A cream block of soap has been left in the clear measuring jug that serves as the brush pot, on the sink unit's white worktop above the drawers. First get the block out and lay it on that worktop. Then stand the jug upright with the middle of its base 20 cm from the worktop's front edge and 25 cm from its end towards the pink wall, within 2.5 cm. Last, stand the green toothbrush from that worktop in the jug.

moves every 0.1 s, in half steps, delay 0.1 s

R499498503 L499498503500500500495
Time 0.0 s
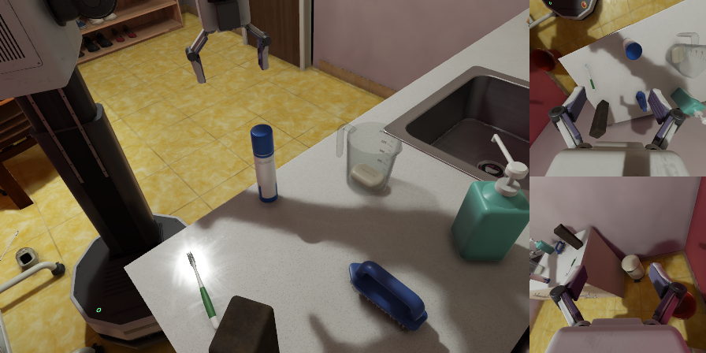C543 R300587299575540447434541437096e225507368 L481572389500600500596500527096e474491463

L509506507500498500500
L526518515503494501486
L549532523506490504500
L569546529508486503489
L582556535509482505500
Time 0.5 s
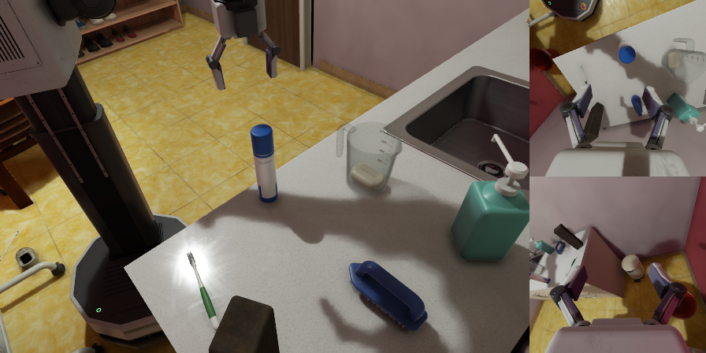C543 R299587299575540447434541437096e225507368 L490578392498600503594501533072e481501466

L585558540509480505492
L583558543510482504500
L582556545512482502497
L580556551512480502500
L577556554510480502500
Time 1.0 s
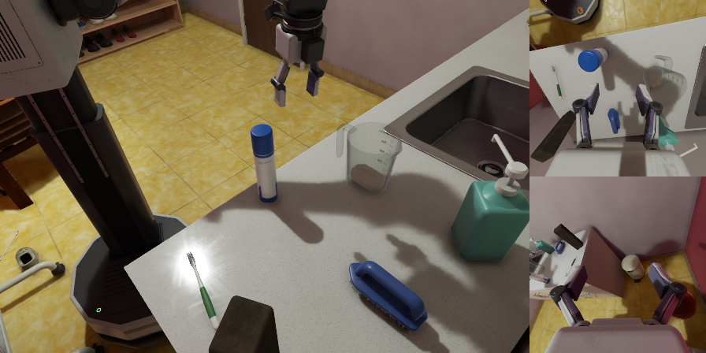C543 R300587299575540447434541437096e225507368 L512594403491599511587503550061e490520469

L575556557510482502500
L574556562510482502500
L571552563512482502500
L566550559510482502500
L554540549509486501500
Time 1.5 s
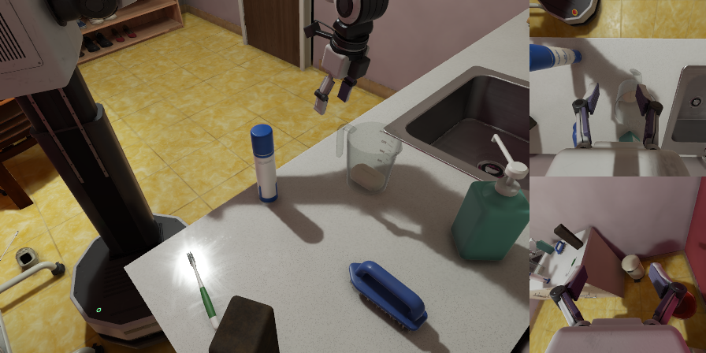C543 R300587299575540447434541437096e225507368 L533610419483597517576502565061e493530467

L539526536506490499500
L522512521
hold
L497498503
hold
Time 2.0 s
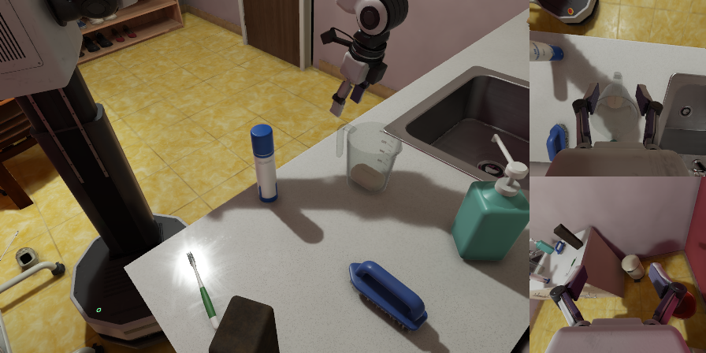C543 R300587299575540447434541437096e225507368 L537613423482597519574500567061e494532464

hold
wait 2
L495494504
L493494505
hold
hold
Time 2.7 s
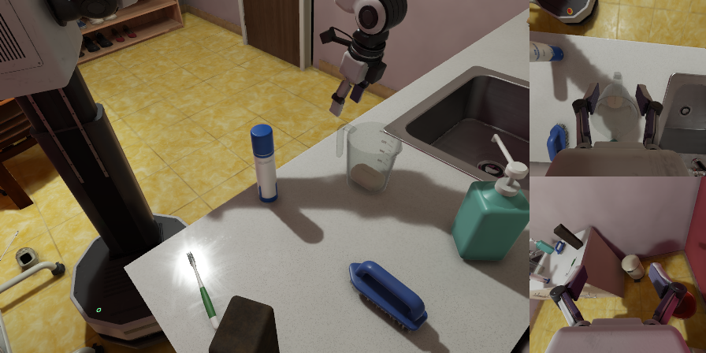C543 R300587299575540447434541437096e225507368 L537613423483597519574500567061e494532465

hold
L496512502499500498495
L495530504496502495500
L495550504493504494500
L495560504491504493500
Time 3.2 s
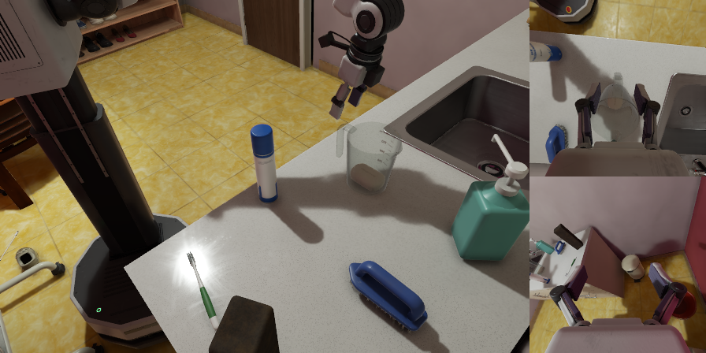C543 R300587299575540447434541437096e225507368 L537617423485597517575500566056e494534466

L497560503493502494500
L498552501496502495484
L499538498
L499528498
L498514501
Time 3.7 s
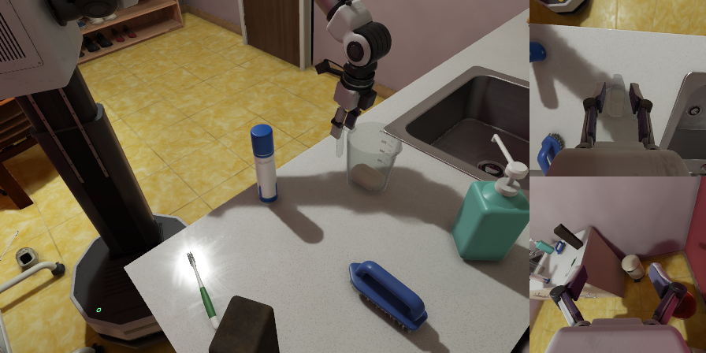C543 R300587299575540447434541437096e225507368 L537631423488598514576500565040e495537462

hold
hold
L497496503497500499461
hold
L496496502500500500500
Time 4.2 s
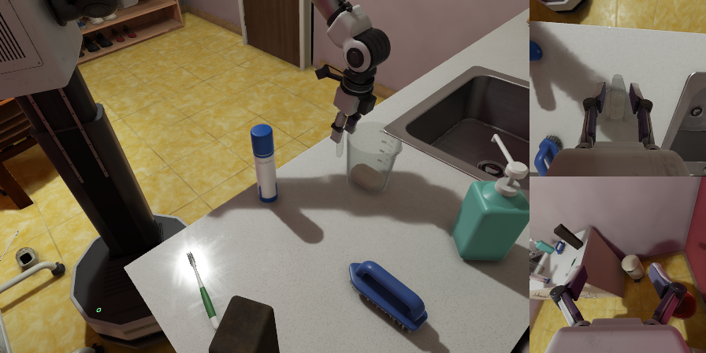C543 R300587299575540447434541437096e225507368 L537633423489599513576500565032e495537462

hold
hold
hold
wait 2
L496494502
L496486502
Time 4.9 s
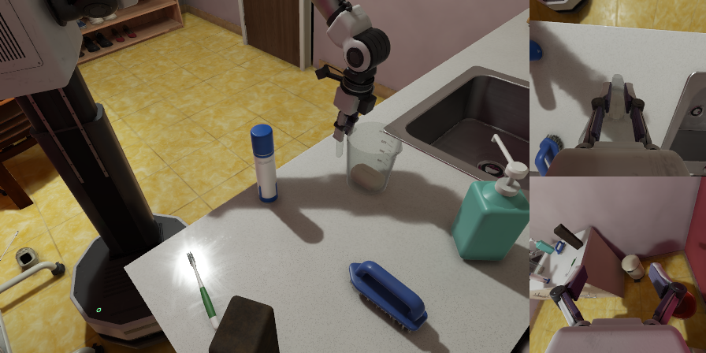C543 R300587299575540447434541437096e225507368 L537633423489598513576500565021e495537462

L496476502
L497472503
L497472503
hold
L496492502
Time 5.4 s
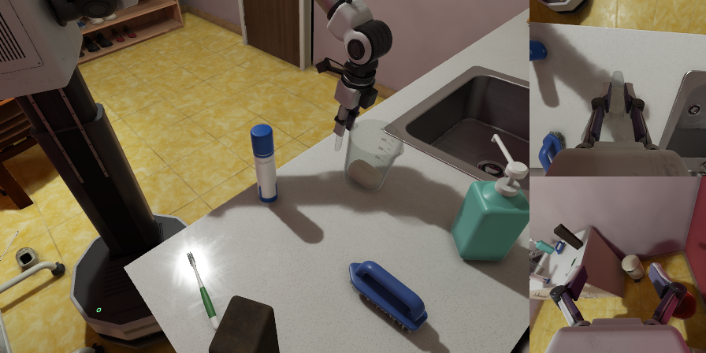C543 R300587299575540447434541437096e225507368 L537628423489598513576500565021e495537465

L496496502
hold
L496498502
L497514499500504500500
L498528496500510500500
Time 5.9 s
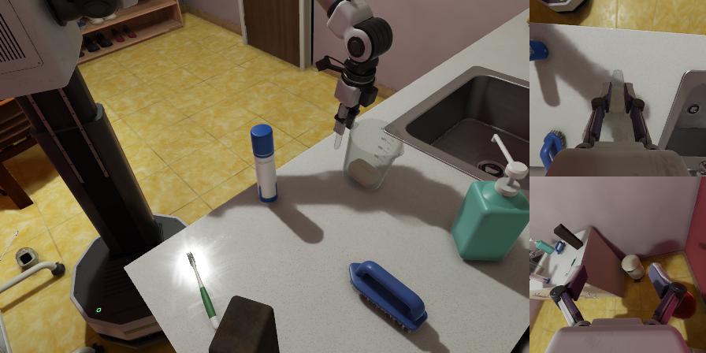C543 R300587299575540447434541437096e225507368 L537628423489598513576500565021e495536464

L502522490500518500500
L507508482500526500500
L509500476500530500500
L511498474500532500500
L512496473500532500500
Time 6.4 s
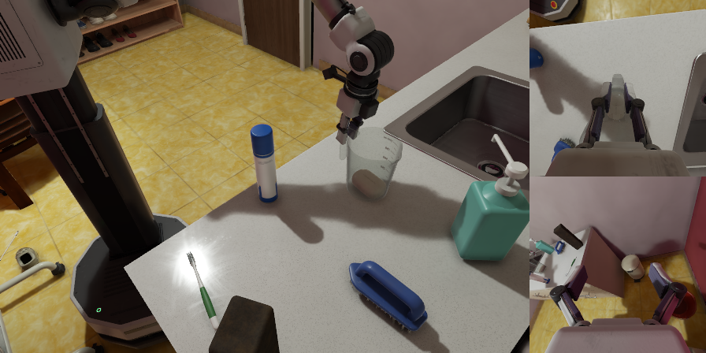C543 R300587299575540447434541437096e225507368 L540633418491598515588500548021e494535450

L514496472499532498500
L517498473499532498500
L521496472499532498500
L521496472499532498500
L522496469499532498500
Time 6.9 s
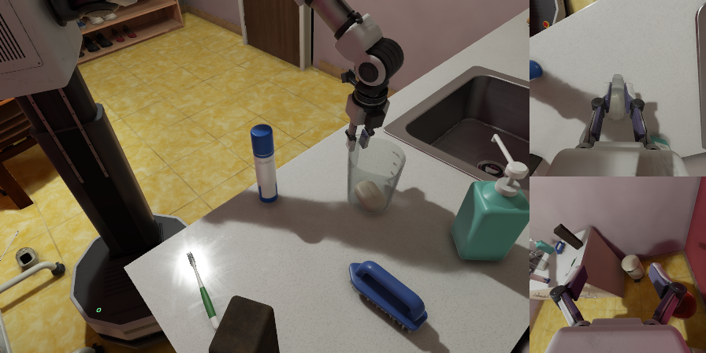C543 R300587299575540447434541437096e225507368 L545633409497598517599500517021e491537437

L520496470499530498500
L518496471500528500500
L514496477500522500500
L511498485499516498500
L504498494
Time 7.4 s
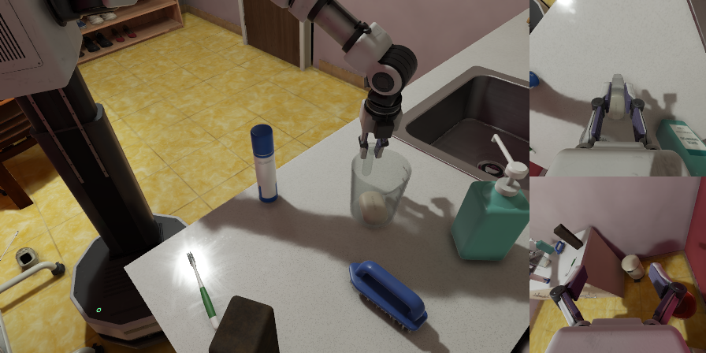C543 R300587299575540447434541437096e225507368 L550633402500598517600501495021e489543428

L498496501500502500525
hold
hold
hold
L496498502499500498500
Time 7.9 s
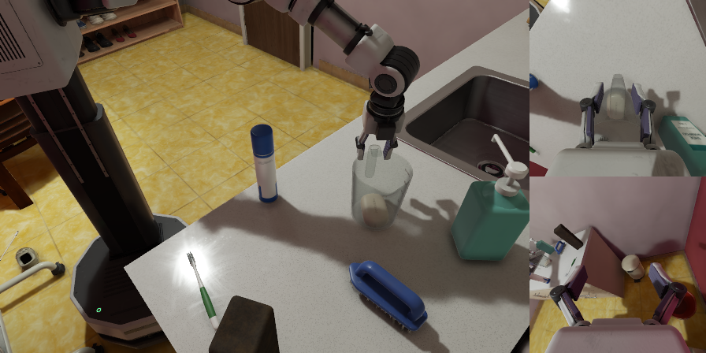C543 R300587299575540447434541437096e225507368 L550633402501598517600501493046e489543428

L496498502493500499500
L497498503487500501500
L499496503479500502500
L496496502472500501500
L496496502468500501500
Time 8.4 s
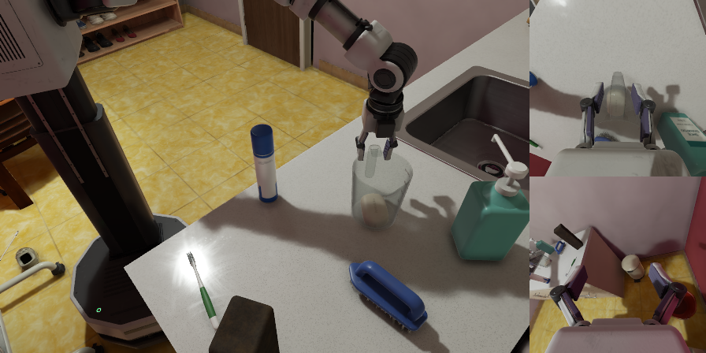C543 R300587299575540447434541437096e225507368 L551633401500600506600500493046e491539435

L496496502466500502500
L496496502464500502500
L496496500465500504500
L496496502465500504500
L498496501466500502500
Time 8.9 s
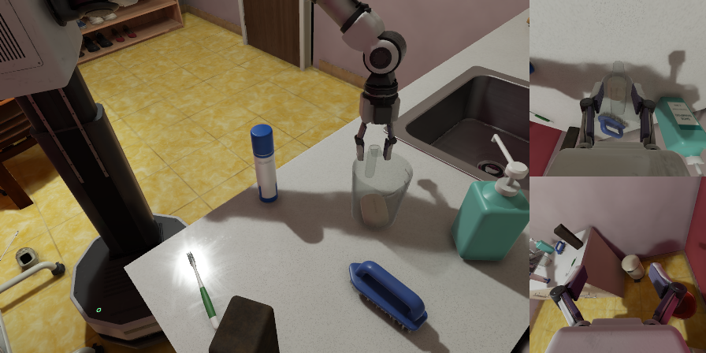C543 R300587299575540447434541437096e225507368 L550633401498597476600500493046e494539451

L497496503468500501500
L497494503470500502500
L495496504477500501500
L495496504483500501500
hold
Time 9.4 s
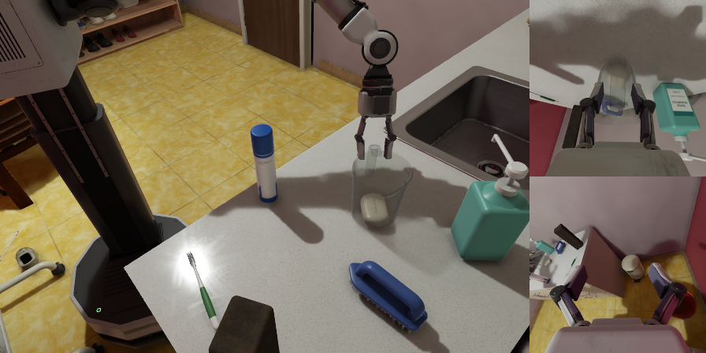C543 R300587299575540447434541437096e225507368 L550632401497588452600500493046e495543463

hold
hold
L495496498500500500494
L496498495500500500460
L496498495500500500460
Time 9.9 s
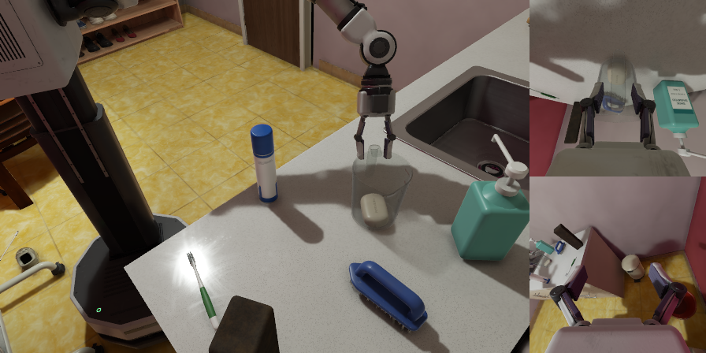C543 R300587299575540447434541437096e225507368 L550632401496587450600500493040e495543462

L496496500500500500469
hold
hold
hold
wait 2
L496494502
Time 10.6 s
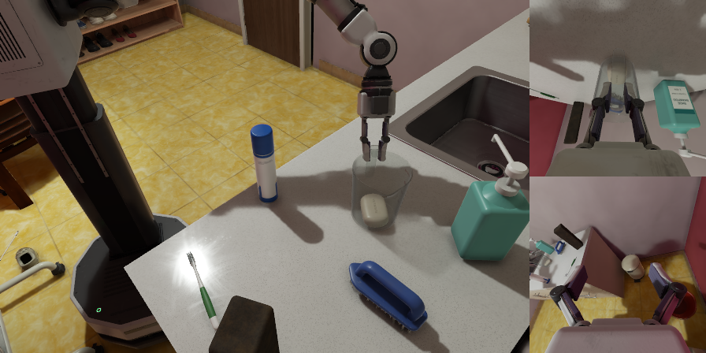C543 R300587299575540447434541437096e225507368 L550633400496587450600500493020e495542462

L496482502
L496466502
L494460502
L493462505
L495474504
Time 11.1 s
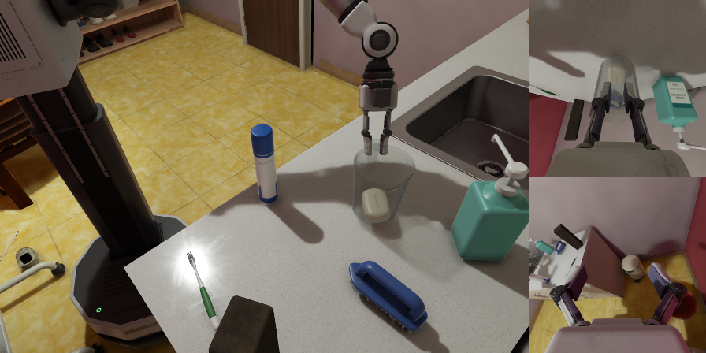C543 R300587299575540447434541437096e225507368 L550626400497587451600500493020e495542467

hold
hold
hold
L494488507504504500500
L492476512513508499500
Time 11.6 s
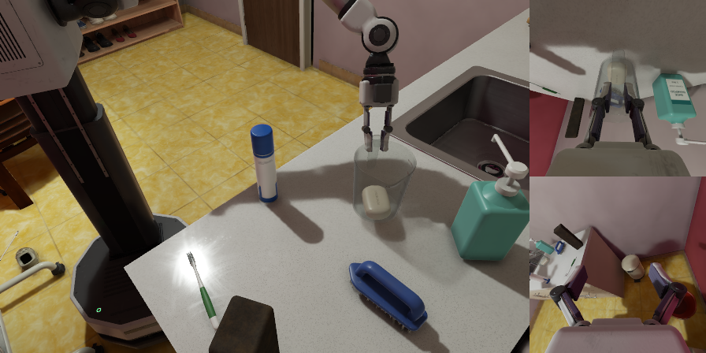C543 R300587299575540447434541437096e225507368 L551625401496588452600500492020e495541468

L492466517520512496500
L493460518526516495500
L493458518528518495500
L491460515530518494500
L489464511532518493500
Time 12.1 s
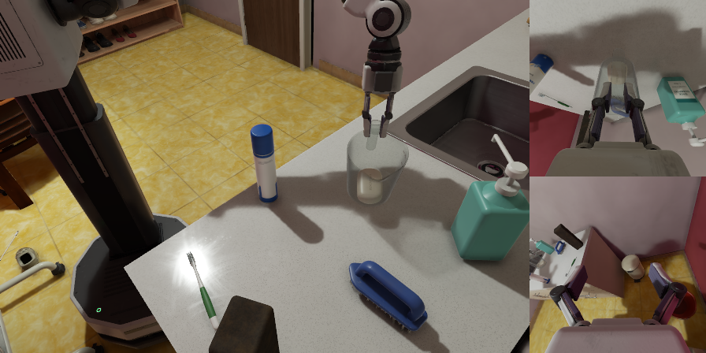C543 R300587299575540447434541437096e225507368 L550616405495597478597500476020e494534463

L489466509531518491500
L485470506532518488500
L483476505532518488500
L479480502532516488500
L476486499531514487500
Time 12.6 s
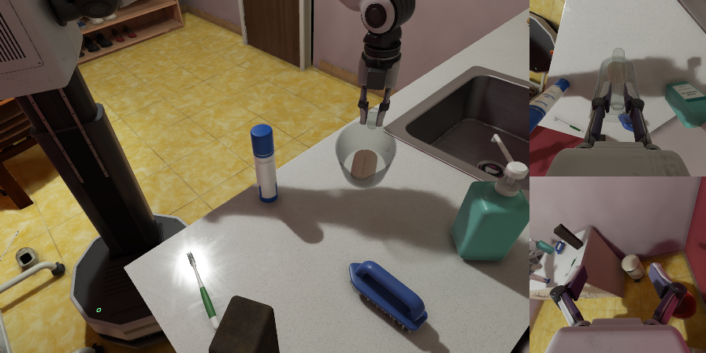C543 R300587299575540447434541437096e225507368 L547611406503600506593500463020e492526452

L472492497531514487500
L470496495531514487500
L467502494530512485500
L465506493530512483500
L462512492530510483500
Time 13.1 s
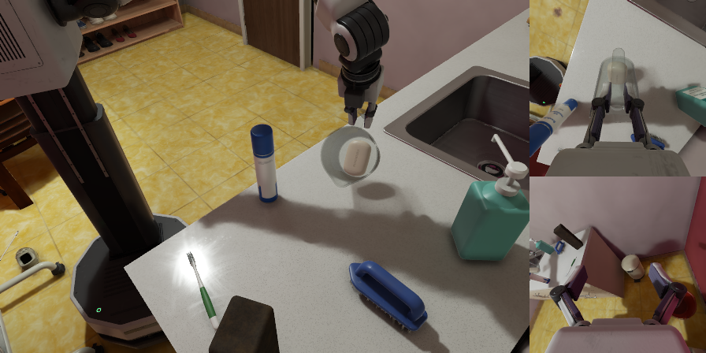C543 R300587299575540447434541437096e225507368 L540611404520592533587499452020e488520440

L462516488530508483500
L463520485532508482500
L466522482532506482500
L469526478530504483500
L472528475528502484500
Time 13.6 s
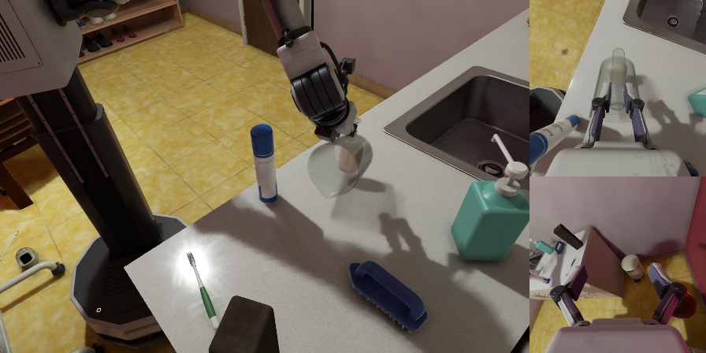C543 R300587298575540447434541438096e225507368 L531618399536575556584500446020e479523417

L476526475525502483500
L481522476522502484500
L486512482517500488500
L488502488513500490500
L492494497511500491500
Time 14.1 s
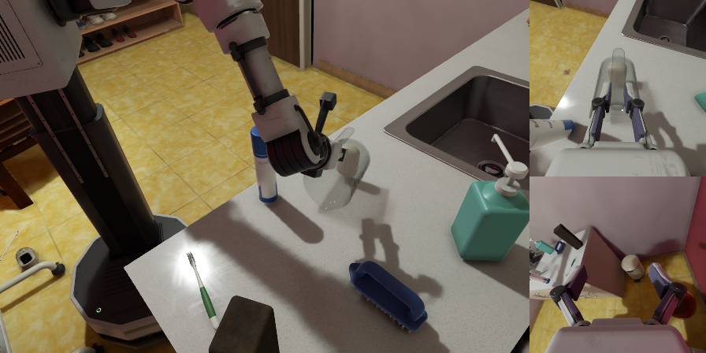C543 R300587298575540447434541437096e224507369 L527623393545557569584499445020e471534401

L496494502510500493500
L501496508508500494500
L505496511507500495500
L505494513507500495500
L506494515507500497500
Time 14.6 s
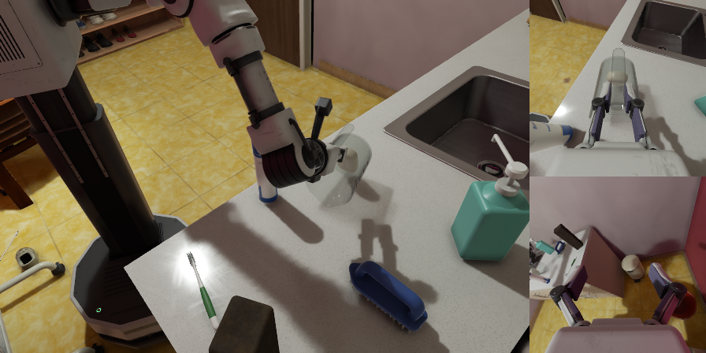C543 R300587299575540447434541437096e224507369 L528622394547551572584499445020e470537399

L505496513508500494500
L504494509510500493500
L499494503514500492500
L495496498515500489500
L492496492519500488500
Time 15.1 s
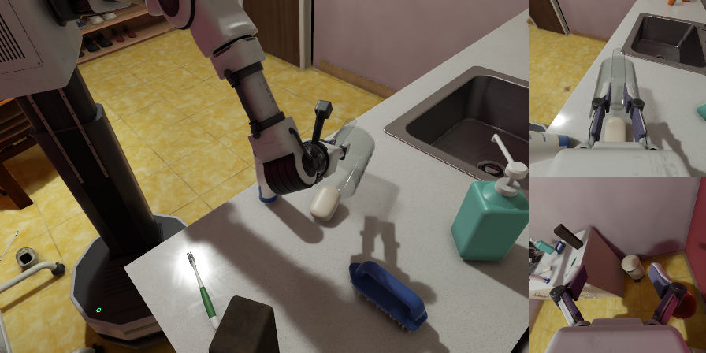C543 R300587299575540447434541437096e224507369 L528622395551538577584499445020e468542396

L490496491522500486500
L489498489523500483500
L489500489523500483500
L492502492519502488500
L494502496514502492500
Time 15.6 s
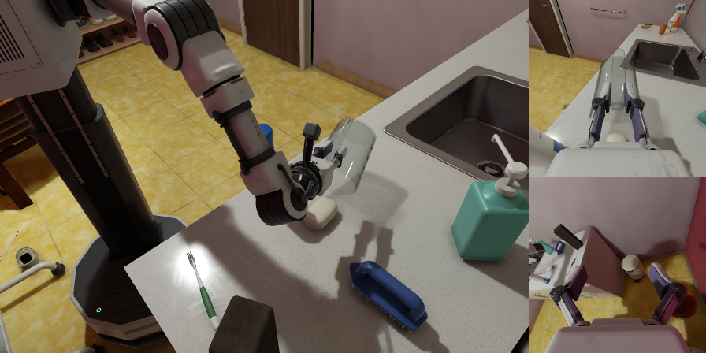C543 R300587298575540447434541437096e224507369 L526622392554516582584500445020e463555390

L496500500508500494500
hold
L499496503
hold
hold
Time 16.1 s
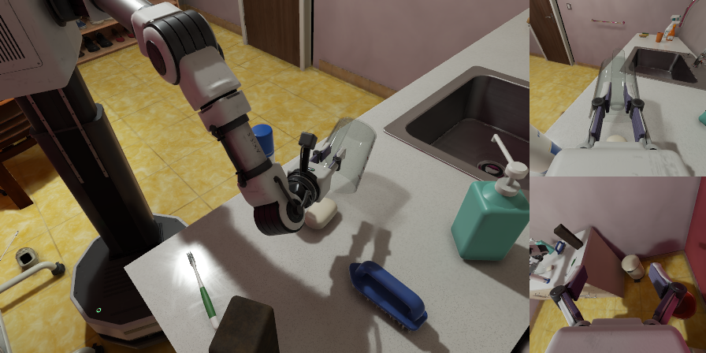C543 R300587299575540447434541437096e224507369 L526622392554514583584500445020e462558390

hold
hold
L500498504
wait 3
L506480515495500504500
L515464526486500508500
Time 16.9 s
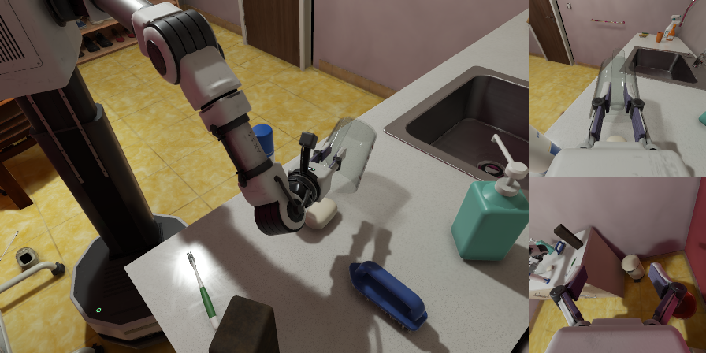C543 R300587298575540447434541437096e224507369 L527620393554517582584500445020e463556390

L520450533478500514500
L519448533473500518500
L510458519471500519500
L501474502469502520500
L495488487469502520500
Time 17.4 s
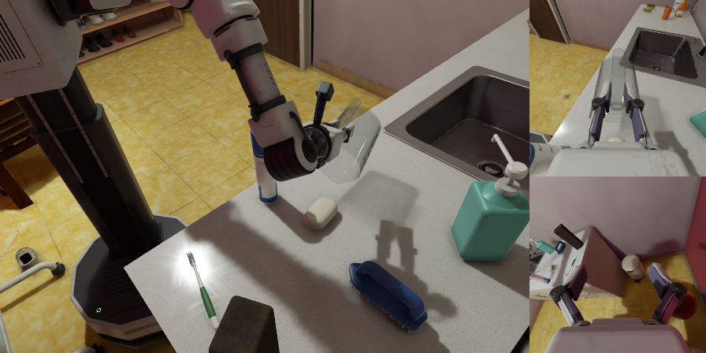C543 R300587299575540447434541437096e224507369 L530611398550543575583500444020e471531402

L491496480470504521500
L490496476470504521500
L487488475470504521500
L487482475470502521500
L487478475470502521500
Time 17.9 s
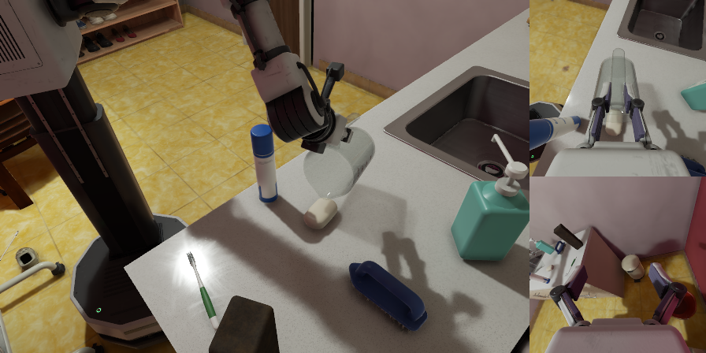C543 R300587299575540447434541437096e225507369 L527609390539574555581500442020e474519412

L487478475470500521500
L487482475470500521500
L486488473470500521500
L487492475468500522500
L485496476468498522500
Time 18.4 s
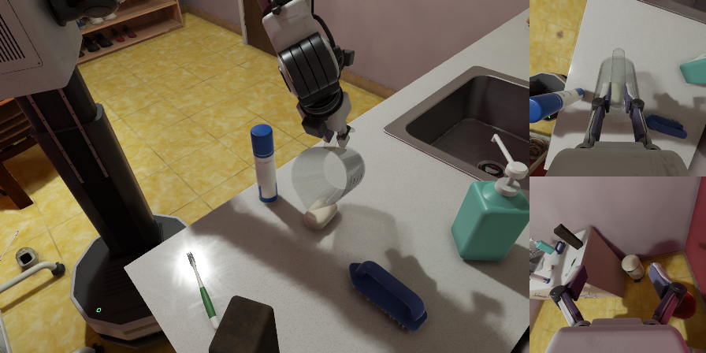C543 R300587299575540447434541437096e225507369 L525606383524591534581500441020e477512422

L485498476468498522500
L483502475469498520500
L481508476467498520500
L480512474468496522500
L479514472468496522500
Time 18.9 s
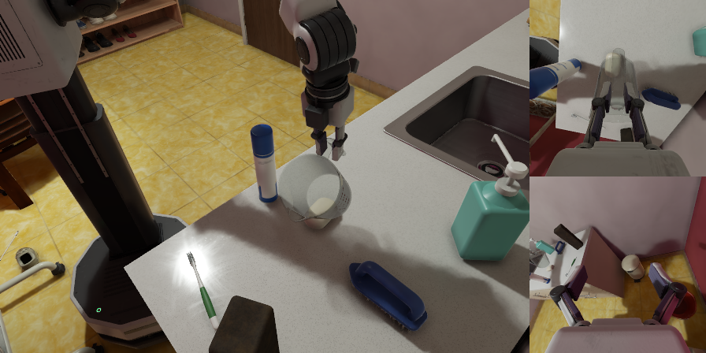C543 R300587299575540447434541437096e225507368 L520608376504600506582500443020e481513430

L477520471468496522500
L474526470469496520500
L471532469467496520500
L470536465467498520500
L468542461468496522500
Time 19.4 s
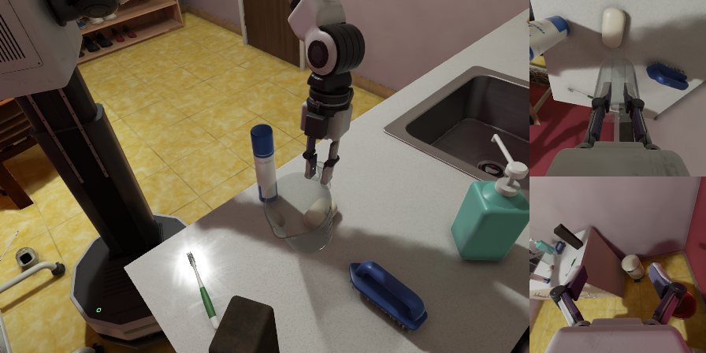C543 R300587299575540447434541437096e225507368 L514615367486596477584500446020e485518433

L468548461467496520500
L472554466472496516500
L476558475479498513500
L486552488
L493542499496500502500
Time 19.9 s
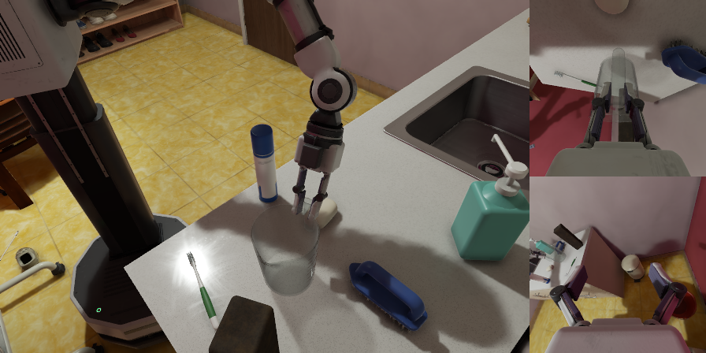C543 R300587299575540447434541437096e225507368 L508629358474587458585500448020e486528426

L495522504
L495506504498500501540
hold
hold
hold
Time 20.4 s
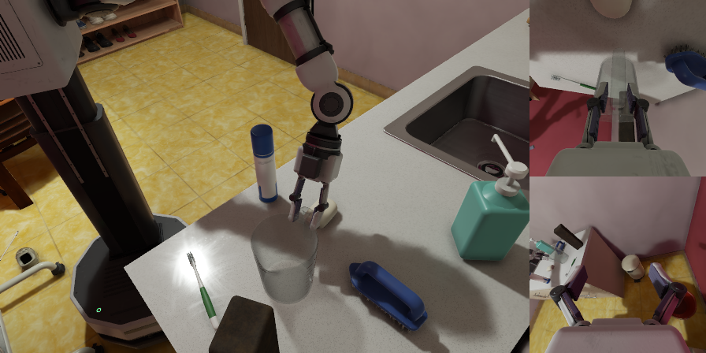C543 R300587299575540447434541437096e225507369 L508632358474587457585500448061e486530425

hold
hold
hold
hold
L508496518
L518496536498500501507
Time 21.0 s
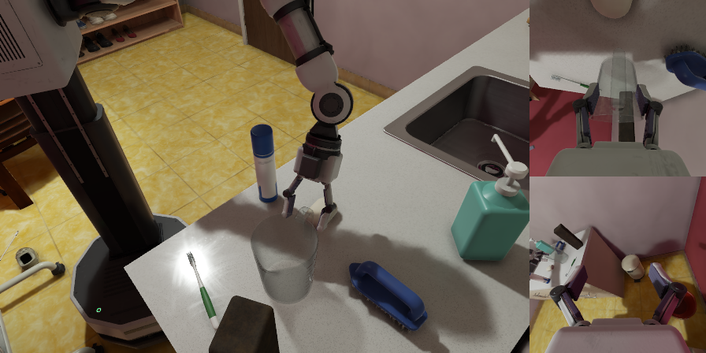C543 R300587298575540447434541437096e225507369 L509632360474587457585500448060e486530426

L528500555494502502500
L535508568492508506520
L531524567488514512500
L525536559482518514522
L519538549480518515500
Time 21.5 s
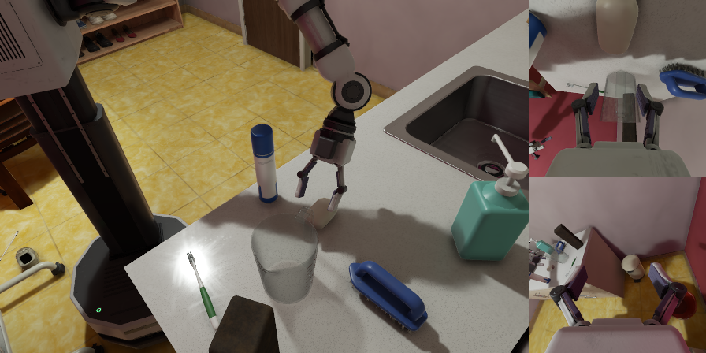C543 R300587299575540447434541437096e225507368 L516637375463580452580501440079e491539436

L515532541481516512500
L510524533487514510500
L504514524490510507500
L499506513
L499500507
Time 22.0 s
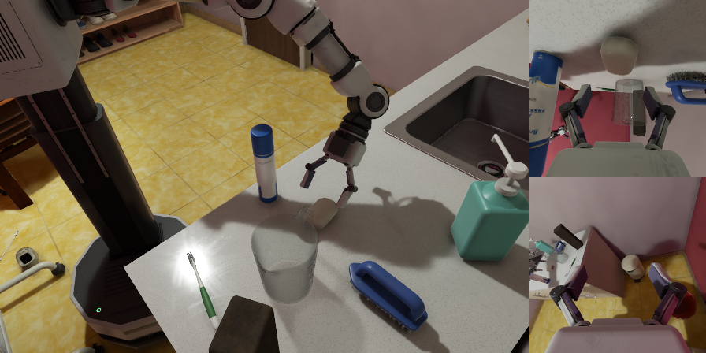C543 R300587299575540447434541437096e225507368 L520643382452571448573500432082e492552434

hold
hold
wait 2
L496496500
hold
hold
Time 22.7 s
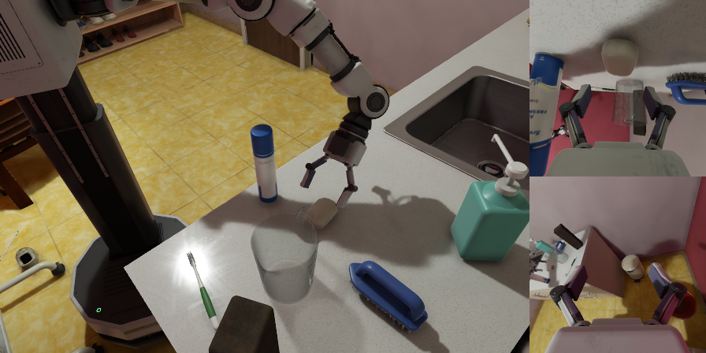C543 R300587299575540447434541437096e225507368 L519643382452571448573500432082e491552434

hold
L498514501500498500500
L496532502500496500500
L496546500
L494546496500498500488
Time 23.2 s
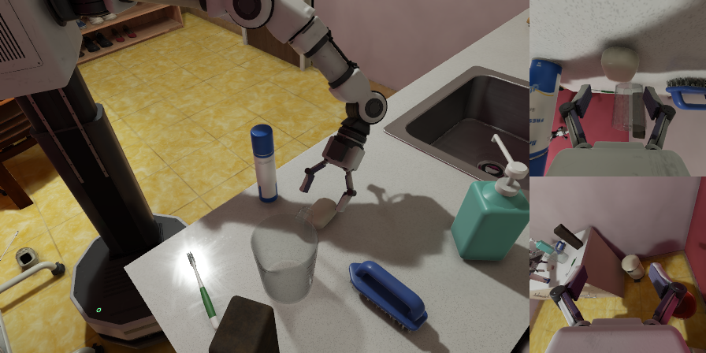C543 R300587299575540447434541437096e225507368 L519649382453571447575500433082e490558431

L492540497
L493530499
L496514502
L496502502
hold
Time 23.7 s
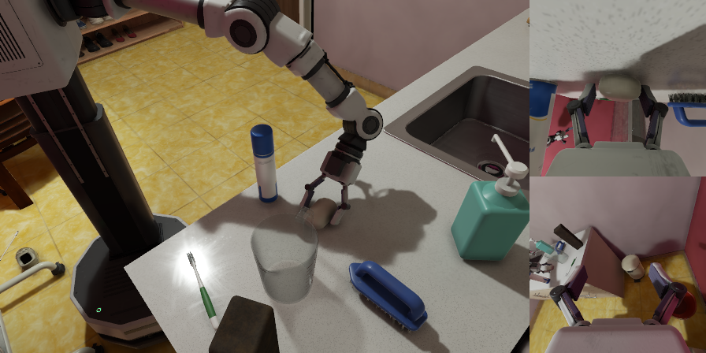C543 R300587299575540447434541437096e225507368 L518656381453571447575501434070e488565428

L498498501499500498470
hold
hold
hold
hold
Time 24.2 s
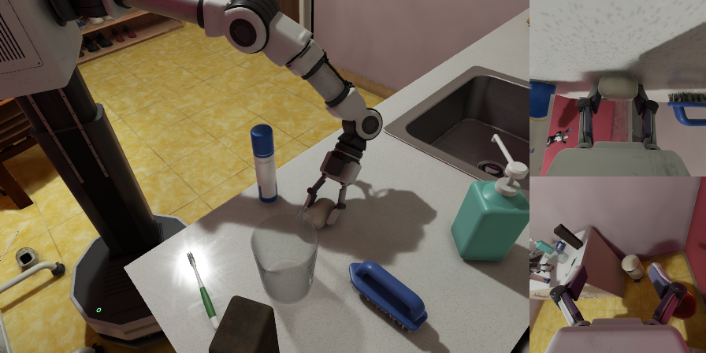C543 R300587299575540447434541437096e225507368 L518656381453571447575500434051e488565428

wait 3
L496494502
L496484502
L499470503
L499456503
L497450503
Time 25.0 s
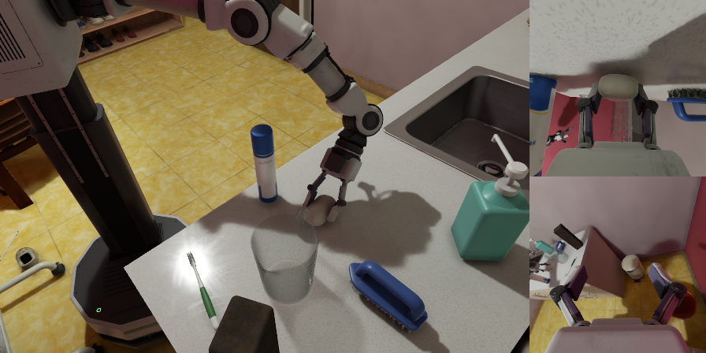C543 R300587299575540447434541437096e225507368 L519652381454571447575500434051e490559430

L496456502
L496468502
hold
L498492501
hold
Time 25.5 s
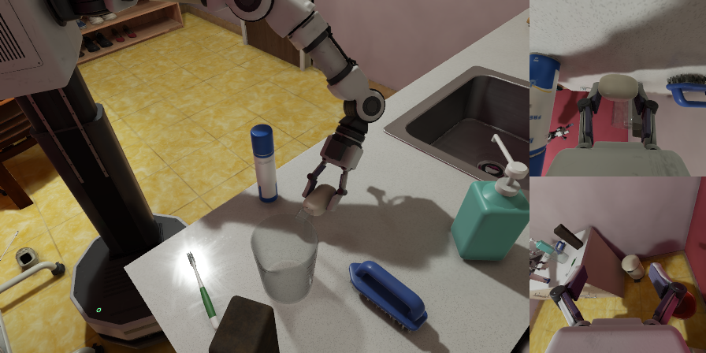C543 R300587299575540447434541437096e225507368 L518645381453571447575500434051e491552433

hold
L510496498501502491500
L521496493503506481500
L525494492506510469500
L524494490509512459500
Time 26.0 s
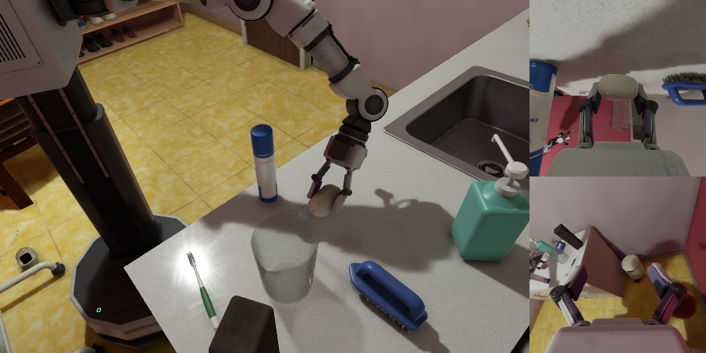C543 R300587299575540447434541437096e225507368 L522645379460577451572492431051e491550433

L525494492508516453500
L525494492507518451500
L527494491506520452500
L528494490506522454500
L530494489506524454500
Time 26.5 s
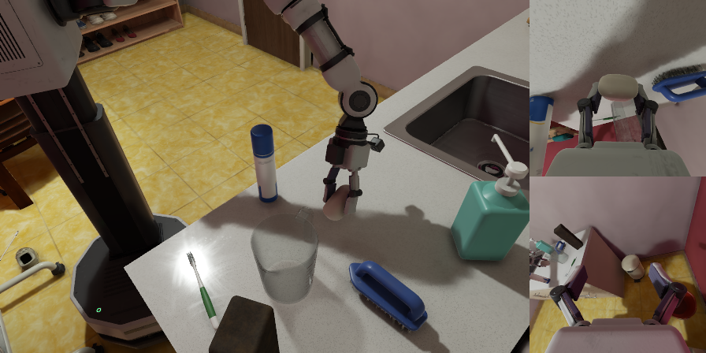C543 R300587299575540447434541437096e225507368 L531644376492592461547469417051e491540433

L528494490505524455500
L524494490502524454500
L522494491500526454500
L520492491501526456500
L518494492500526459500
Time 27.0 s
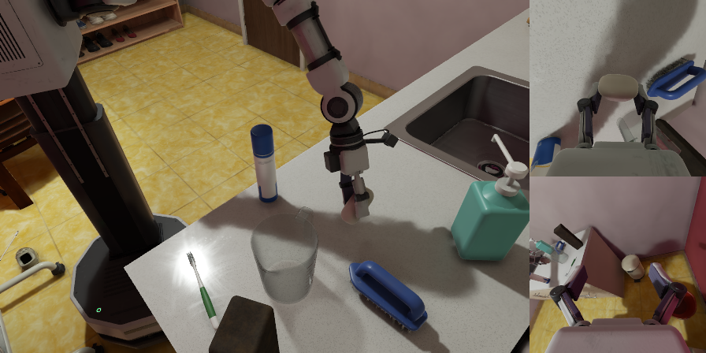C543 R300587299575540447434541437096e225507368 L537644373518591461515459410051e490536433

L512494493498522466500
L507496497497518473500
L505496496497516477500
L506496498497516477500
L504494498497520473500
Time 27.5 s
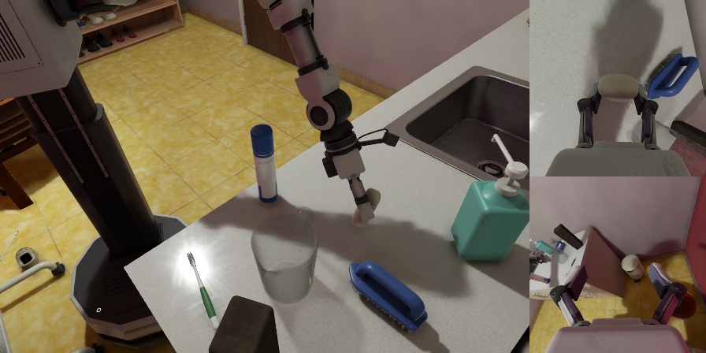C543 R300587299575540447434541437096e225507368 L541644371534582454485456411051e490537433

L504494498496522469500
L503494497494526466500
L502496495493530464500
L501496493491534463500
L499496492491534463500
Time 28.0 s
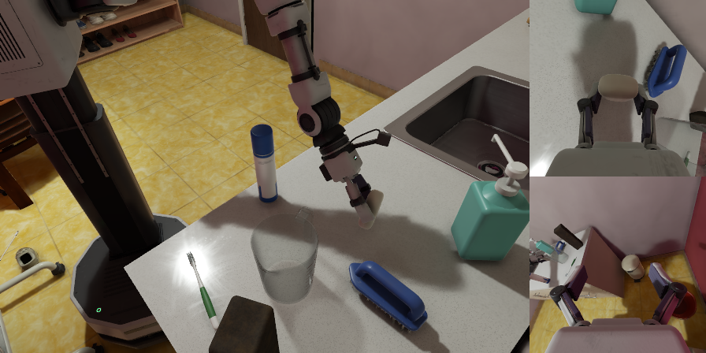C543 R300587299575540447434541437096e225507368 L542643369544568441453461421051e491540434

L496498495491534463500
L497498497491536463500
L497498497491538463500
L496498495491536465500
L496500495492536466500
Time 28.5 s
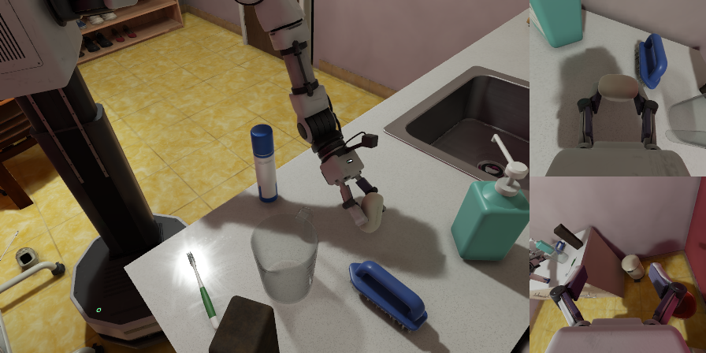C543 R300587299575540447434541437096e225507368 L542644367539546421418480447051e491548434

L495502498492538466500
L496508500495536467500
L494516501494534470500
L494524501495524478500
L493532505
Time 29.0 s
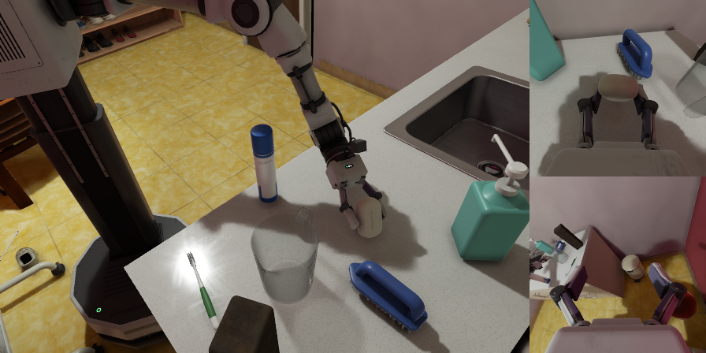C543 R300587299575540447434541437096e225507368 L541649367525534409404500473051e489561429

L492526512
L492516523
L491510530503500501500
L489514535507500501500
L491520534510500504500
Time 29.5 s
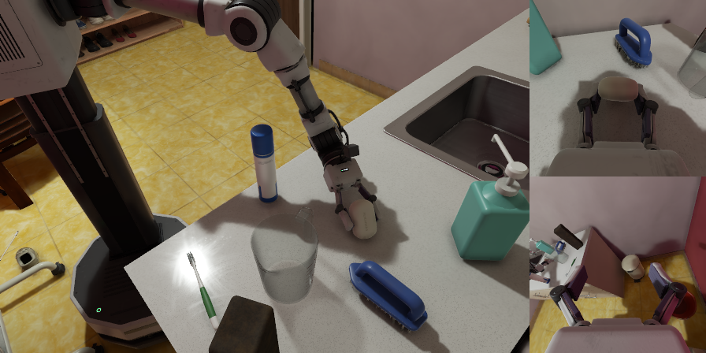C543 R299587299575540447434541437096e225507368 L539652372525534410404501473051e489564430

L492524532515500504500
L494520522515500504500
L497514514515500504529
L498508510
L498502505505500502500
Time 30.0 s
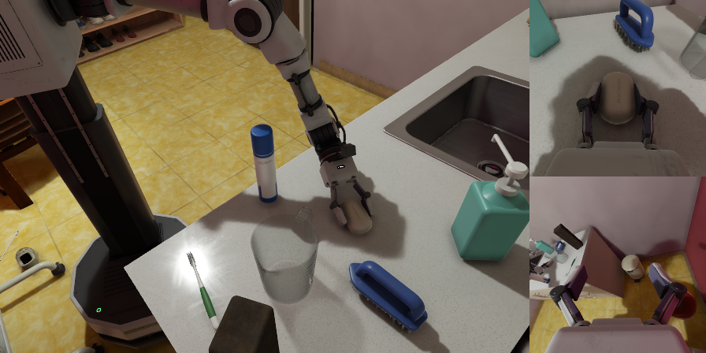C543 R300587298575540447434541437096e225507368 L538656377524544414404500473069e491562433

hold
hold
hold
L499492503
L499474507
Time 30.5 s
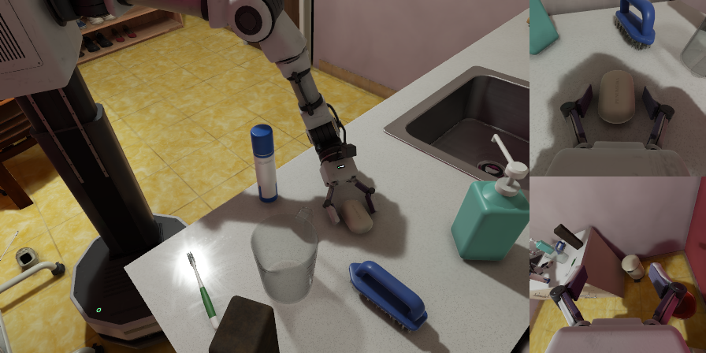C543 R300587299575540447434541437096e225507368 L538656377524545414404500473081e491561433

L496452510502500499496
L486428513504508498500
L475416508504518500491
L469430498509528501500
L464452487511536500495
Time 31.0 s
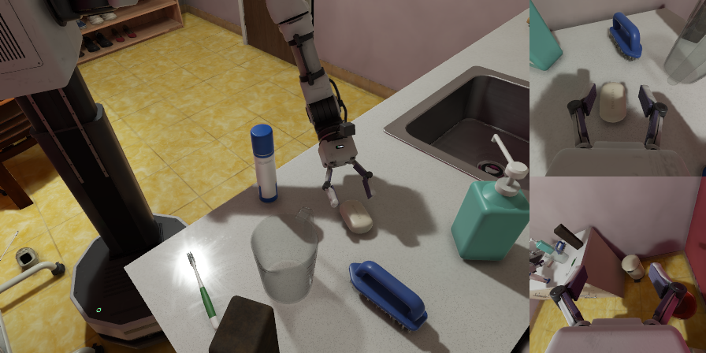C543 R300587299575539447434541437096e225507368 L533639378512550414401502487067e495547454

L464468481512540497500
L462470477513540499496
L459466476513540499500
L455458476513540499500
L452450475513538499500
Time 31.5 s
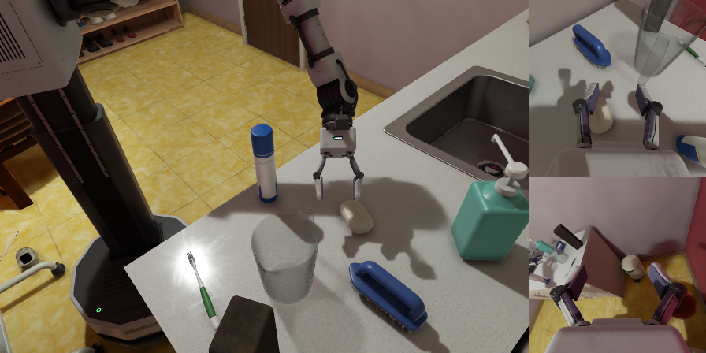C543 R300587299575540447434541437096e225507368 L523631371483559421403502522060e495541453

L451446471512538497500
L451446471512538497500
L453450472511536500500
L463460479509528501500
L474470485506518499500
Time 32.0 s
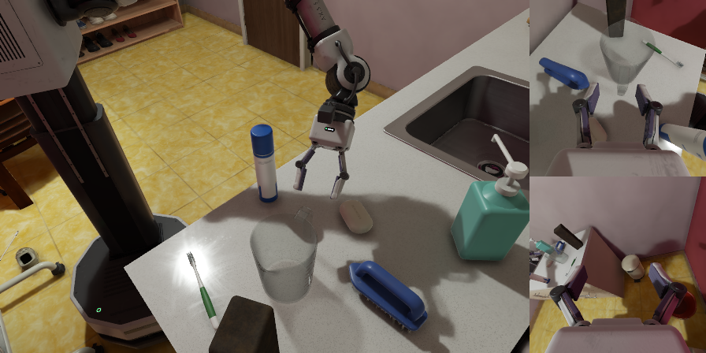C543 R300587298575540447434541437096e225507368 L513620364464566434412500548060e492532445

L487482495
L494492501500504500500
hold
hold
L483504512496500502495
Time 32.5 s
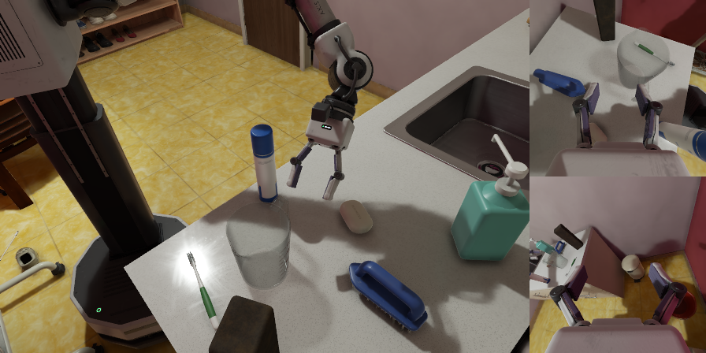C543 R300587299575540447434541437096e225507368 L511618363461567437415500552060e492531444

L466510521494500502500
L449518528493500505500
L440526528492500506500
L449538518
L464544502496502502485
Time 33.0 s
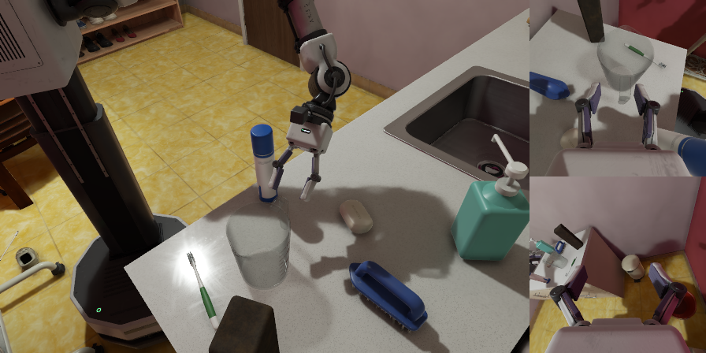C543 R300587299575540447434541437096e225507368 L499624368459562433415500552055e494534452

L478540490
L486532488
L493516494
hold
hold
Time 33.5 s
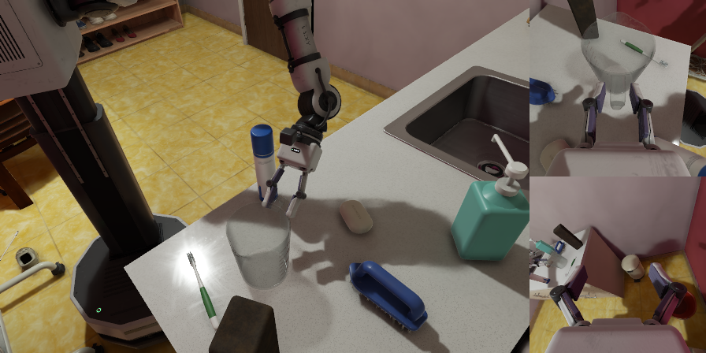C543 R300587298575540447434541437096e225507368 L497632366458561433415500553040e492536443

L500496504500500500460
hold
L498498501
hold
hold
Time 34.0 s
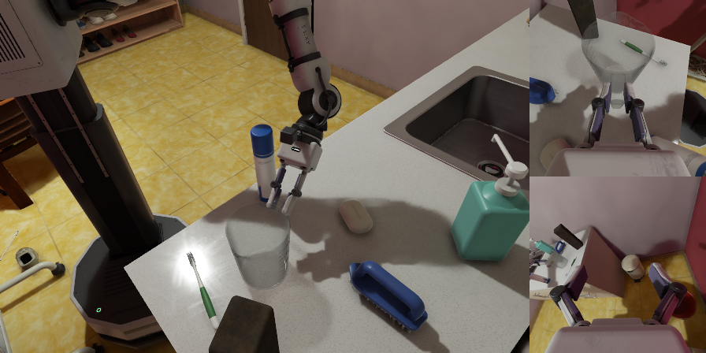C543 R300587299575540447434541437096e225507368 L497632366458561433415500553020e492536443

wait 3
L498496501
L498488501
L499480503
L497478503
L497480503
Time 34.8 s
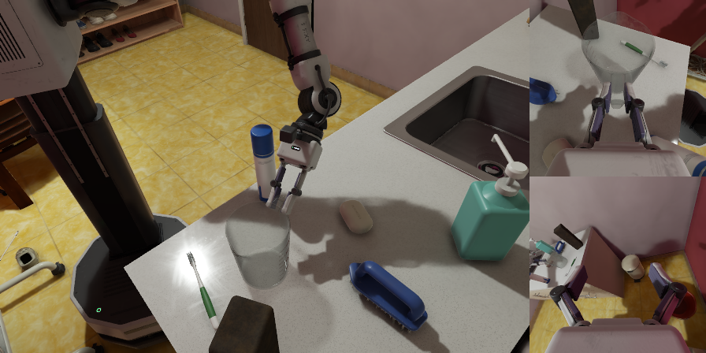C543 R300587298575540447434541437096e225507368 L497629366459562433415500553020e493534446

hold
L499492503
hold
hold
hold
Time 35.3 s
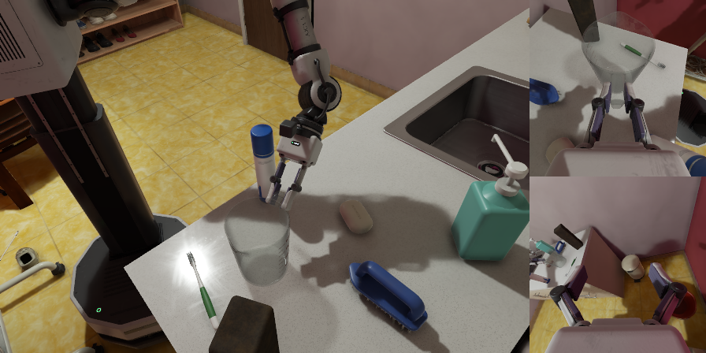C543 R300587299575540447434541437096e225507368 L497628366458562433415500553020e493534447

hold
hold
L498496505
hold
L497496503
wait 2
L507498512498504501500
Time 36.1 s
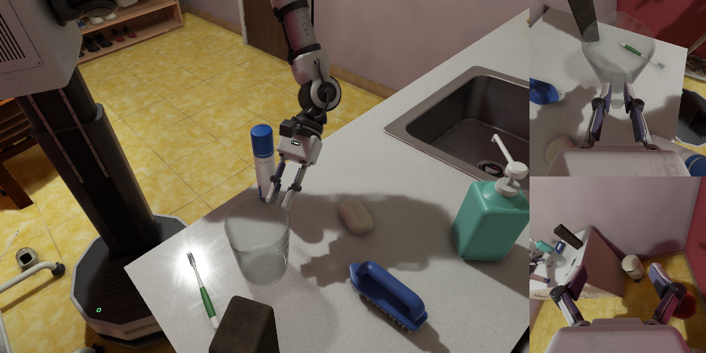C543 R300587299575540447434541437096e225507368 L497628366458562433415500553020e493534447

L518500521498508501500
L524502527500510500500
L524506525500510500500
L514512518
L505514507
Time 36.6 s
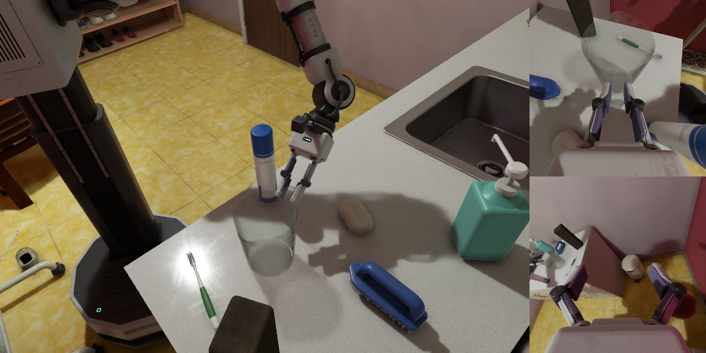C543 R300587299575540447434541437096e225507368 L502630372453561436419500559020e493537446

L499510503
L496502502499500498540
hold
hold
hold
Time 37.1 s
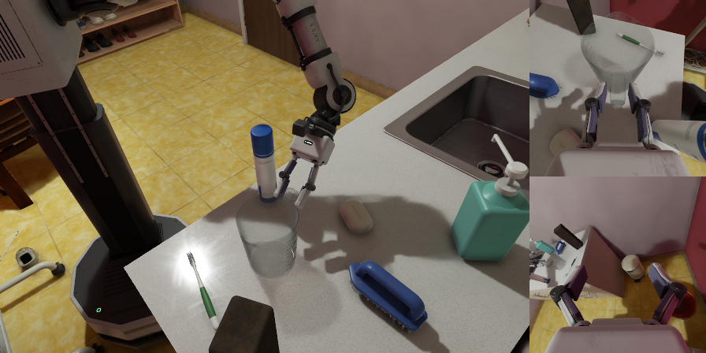C543 R300587299575540447434541437096e225507368 L502632372454561436419500559060e493538445

hold
hold
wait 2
L502476504499498503500
L503454501496494506500
L498442496492486512500
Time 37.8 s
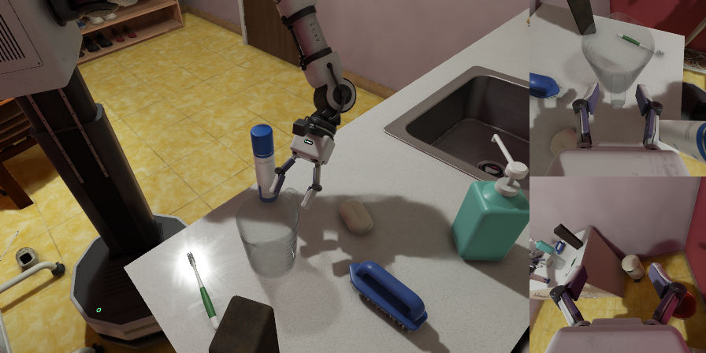C543 R300587298575540447434541437096e225507368 L503629371454561435419500558061e494537449

L493440488490478517495
L487448475496474521500
L480460463502472521489
L470468445513474516500
L464474435523478508494
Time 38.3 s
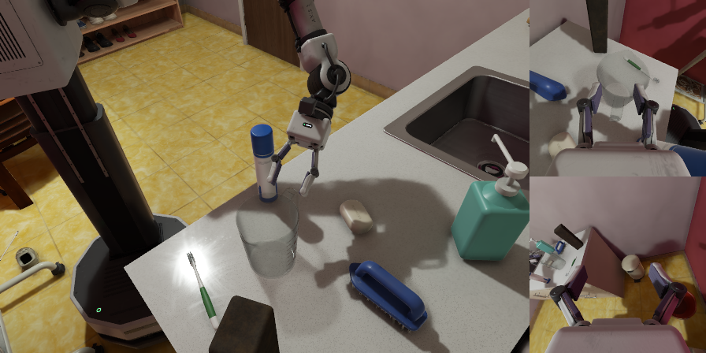C543 R300587299575540447434541437096e225507368 L500616365460552425409487539049e494533455

L459478429530482498500
L456480427532484493494
L453486431530484489500
L452492433529482487496
L450500443527478486500
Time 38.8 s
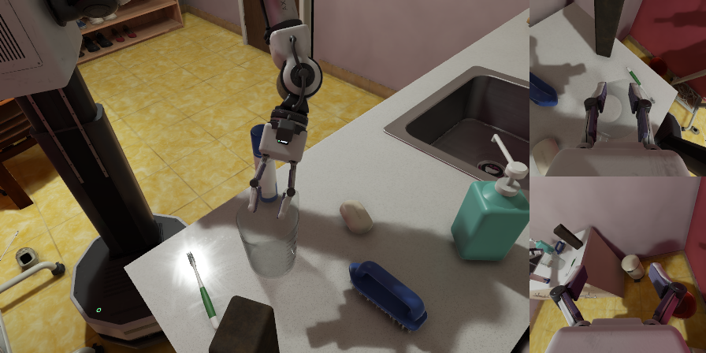C543 R300587298575540447434541437096e225507368 L489612345474573436404482519034e482515429

L447508453524474485500
L445518467522472486497
L445526478519470490496
L442536492518468490500
L441546505517468488500
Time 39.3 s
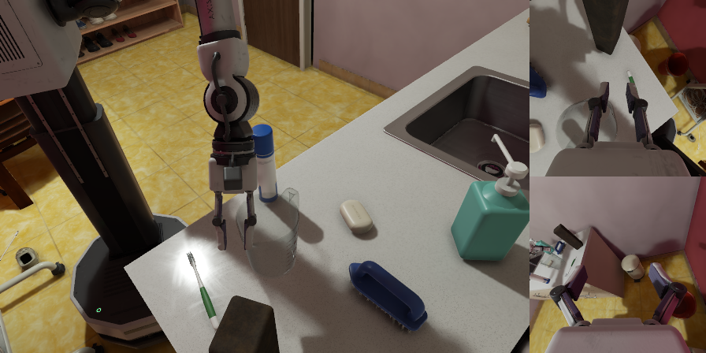C543 R299587298575540447434541438096e225507369 L474618335499587451401493489029e463507407

L436558519515468489500
L436564527512468488500
L437572531509470485500
L440576532508472483500
L451580528504480490500
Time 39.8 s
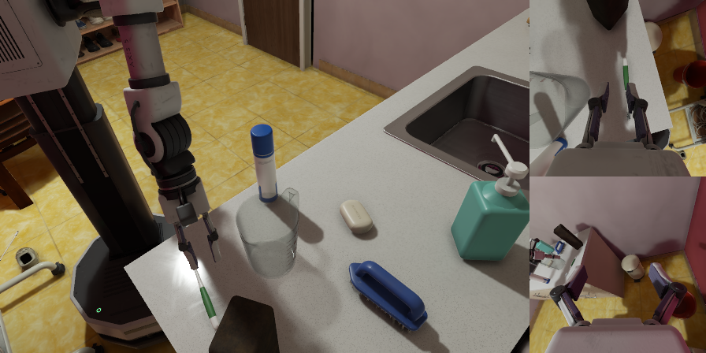C543 R299587299575540447434541438096e225507369 L459634340521591463407506464029e441512386

L465578519502490495500
L485564511
L497546508
L502524506
hold
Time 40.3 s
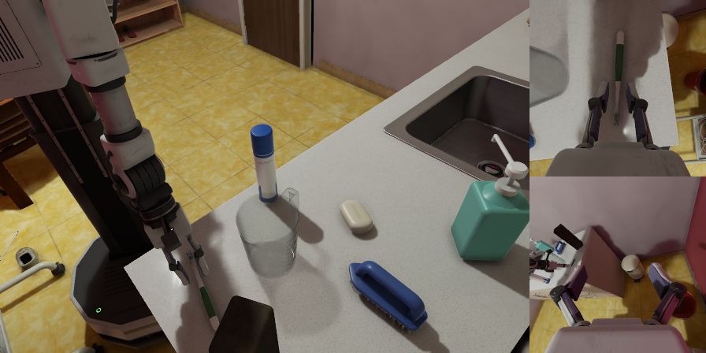C543 R299587298575540447434541437096e224507369 L453651343527590466410511458029e435525378

hold
hold
hold
hold
L503500501
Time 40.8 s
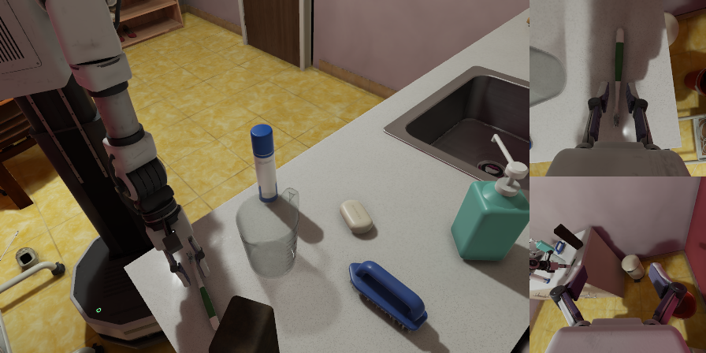C543 R299587298575540447434541437096e224507369 L453651343527590466410511458029e435525378

L505500502
hold
hold
L501500502
hold
L502500504498500501497
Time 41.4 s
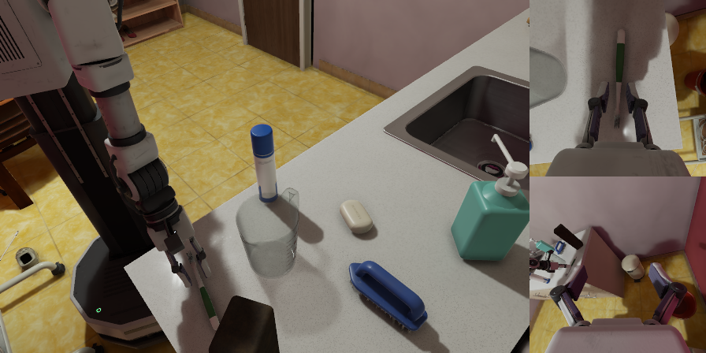C543 R299587298575540447434541437096e224507369 L453651342527590466410511458029e435525378

L502504504
L502508504500502500500
L503510503
L503510503
L502510504
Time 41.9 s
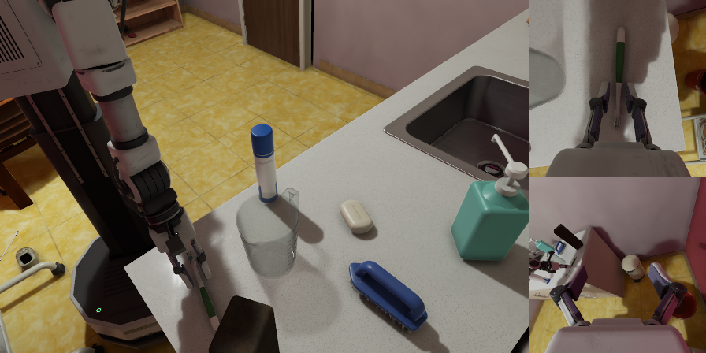C543 R299587298575540447434541437096e224507369 L453653343526590466410511458026e436527378

L502510504
L502510504
L502508504
L502510504
L502510504
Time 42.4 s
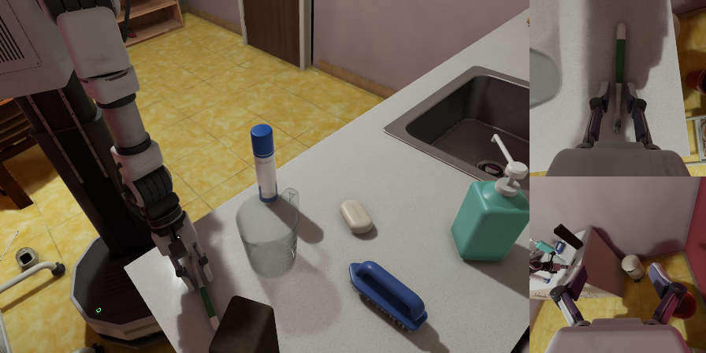C543 R299587298575540447434541437096e224507369 L454656343526590466410511458026e436530377

L501498502
hold
hold
L502500504
hold
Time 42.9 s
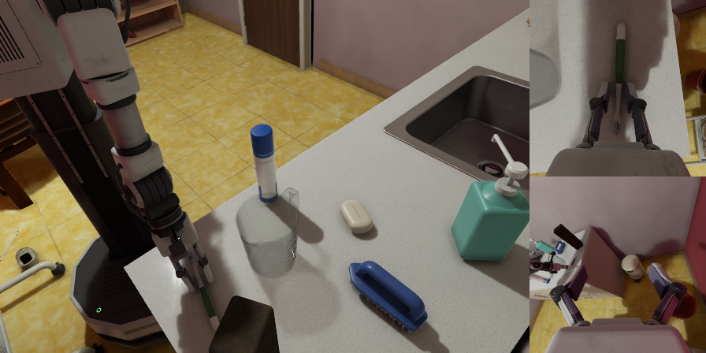C543 R299587298575540447434541437096e225507369 L454656342526590466410510458026e436530377

hold
L500500504500500500474
L502502504
hold
hold
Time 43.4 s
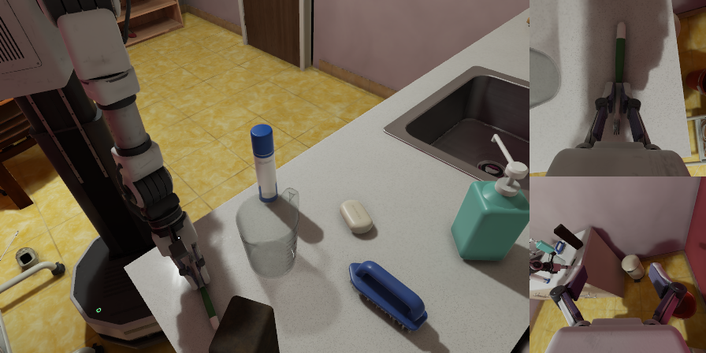C543 R299587298575540447434541437096e224507369 L454656343526590466410511458009e436530377

L501500502
hold
L501492502
L501482502
L502470504
L502460504
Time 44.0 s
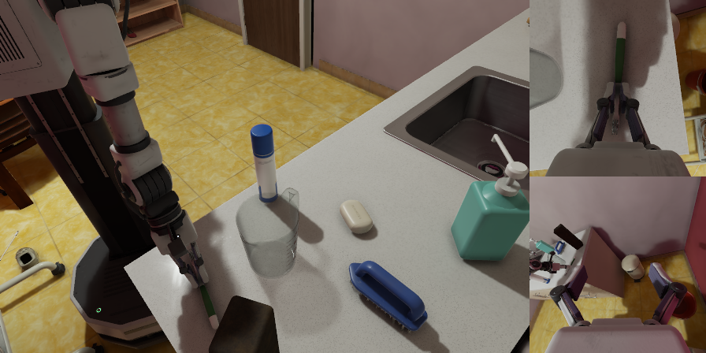C543 R299587298575540447434541437096e224507369 L454652343526590466410511458008e436527378

L501454502
L501458502
L501474502
hold
hold
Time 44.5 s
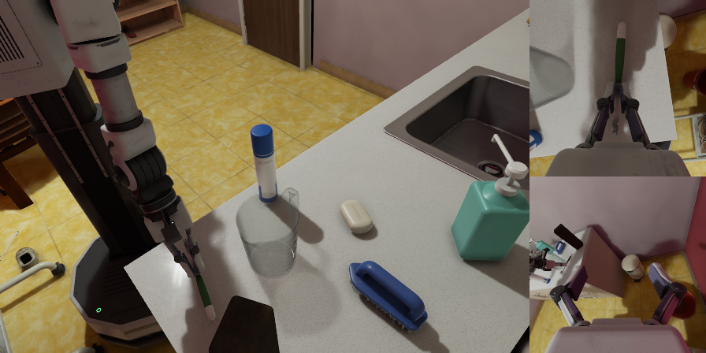C543 R299587299575540447434541437096e225507369 L454645343526590466410511458008e436519381

hold
L510484498494492502500
L521468493491482504500
L528460490486466508500
L528460488479454513500
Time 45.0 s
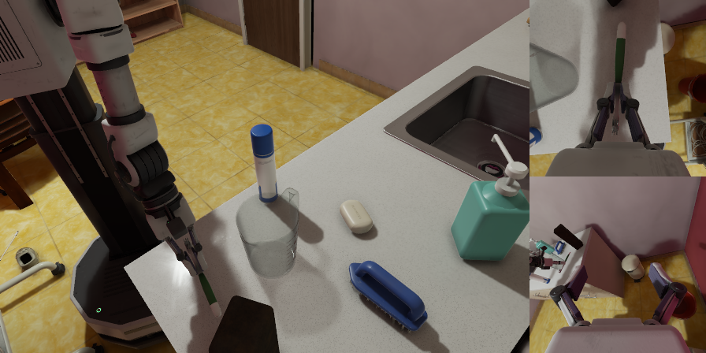C543 R299587299575540447434541437096e224507369 L457640341528589464416505446008e438516383

L527460486476448515500
L525462487474446515500
L528460488474446515500
L529458487474446515500
L531456487473446518500
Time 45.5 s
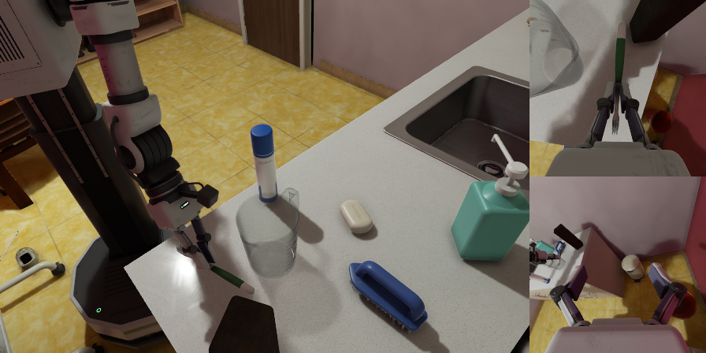C543 R299587298575540447434541437096e225507369 L464629337534585459452479415008e441510388

L532454488473448518500
L531456491473448518500
L530458494473448518500
L529458496471448519500
L530460498472450521500
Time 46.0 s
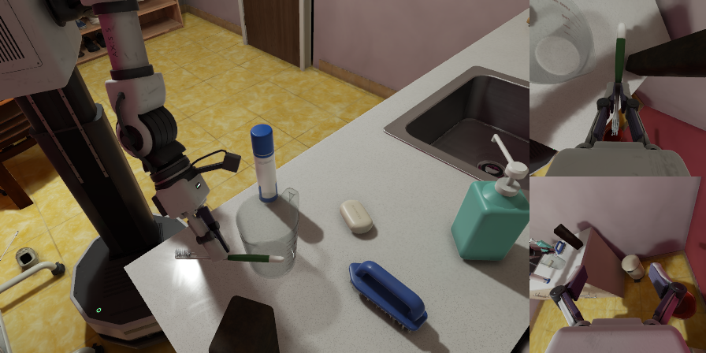C543 R299587298575540447434541437096e224507369 L472618334540580456501452412008e444504393

L529462503473448523500
L528464505473448523500
L527466508473450523500
L528468510473450523500
L527470512473450523500
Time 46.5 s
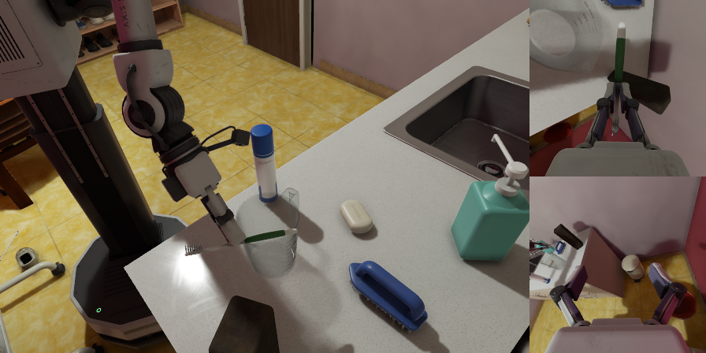C543 R299587299575540447434541437096e224507369 L480608335544578456553438443008e449499400

L526470515473450523500
L525472518473450524500
L524474520473450524500
L522476521474452526500
L523478523474452526500
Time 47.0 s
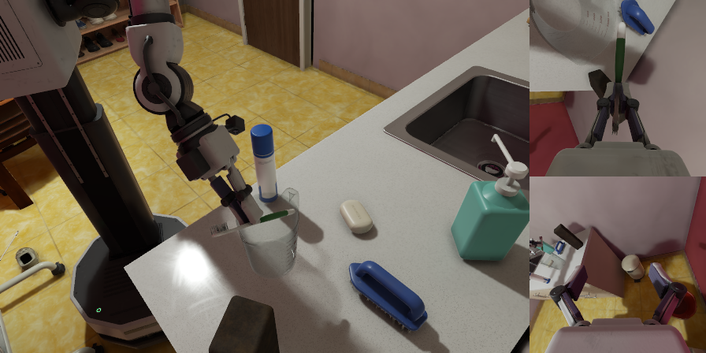C543 R299587299575540447434541437096e225507369 L486602338546578457581443484008e454495408

L523480523474450526500
L521482524474450526500
L520488522474452526500
L518492521474452526500
L518496521475452528500
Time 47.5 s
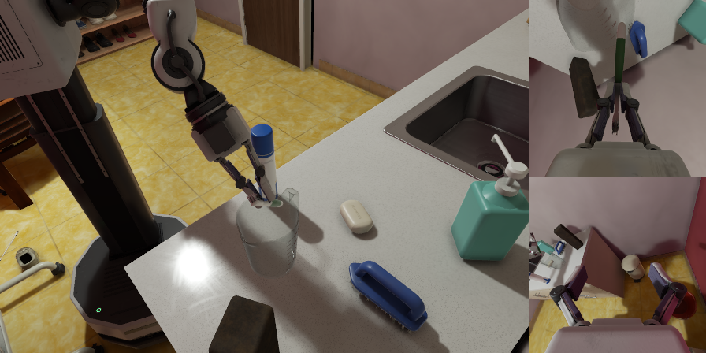C543 R299587299575540447434541437096e225507368 L491598344545579459588467535008e460494416

L516504522475452528500
L515516524474454526500
L514532527475458524500
L510554524481470517500
L504570520489484509500
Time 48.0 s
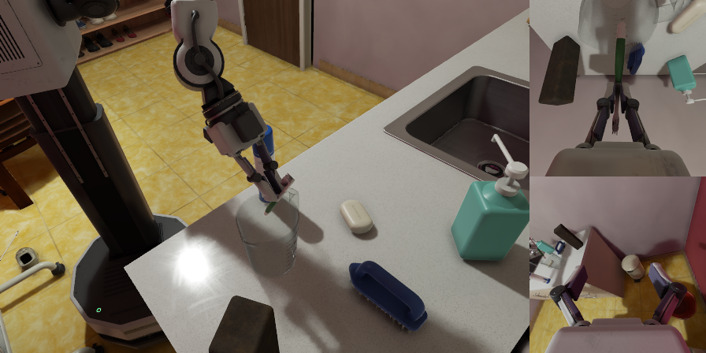C543 R299587299575540447434541437096e225507368 L495605349543580459572497569008e468499421

L497576514493494503500
L494572511
L493566509
L492560508
L492554508
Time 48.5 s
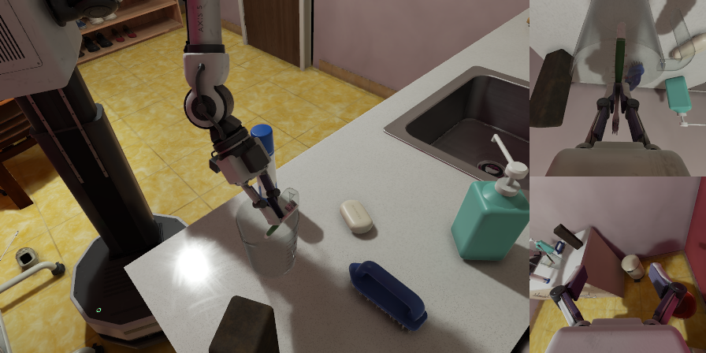C543 R300587298575540447434541437096e225507368 L494624351543579457570500571008e470511412

L494548507
L496542506
L496534506
L496520506
L498506505500500500518
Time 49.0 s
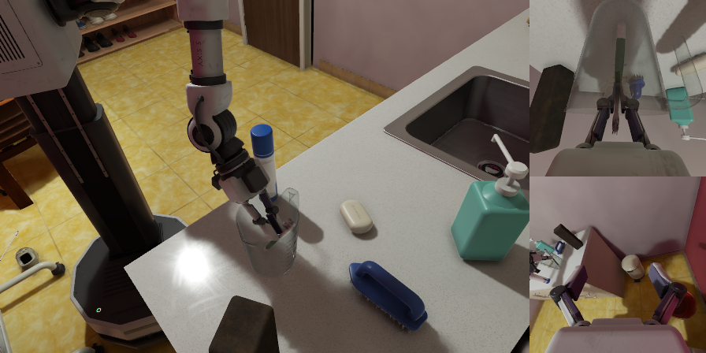C543 R300587298575540447434541437096e225507369 L493634352543579457570500571008e469518406

hold
hold
L501498502
hold
hold
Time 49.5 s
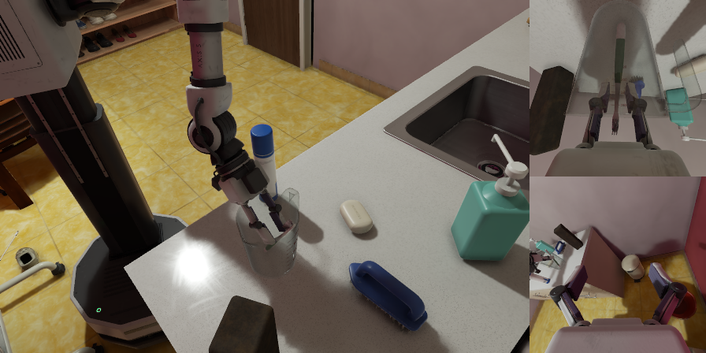C543 R299587299575540447434541437096e225507369 L493634353543580457570500571027e469518406

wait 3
L499498503
hold
hold
L492480508
L487460514
L481440521
L476426525
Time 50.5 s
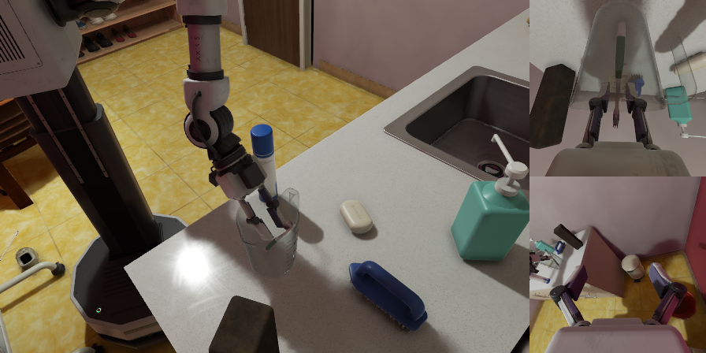C543 R300587298575540447434541437096e224507369 L491629354543579457570500571027e470512411

L473414529
L472410531
L472414531
L473424529
L479442522
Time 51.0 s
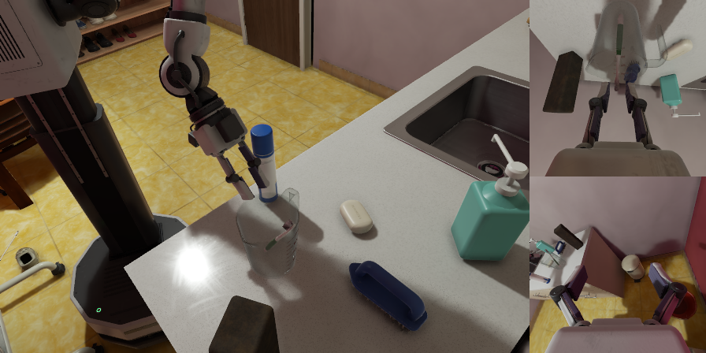C543 R299587299575540447434541437096e225507368 L484607362543579457570500571027e471497429

L487462514
L494482507
L499494503
L501498502
hold
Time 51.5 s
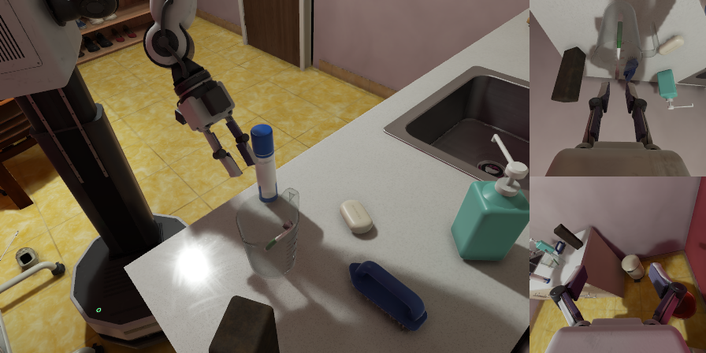C543 R299587298575540447434541437096e225507368 L481600364543580458570500571027e470494433

hold
hold
hold
hold
hold
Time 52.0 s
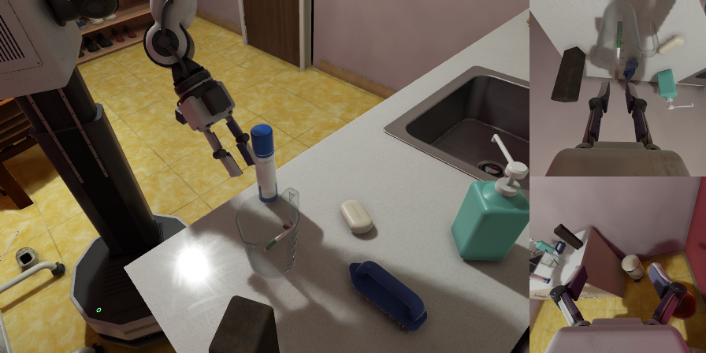C543 R299587299575540447434541437096e225507368 L481600364543579457570500571027e470494433

hold
hold
hold
hold
hold
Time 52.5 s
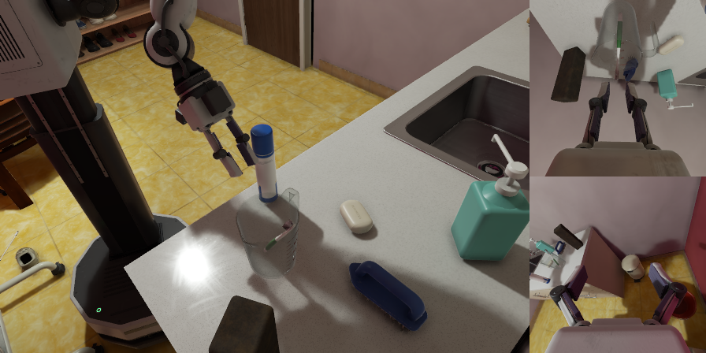C543 R299587299575540447434541437096e225507368 L481600364543579457570500571027e470494433

done
